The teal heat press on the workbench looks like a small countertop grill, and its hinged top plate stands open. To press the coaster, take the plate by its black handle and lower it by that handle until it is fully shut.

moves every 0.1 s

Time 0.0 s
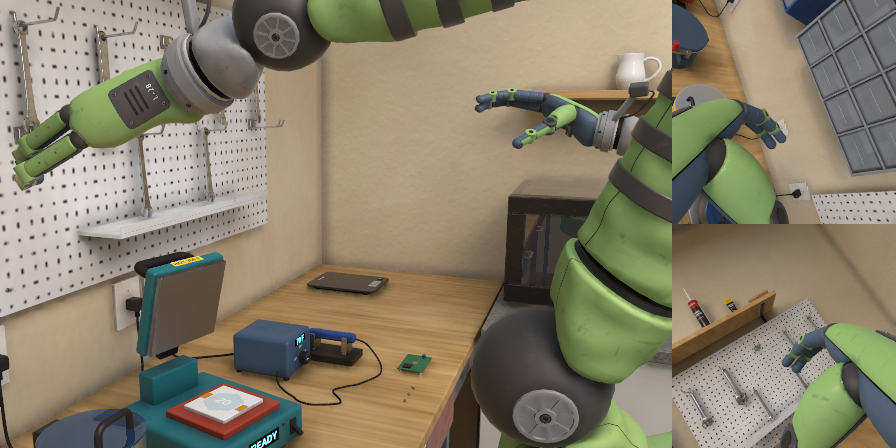C510 R565505508403515483478456587118t515472641i523610644m506610644e689466445 L442506406451527583572459556118t515527641i523390644m506390644e581469355

Rt500501500
R493501499t500506502i500494500m500494500
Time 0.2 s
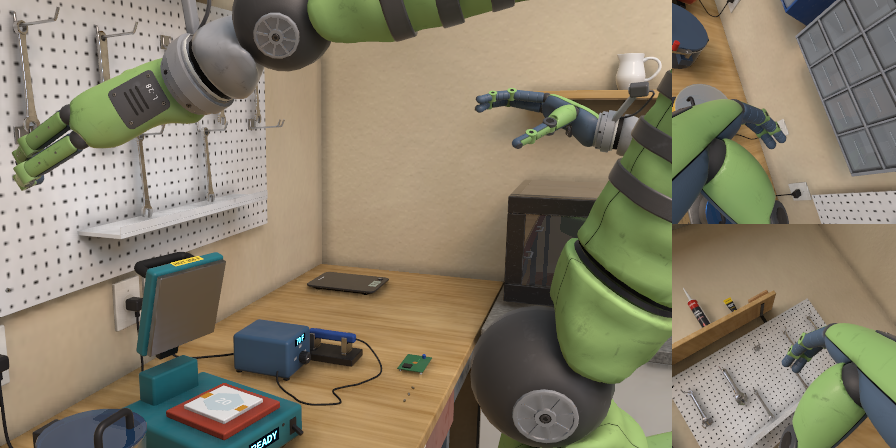C510 R565505508403515483478456587118t515473641i523610644m506610644e689466445 L442506406451527583572459556118t515527641i523390644m506390644e581469355

R482503498501500499500t500511502i500488500m500488500
R467507498502500498500t500511504i500488500m500488500
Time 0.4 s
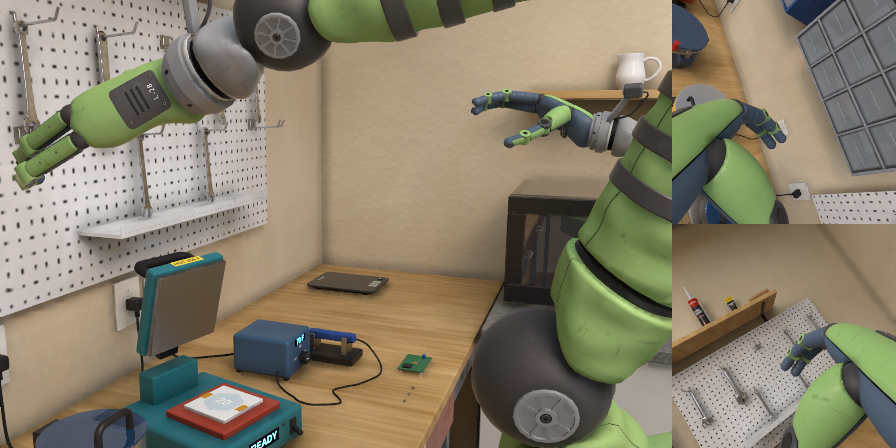C510 R563506508403515483478456587111t515478643i523604644m506604644e687465446 L442506406451527583572459556118t515527641i523390644m506390644e581469355

R455510497503501497500t500512501i500488500m500488500
R445512497504501496500t500510500i500488500m500488500
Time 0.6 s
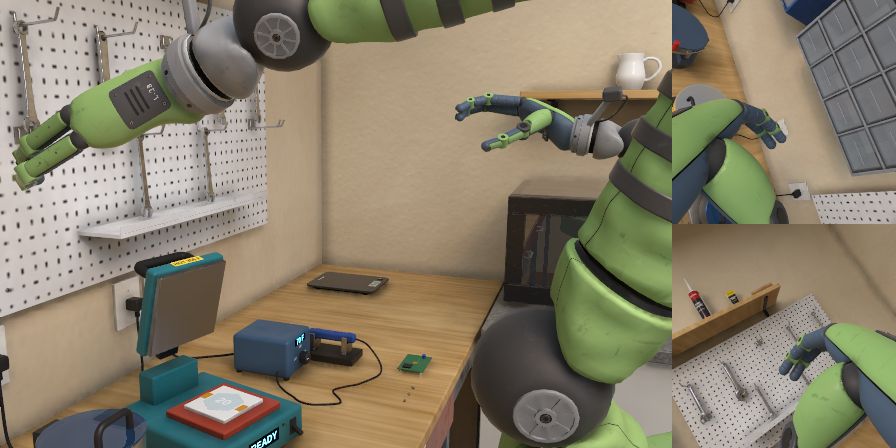C510 R555507508403517484477455586096t515485645i523596644m506597644e681464449 L442506406451527583572459556118t515527641i523390644m506390644e581469355

R440512496505501495500t500505498i500488500m500488500
R437513496506501495500t500504499i500488500m500488500
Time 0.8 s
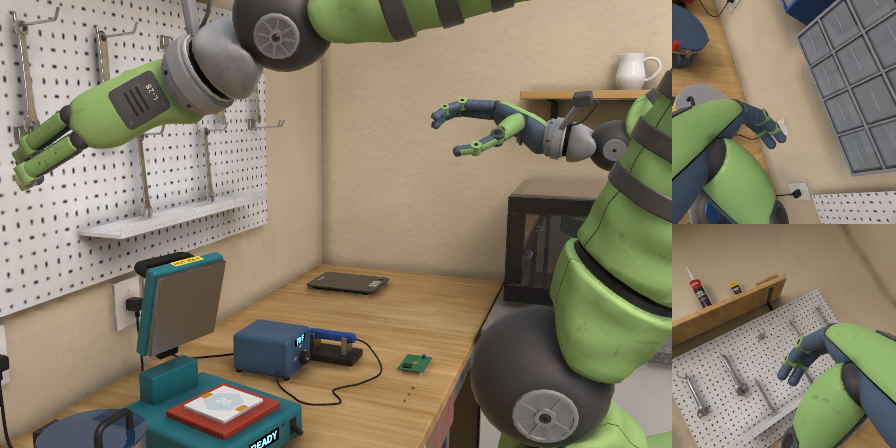C510 R542511507404522485476453585081t515491644i523586644m506587644e672463454 L442506406451527583572459556118t515527641i523390644m506390644e581469355

R436513496507502494500t500506501i500488500m500488500
R435513495508502494500t500508499i500488500m500488500
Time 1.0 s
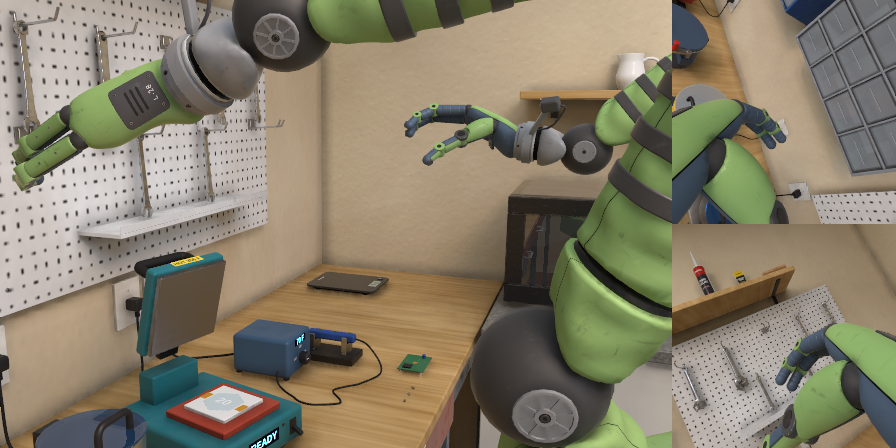C510 R530513507404526487475450583071t515493645i523578644m506579644e662462457 L442506406451527583572459556118t515527641i523390644m506390644e581469355

R435513495508502493500t500508499i500489500m500488500
R436514495508502493500t500506500i500495500m500495500e441504506
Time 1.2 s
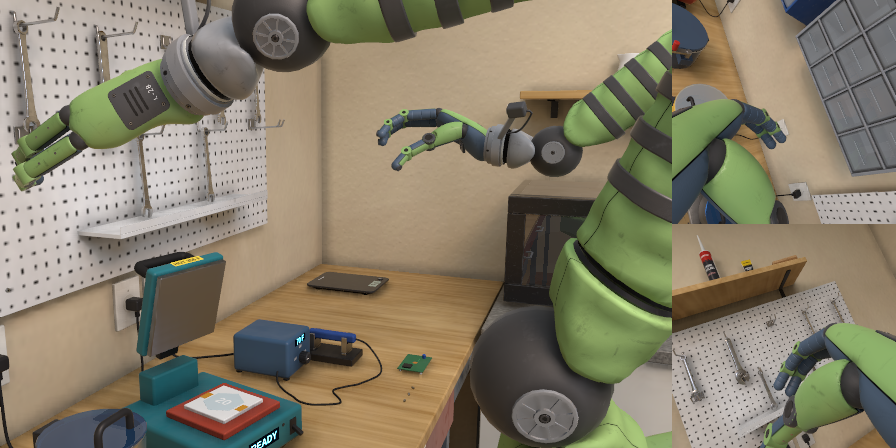C510 R521515506405529489474447581061t515497645i523573644m506573644e652463460 L442506406451527583572459556118t515527641i523390644m506390644e581469355

R436514495508502493500t500510501i500496500m500496500e440506502
R436514495509502492500t500512502e440508498
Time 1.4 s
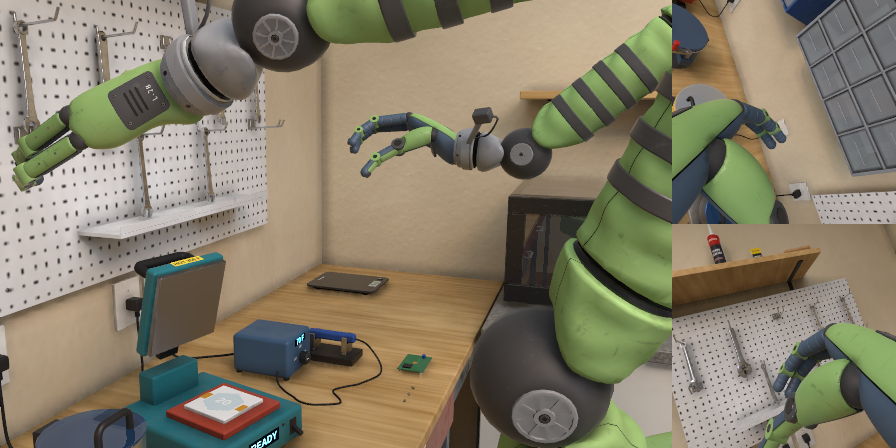C510 R510518505406534491472445579054t515502645i523571644m506571644e641464460 L442506406451527583572459556118t515527641i523390644m506390644e581469355

R437514496509502492500t500501500m500499500e441511496
R437514496510502491500t500508502i499493499m500496499
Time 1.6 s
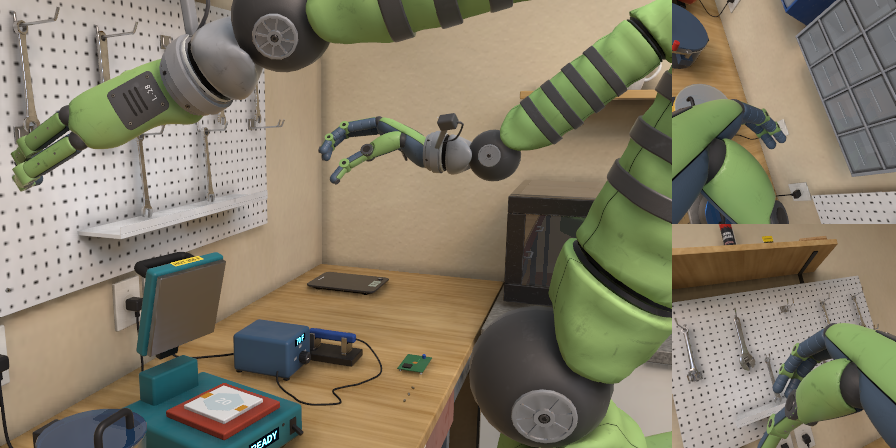C510 R495522504409541495470441575048t515506646i523569644m506569644e631465460 L442506406451527583572459556118t515527641i523390644m506390644e581469355

R437515496510503491500t500502500i500499500m500499500
R437515496511503490500t500504500i500501500
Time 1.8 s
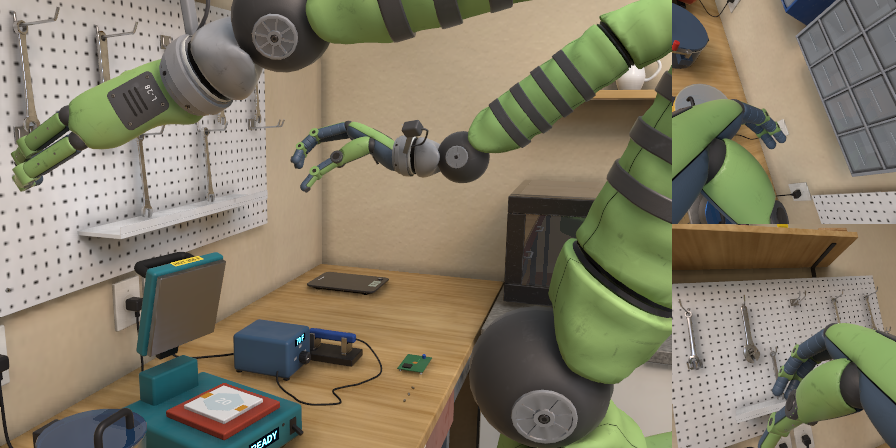C510 R486524504411545498468439572041t515510647i523565643m506567643e620468458 L442506406451527583572459556118t515527641i523390644m506390644e581469355

R437516496512503490500t500502499
R437516497513503489500t500507501i500497499m500498499
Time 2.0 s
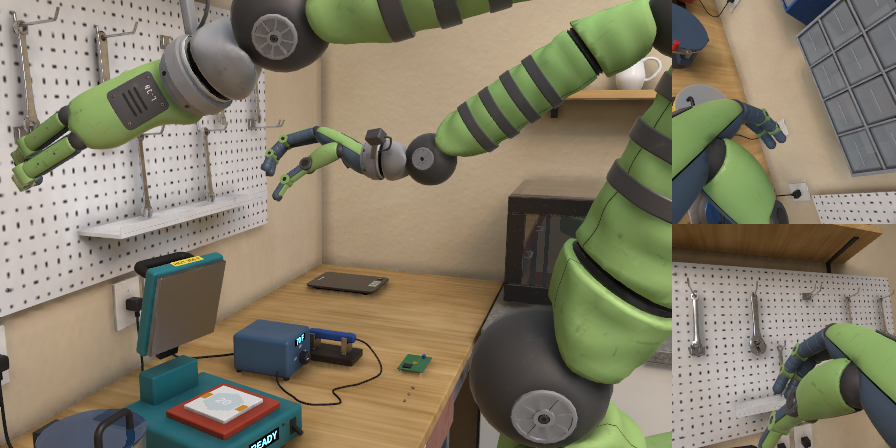C510 R475528504414551503465436568042t515511646i523568644m506568644e610472455 L442506406451527583572459556118t515527641i523390644m506390644e581469355

R437517496514503488500t500502500i500501500m500501500
R438517496515503487500e438536466
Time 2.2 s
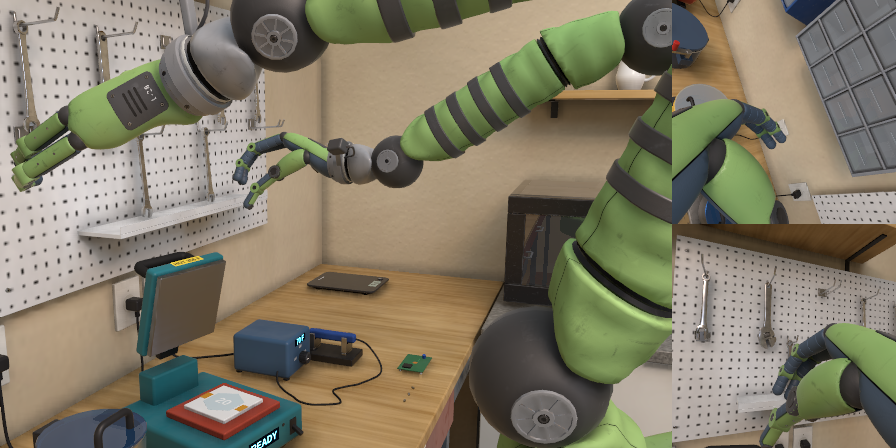C510 R461533503419558510460433562038t515514647i523567643m506568643e599477451 L442506406451527583572459556118t515527641i523390644m506390644e581469355

R440518497516504487500
R444518498516504486500
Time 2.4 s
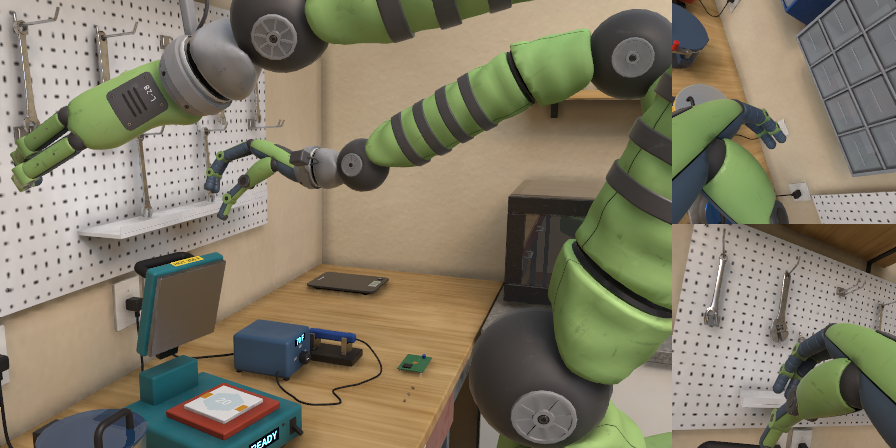C510 R452535503423562516456431558041t515513646i523569644m506569644e588484445 L442507406451527583572459556118t515527641i523390644m506390644e581469355

R450517498517504486500
R459515498516503486500
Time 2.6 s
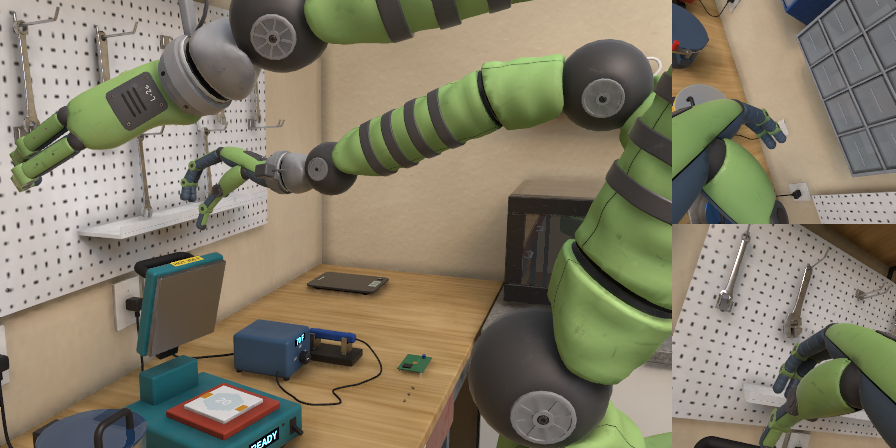C510 R443539503430567524451430552041t515513646i523569644m506569644e577493438 L441507406451527583572459556118t515527641i523390644m506390644e581469355

R469513498515503488500
R479510499513503490500
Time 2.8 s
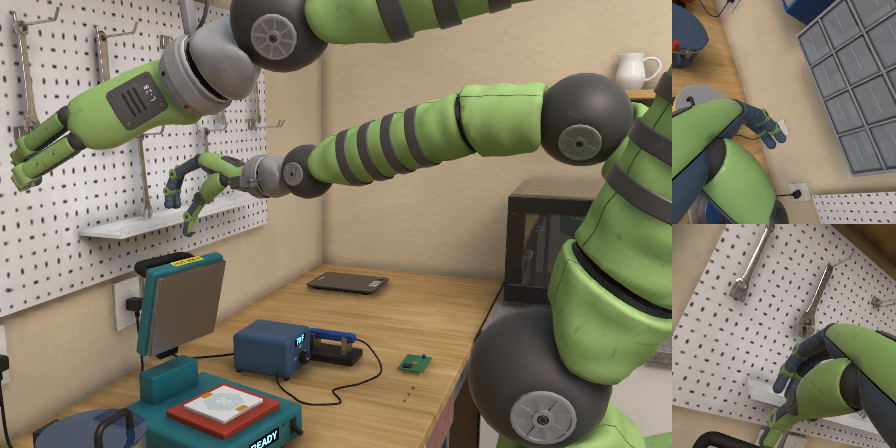C510 R436543503437571533445430545041t515513646i523569644m506569644e570503432 L442507406451527583572459556118t515527641i523390644m506390644e581469355

R486508499510502492500
R493504499507501495500
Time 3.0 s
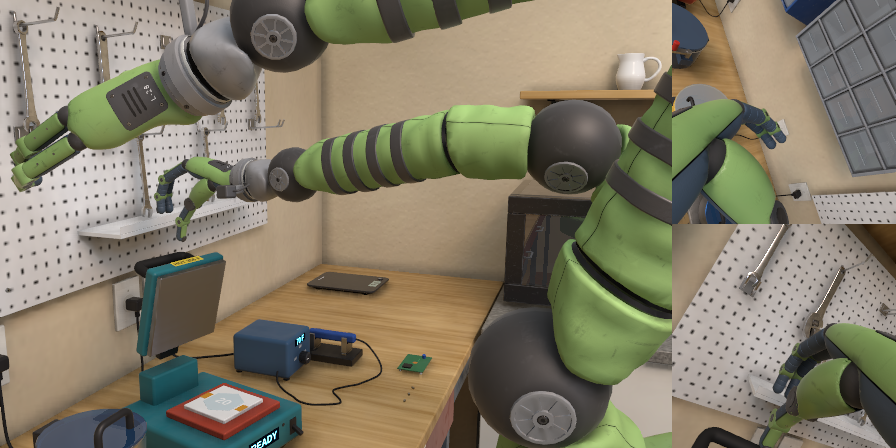C510 R434544503440571537442430542041t515513646i523569644m506569644e565510428 L442507406451527583572459556118t515527641i523390644m506390644e581469355

hold
R501499500
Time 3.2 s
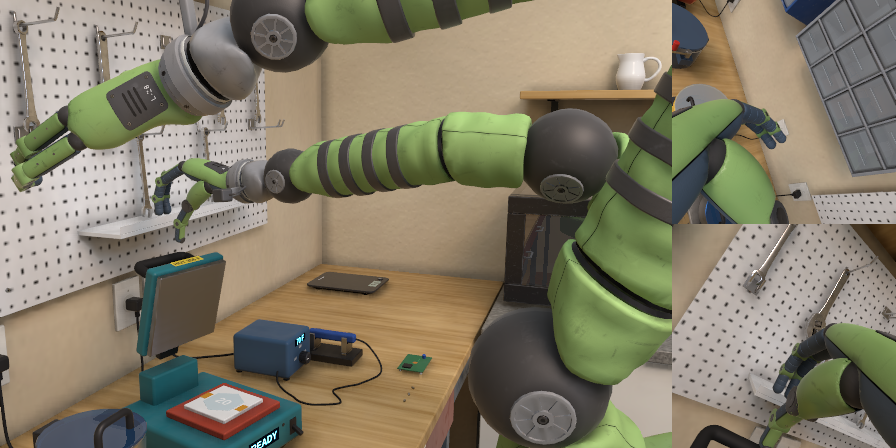C510 R433545503442571539441430540041t515513646i523569644m506569644e564513427 L442506406451527583572459556118t515527641i523390644m506390644e581469355

hold
R501499500
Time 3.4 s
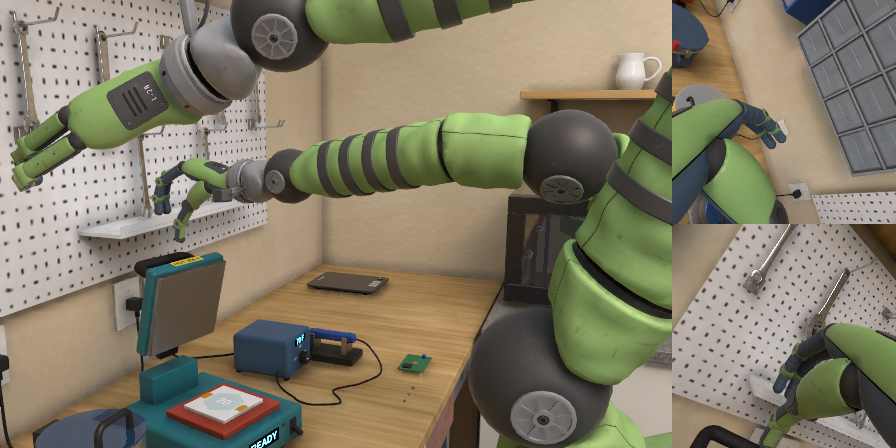C510 R433545503442571539441430540041t515513646i523569644m506569644e564513426 L442506406451527583572459556118t515527641i523390644m506390644e581469355

Rt500501500
R499504501t500503501i500499500m500499500
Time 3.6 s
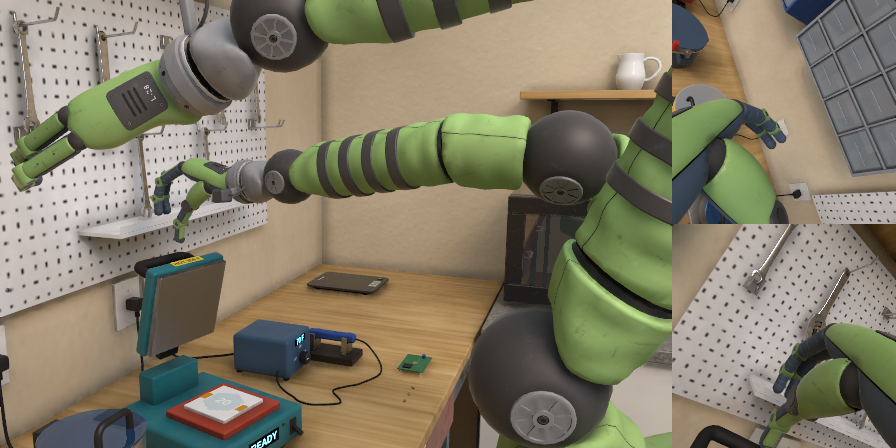C510 R433545503442571539441430540040t515514646i523569644m506569644e564513426 L442506406451527583572459556118t515527641i523390644m506390644e581469355

R496512503499500499500t500506500i500496499m500498499
R492522506t500502500i500499500m500499500
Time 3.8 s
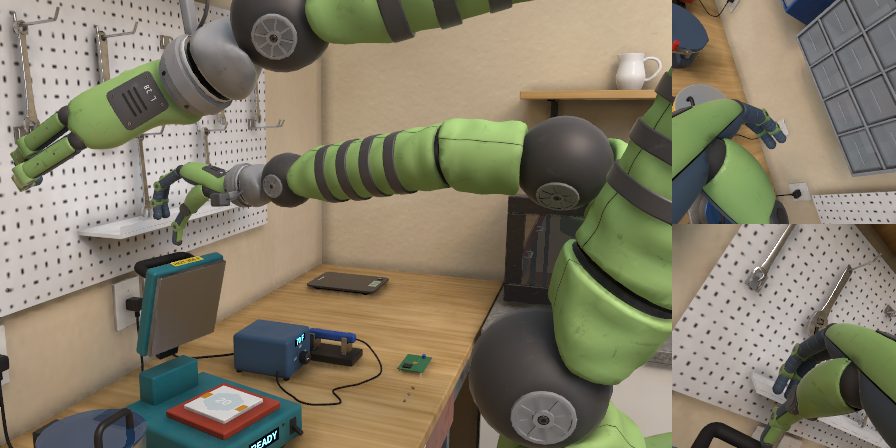C510 R432548504443572539441431540035t515517647i523567643m506568643e563515427 L442506406451527583572459556118t515527641i523390644m506390644e581469355

R489530508499500498500t500498499m500499500
R488532508
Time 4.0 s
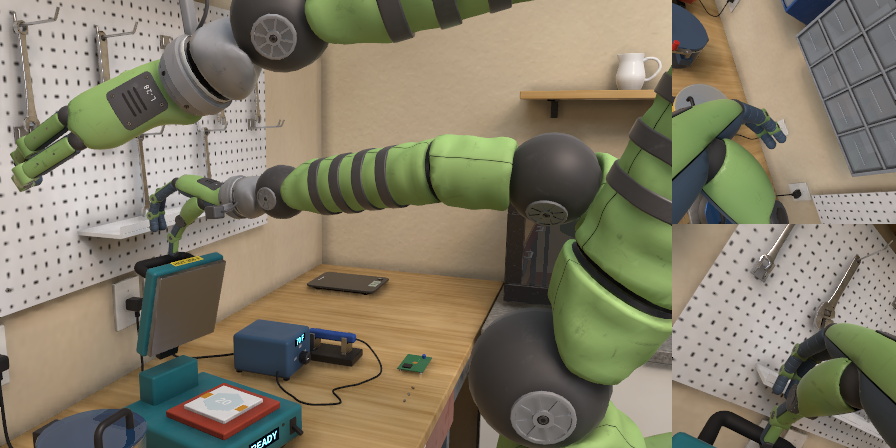C510 R429553505443573539440432541036t515516647i523567644m506568643e561519429 L442506406451527583572459556118t515527641i523390644m506390644e581469355

R489529507t500501500
R492523505t499505500i500495500m500496500
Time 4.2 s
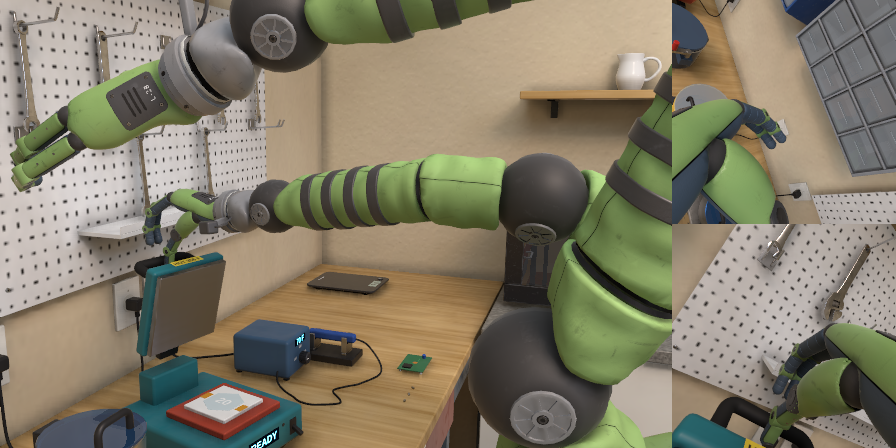C510 R427558506444573539439432541036t515516647i523568644m506567643e559525431 L442507406451527583572459556118t515527641i523390644m506390644e581469355

R495517505
R497510502t500505500i500495500m500495500
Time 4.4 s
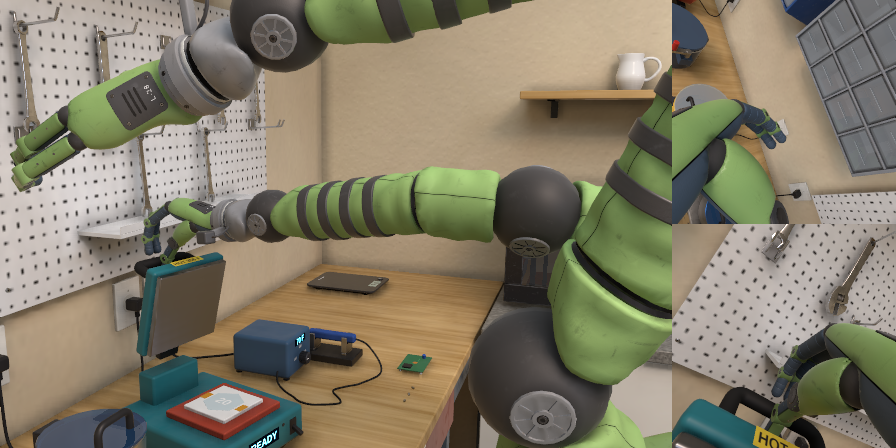C510 R426562507444573539439432541028t515520647i523563644m506564643e558529432 L442506406451527583572459556118t515527641i523390644m506390644e581469355

R499504501t501500500i500495500m500496500
Rt501500500i500495500m500496500
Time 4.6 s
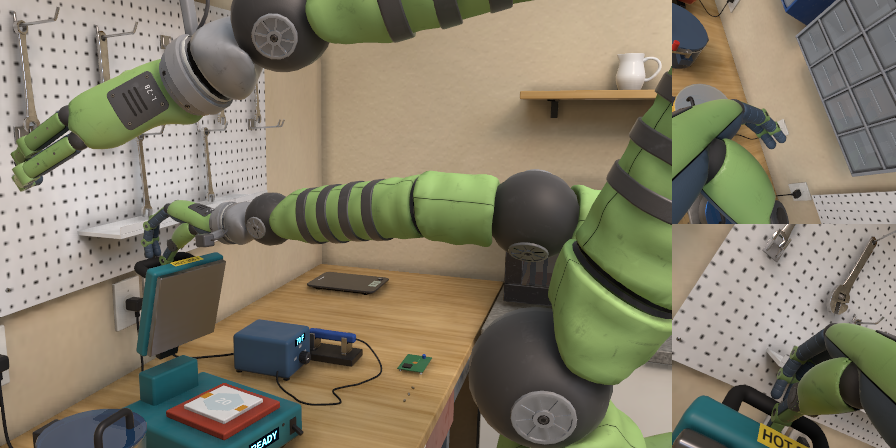C510 R426563507444573539439432541026t515520647i523560644m506561643e557530432 L442506406451527583572459556118t515527641i523390644m506390644e581469355

R501500501i500495500m500496500
Ri500495500m500496500
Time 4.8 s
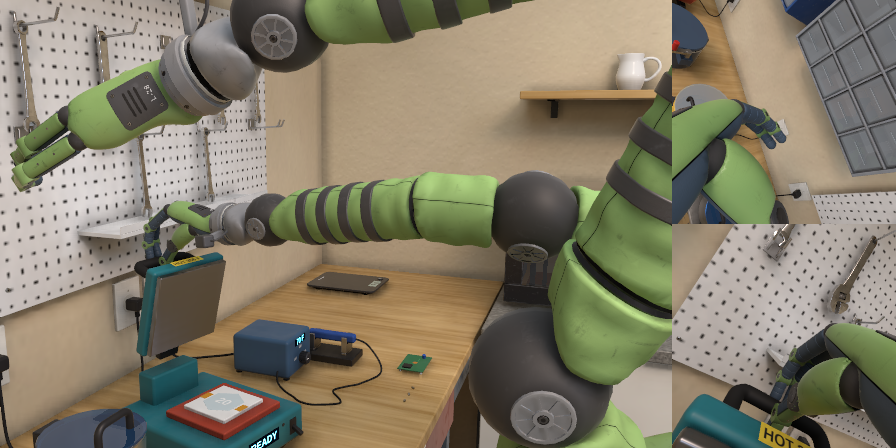C510 R425563507444573539439432541023t515520647i523557644m506559643e557531432 L442507406451527583572459556118t515527641i523390644m506390644e581469355

Ri500495500m500496500
Ri500495500m500495500
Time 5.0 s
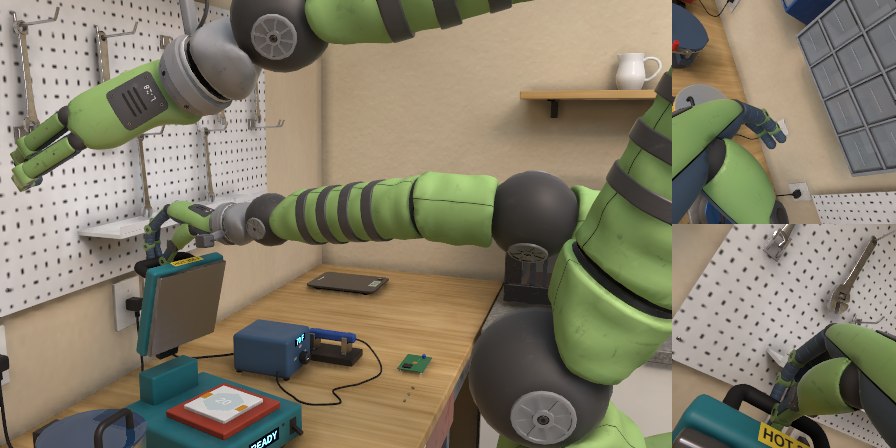C510 R426563507444573539439432541020t515520647i523554644m506556643e557530432 L442506406451527583572459556118t515527641i523390644m506390644e581469355

Ri500495500m500495500
Rt499500500i500495500m500495500
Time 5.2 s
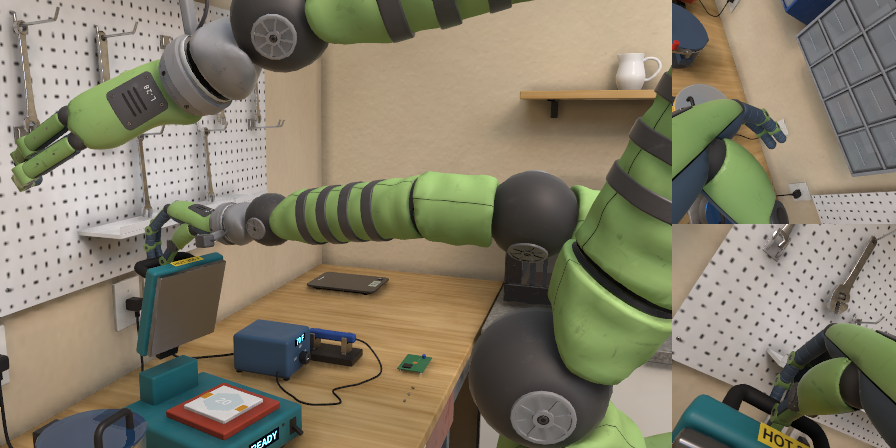C510 R425563507444573539439432541018t515519647i523551644m506552644e557530432 L442506406451527583572459556118t515527641i523390644m506390644e581469355

Ri500500499m500495500
R504499499i500501499m500498500
R509500495t501516500i498491496m500497498
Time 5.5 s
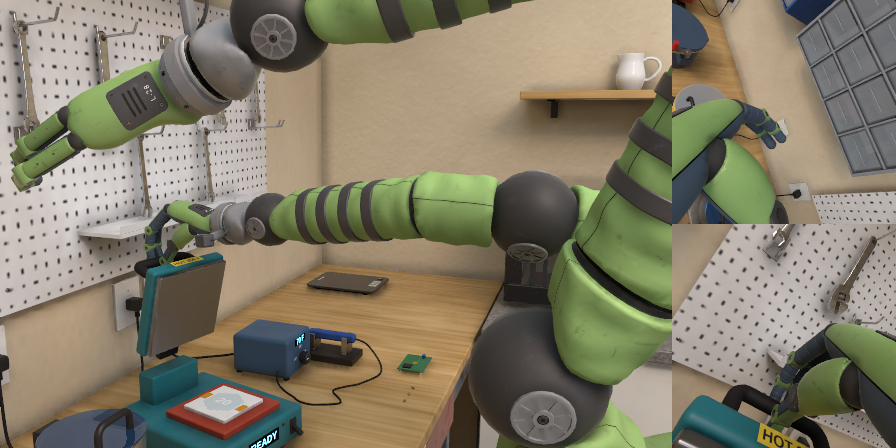C510 R426563507444573539440432541018t515519647i523552644m506551644e557530432 L442507406451527583572459556118t515527641i523390644m506390644e581469355

R516500490500500501500t502531499i496481492m500493495
R523501485t502539496i495475488m499487493
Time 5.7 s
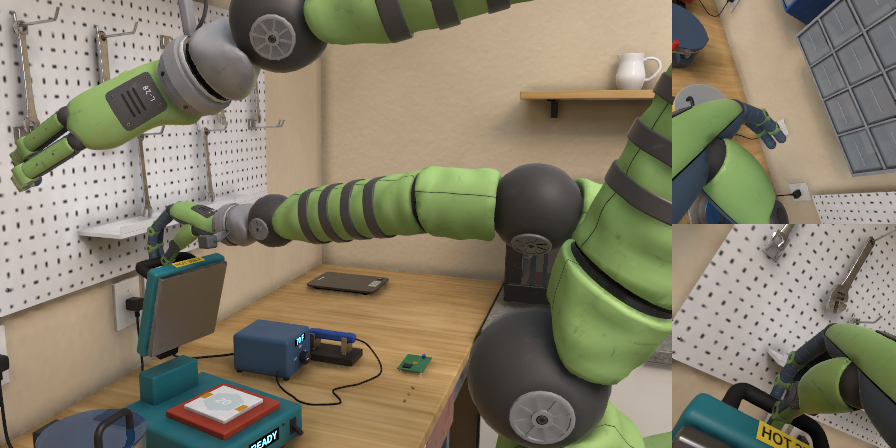C510 R427563506443573539440431541013t515525647i523553644m506553644e558527430 L441507406451527583572459556118t515527641i523390644m506390644e581469355

R529504480501500501500i495474487m499486492
R534507477501500501500t503535495i495472486m499484492
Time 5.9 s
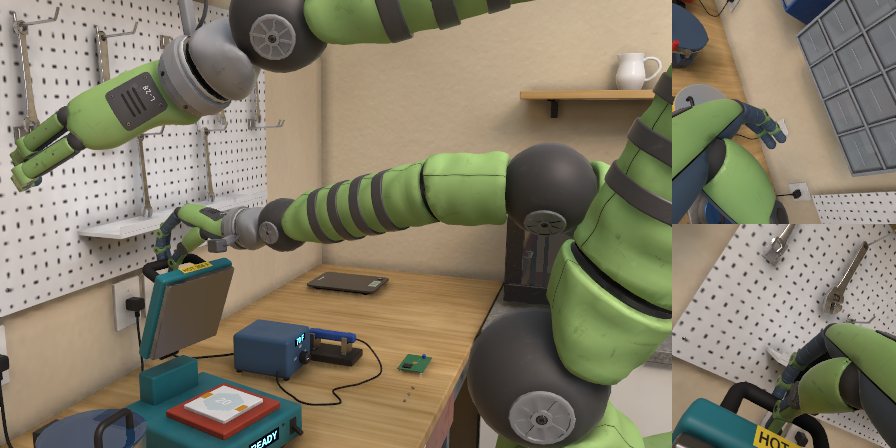C510 R431563503442572539441430541011t514527647i521553644m506553644e561520426 L441507406451527583572459556118t515527641i523390644m506390644e581469355

R538513475501501501500
R539517473501500501500
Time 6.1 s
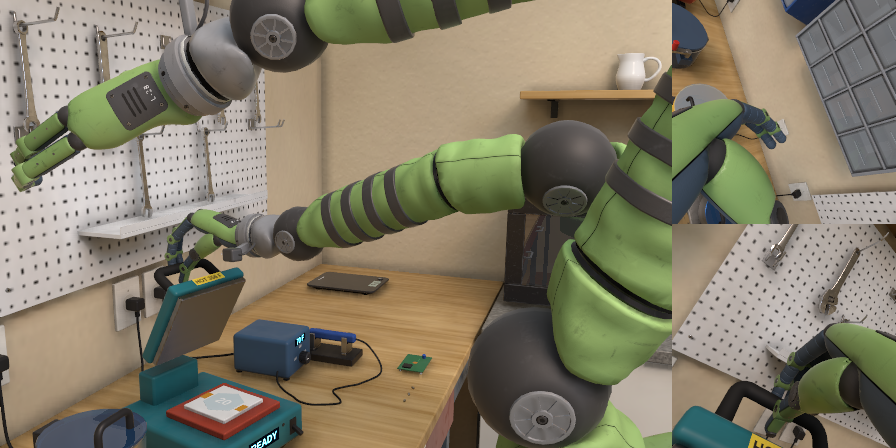C510 R436565500442571539441430540010t514528648i523552644m506553644e564514422 L442507406451527583572459556118t515527641i523390644m506390644e581469355

R538522473502500501500
R537526475501500501500
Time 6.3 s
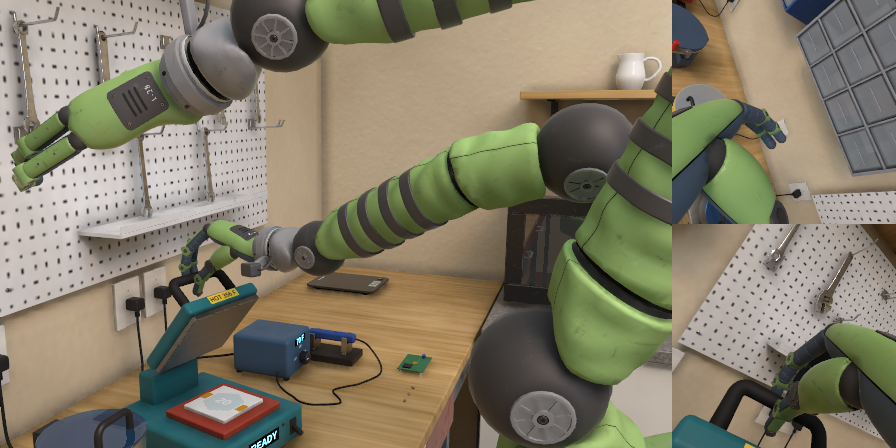C510 R444569495441569540443428539007t515529648i524551644m506551644e566511416 L442506406451527583572459556118t515527641i523390644m506390644e581469355

R534529476501500501500
R532532478501500502500
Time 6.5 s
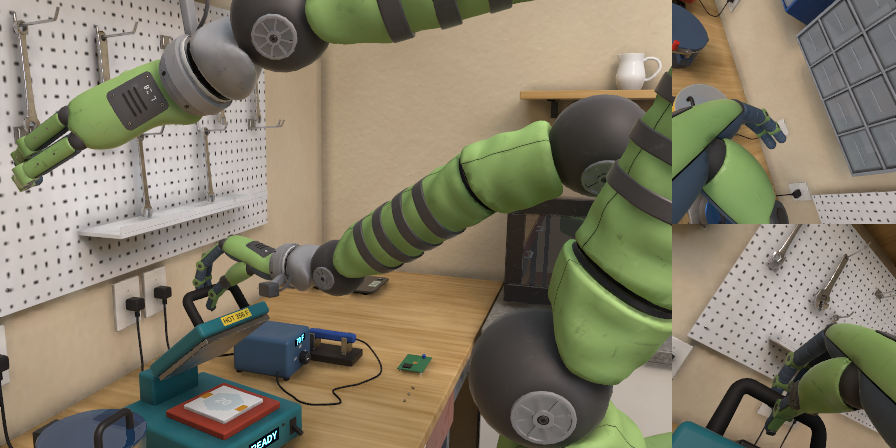C510 R451574490440568541444427539006t515529648i524550644m506550644e568509412 L442506406451527583572459556118t515527641i523390644m506390644e581469355

R529535480502500502500e500509477
R526538482e497514479
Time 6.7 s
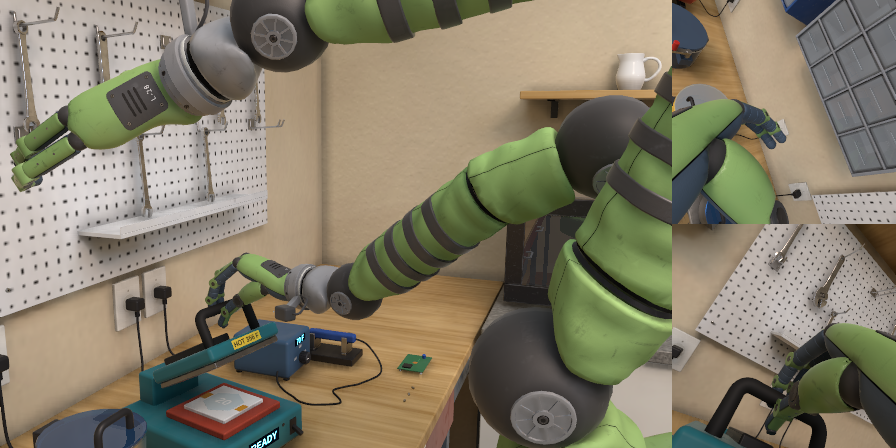C510 R456580487438567542445426538004t515530648i524550644m506549643e568510408 L442506406451527583572459556118t515527641i523390644m506390644e581469355

R522538485501500501500m500489494e495518482
R518536488501500501500
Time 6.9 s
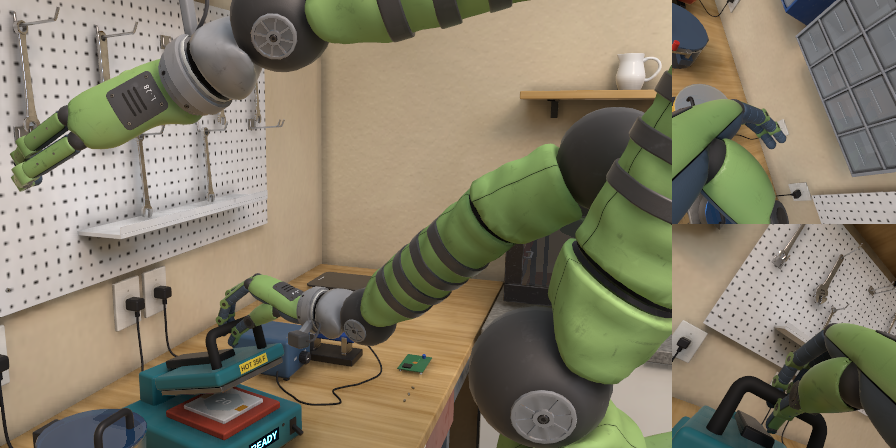C510 R460587484438566542446425538003t514532648i524550644m506548643e568513405 L442506406451527583572459556118t515527641i523390644m506390644e581469355

R514531491501500501500
R511526493
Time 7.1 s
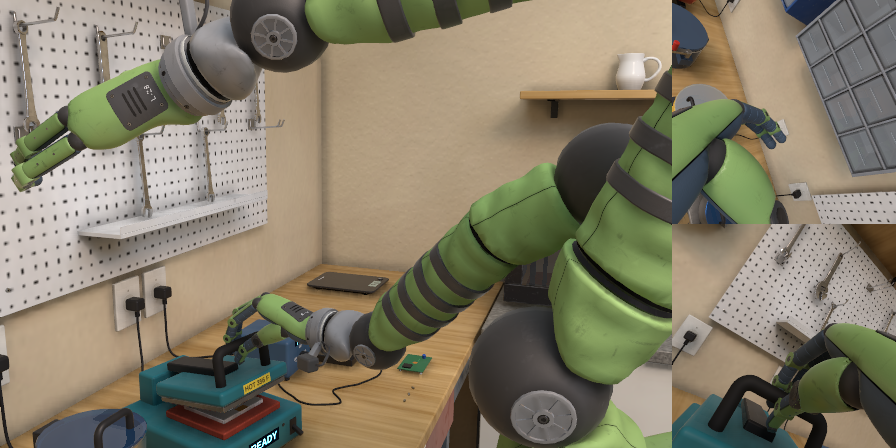C510 R462594482437565543447424537002t514532648i524550644m506548643e566517402 L442507406451527583572459556118t515527641i523390644m506390644e581469355

R508519496
R506514497500500500500
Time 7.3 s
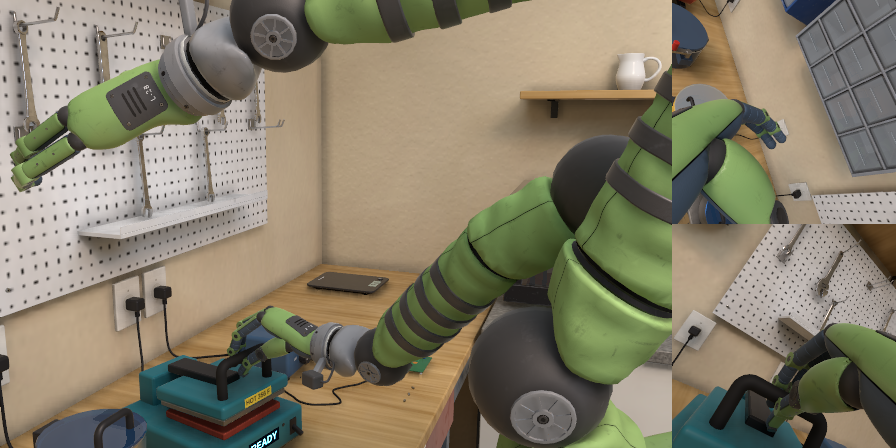C510 R464598481437565543447424537001t515533648i524550644m506548643e565519402 L442507406451527583572459556118t515527641i523390644m506390644e581469355

R504507498m499491495
Ri493474486
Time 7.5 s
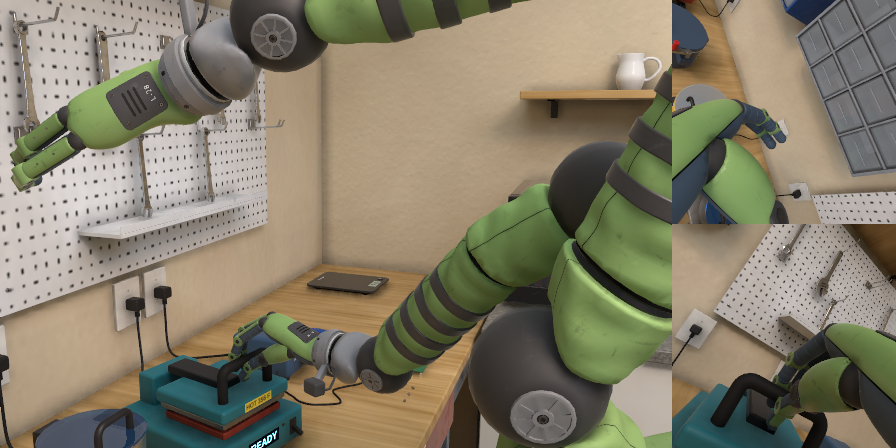C510 R464599481436564543448423537000t515535648i524550644m506548643e565520402 L442506406451527583572459556118t515527641i523390644m506390644e581469355

R502502499
hold
Ri494473485m500492496
Rt504525495i494474486
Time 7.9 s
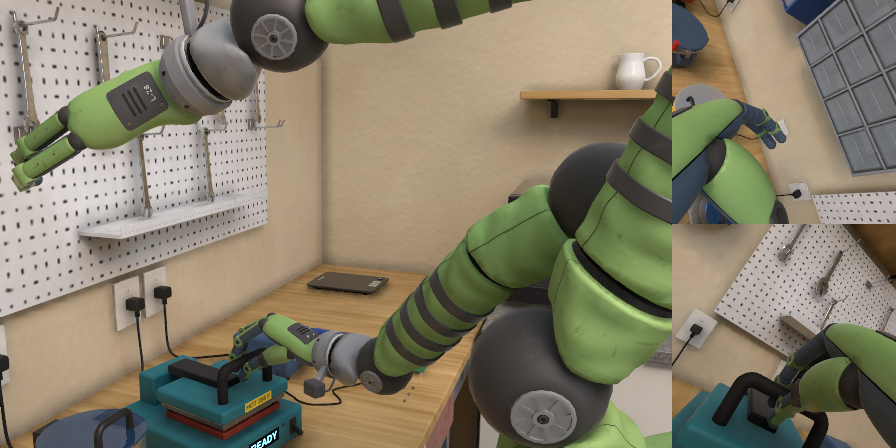C510 R464600481437564543448423537000t514536648i523551644m506548643e565521402 L442507406451527583572459556118t515527641i523390644m506390644e581469355

Rt502512498i497487494m500496498
R502500500t500499500i501500500m499500500
Rt500499500i500501500m500501500
R501499500t500499500m500501499
R501498501t500498500i499500499m500501499
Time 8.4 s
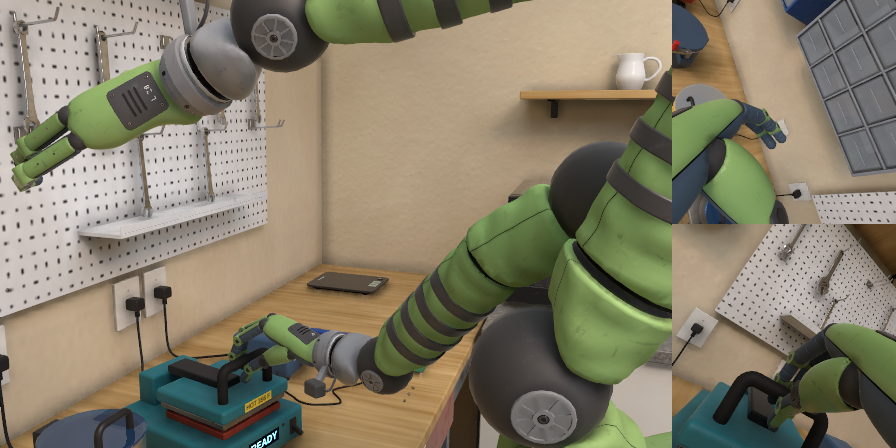C510 R464600481437564543447424537004t514534648i524555645m506550644e565520402 L442506406451527583572459556118t515527641i523390644m506390644e581469355

Rt500497501i499501499m500502499
Rt501487501i500509499m500512500
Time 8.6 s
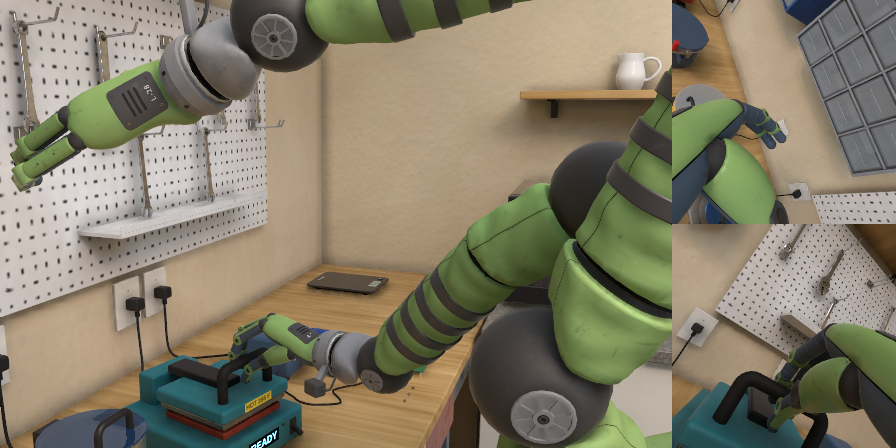C510 R464600481437565543447424537007t514532648i523555645m506551643e565520402 L442506406451527583572459556118t515527641i523390644m506390644e581469355

R501497500t501477499i500516499m500519500
R502494499t501476498i500519499m500521500
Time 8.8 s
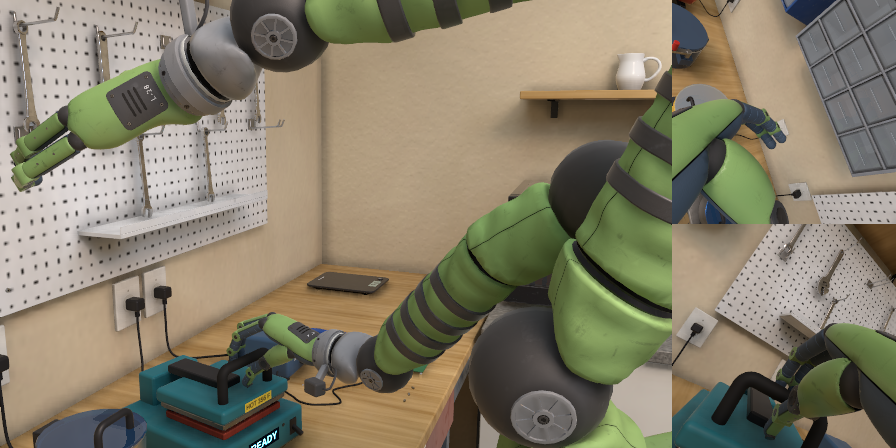C510 R464599481437565543447424537027t514521648i524564644m506562643e565520402 L442506406451527583572459556118t515527641i523390644m506390644e581469355

R503490498t501479497i499516500m500518501
R507483497t500484497i500509500
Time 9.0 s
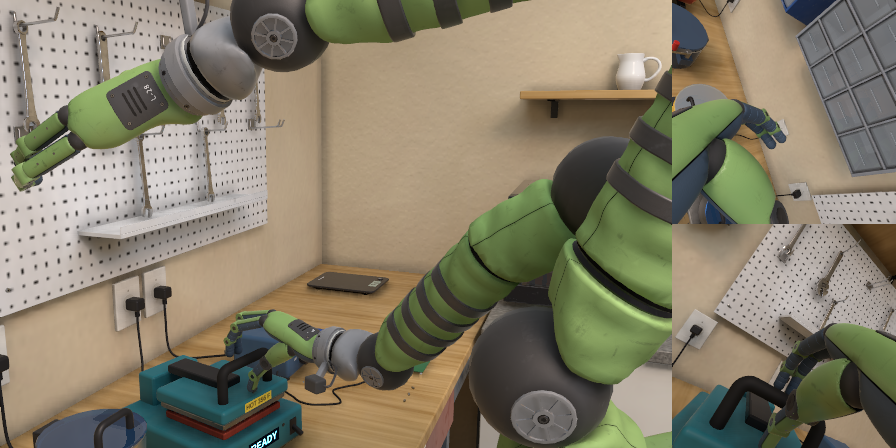C510 R464598481437565543447424537052t515509647i523575644m506575643e566519401 L442506406451527583572459556118t515527641i523390644m506390644e581469355

R510474495t500487496m500505500
R513464492t500496499
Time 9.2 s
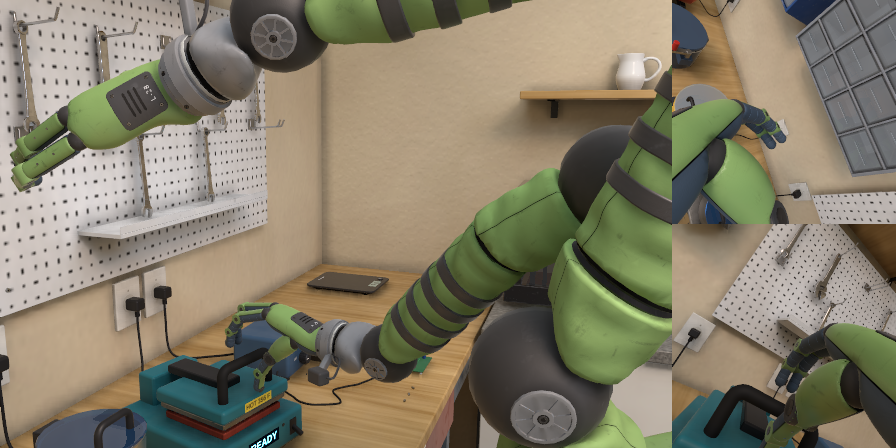C510 R466594480437565543447424537065t515499645i523579644m506579644e568515401 L442506406451527583572459556118t515527641i523390644m506390644e581469355

R516455489t500502500e524467486
R518452488t500503500
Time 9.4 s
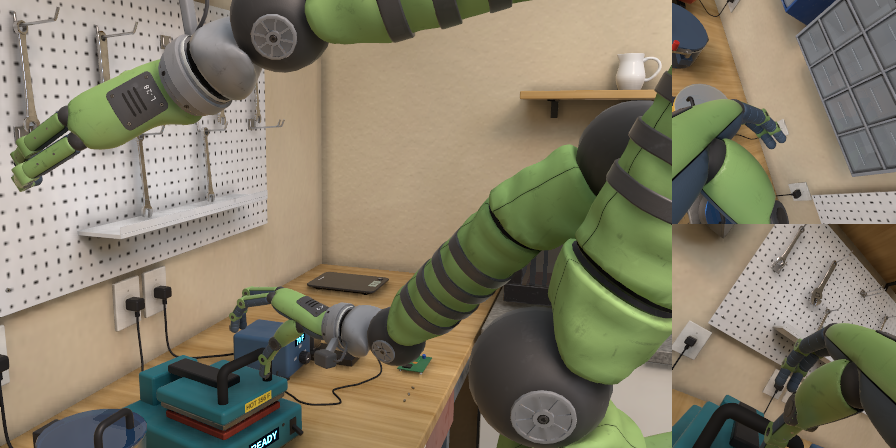C510 R468587478437564543447424537066t515499645i523579644m506580643e572509399 L442506406451527583572459556118t515527641i523390644m506390644e581469355

R519452487
R518458489t500501500e529461501
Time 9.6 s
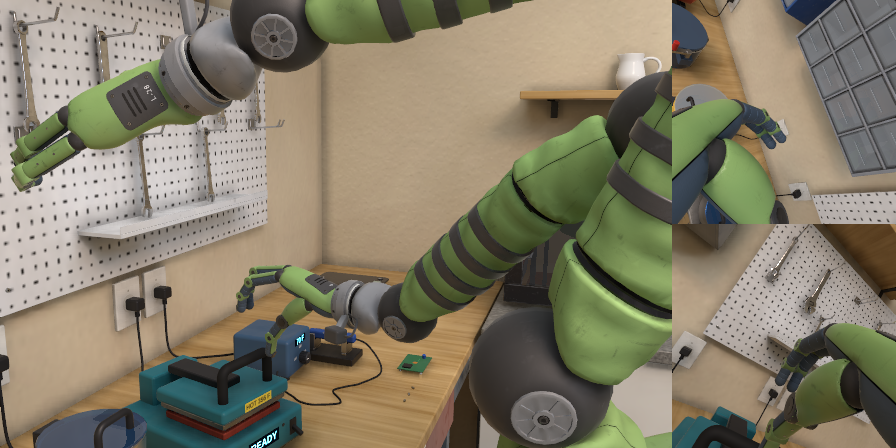C510 R471578476437564543447424537062t515502645i523579644m506580643e577503396 L442506406451527583572459556118t515527641i523390644m506390644e581469355

R515465491e526465505
R510477495
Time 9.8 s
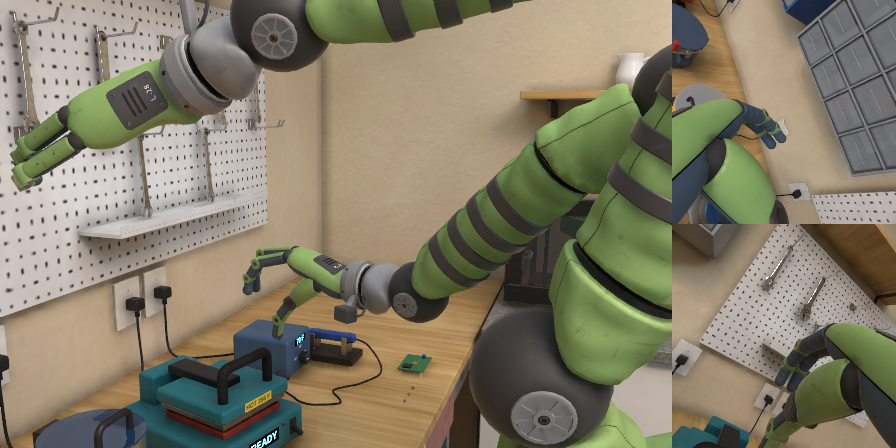C510 R474573474437564543447424537062t515503645i523579644m506580643e582496397 L442506406451527583572459556118t515527641i523390644m506390644e581469355

R505488497
hold
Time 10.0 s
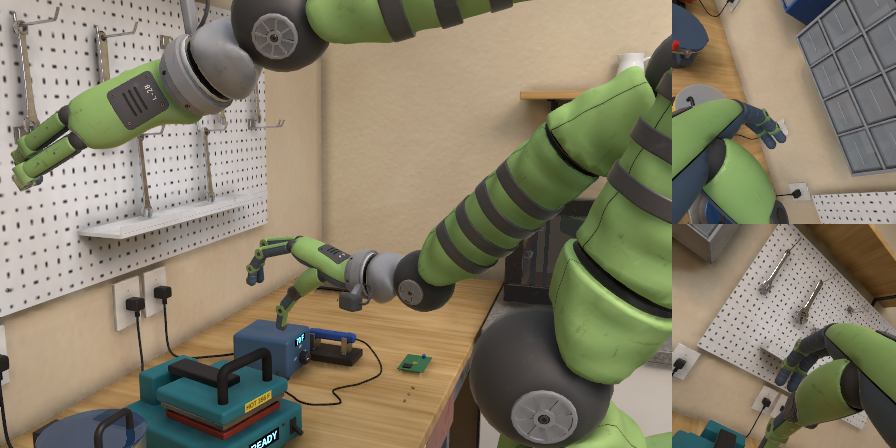C510 R475568473437565543447424537062t515502645i523579644m506580643e584493397 L442506406451527583572459556118t515527641i523390644m506390644e581469355

L501499500
hold
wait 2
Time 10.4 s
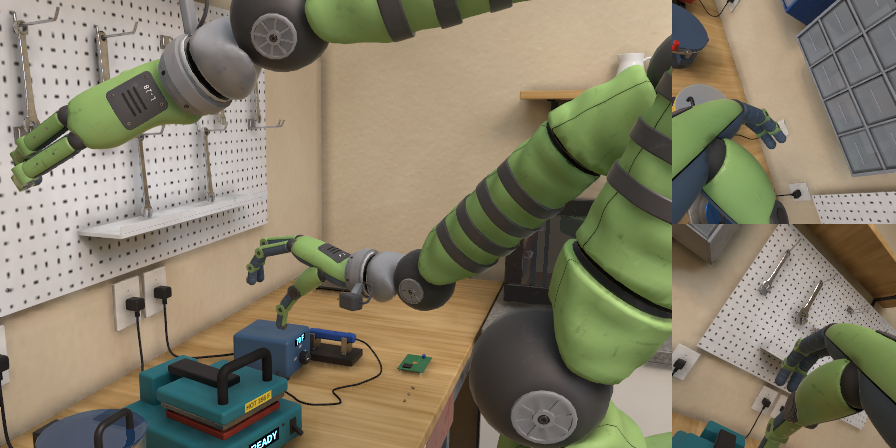C510 R475568473437565543447424537062t515502645i523579644m506580643e584493397 L442506406451527583572459556118t515527641i523390644m506390644e581469355

hold
R502498501
hold
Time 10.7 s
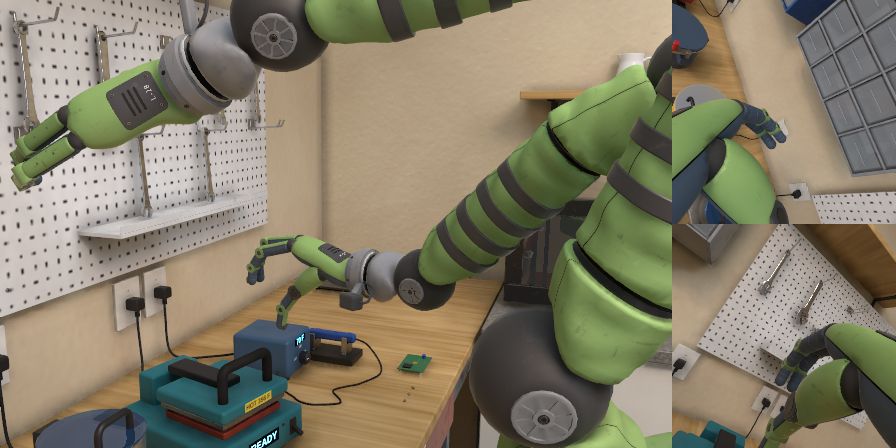C510 R476568473437565543447424537062t515502645i523579644m506580643e584493397 L442506406451527583572459556118t515527641i523390644m506390644e581469355

hold
hold
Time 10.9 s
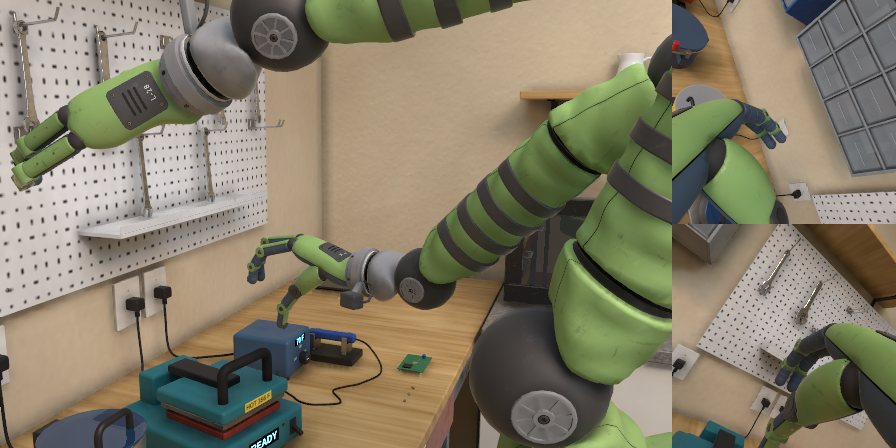C510 R476568473437565543447424537062t515502645i523579644m506580643e585493397 L442506406451527583572459556118t515527641i523390644m506390644e581469355

hold
hold
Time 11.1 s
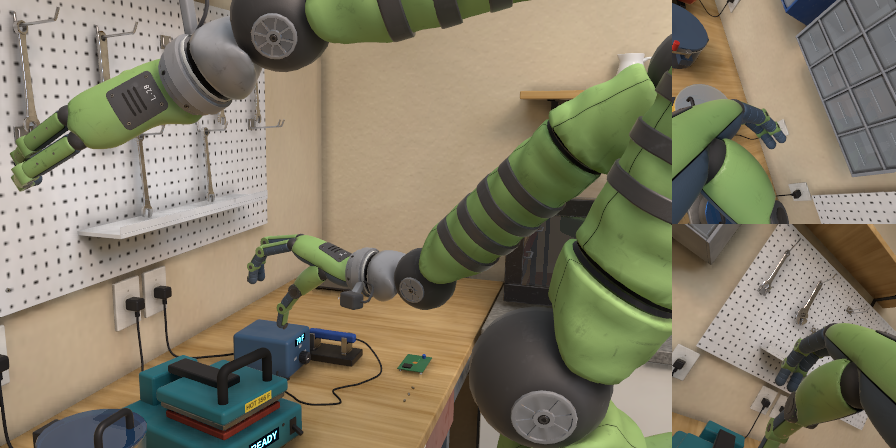C510 R476568473437565543447424537062t515502645i523579644m506580643e585493397 L442506406451527583572459556118t515527641i523390644m506390644e581469355

hold
hold
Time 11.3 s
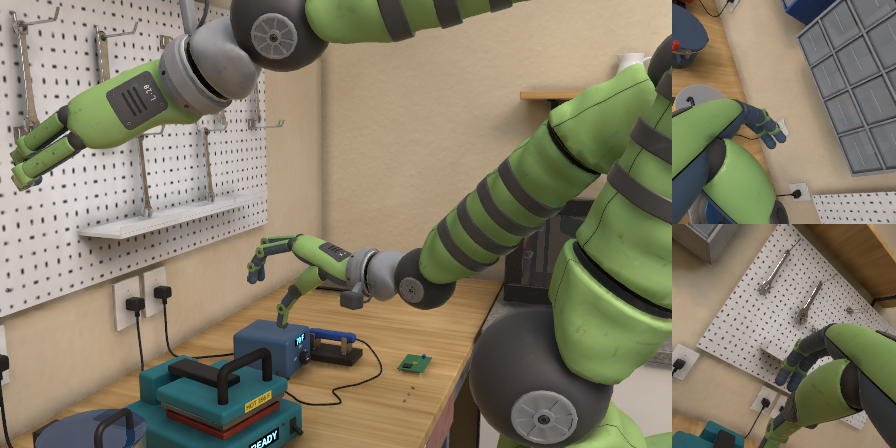C510 R476568473437565543447424537062t515502645i523579644m506580643e585493397 L442506406451527583572459556118t515527641i523390644m506390644e581469355

hold
hold
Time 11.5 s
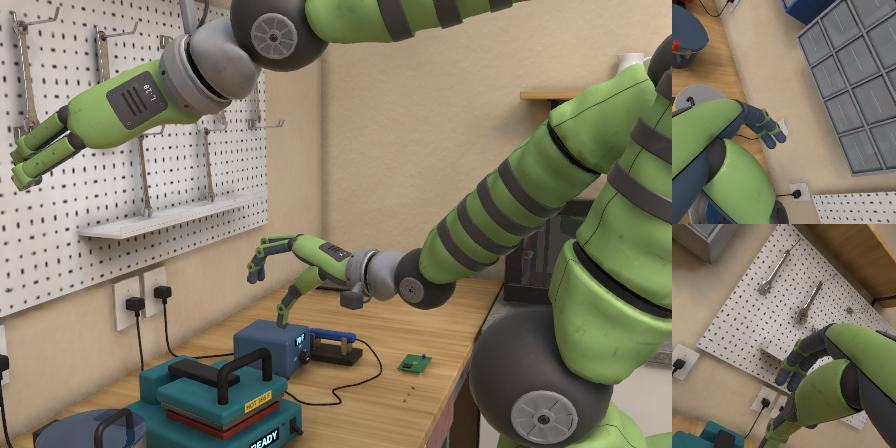C510 R476568473437565543447424537062t515502645i523579644m506580643e585493397 L442506406451527583572459556118t515527641i523390644m506390644e581469355

done
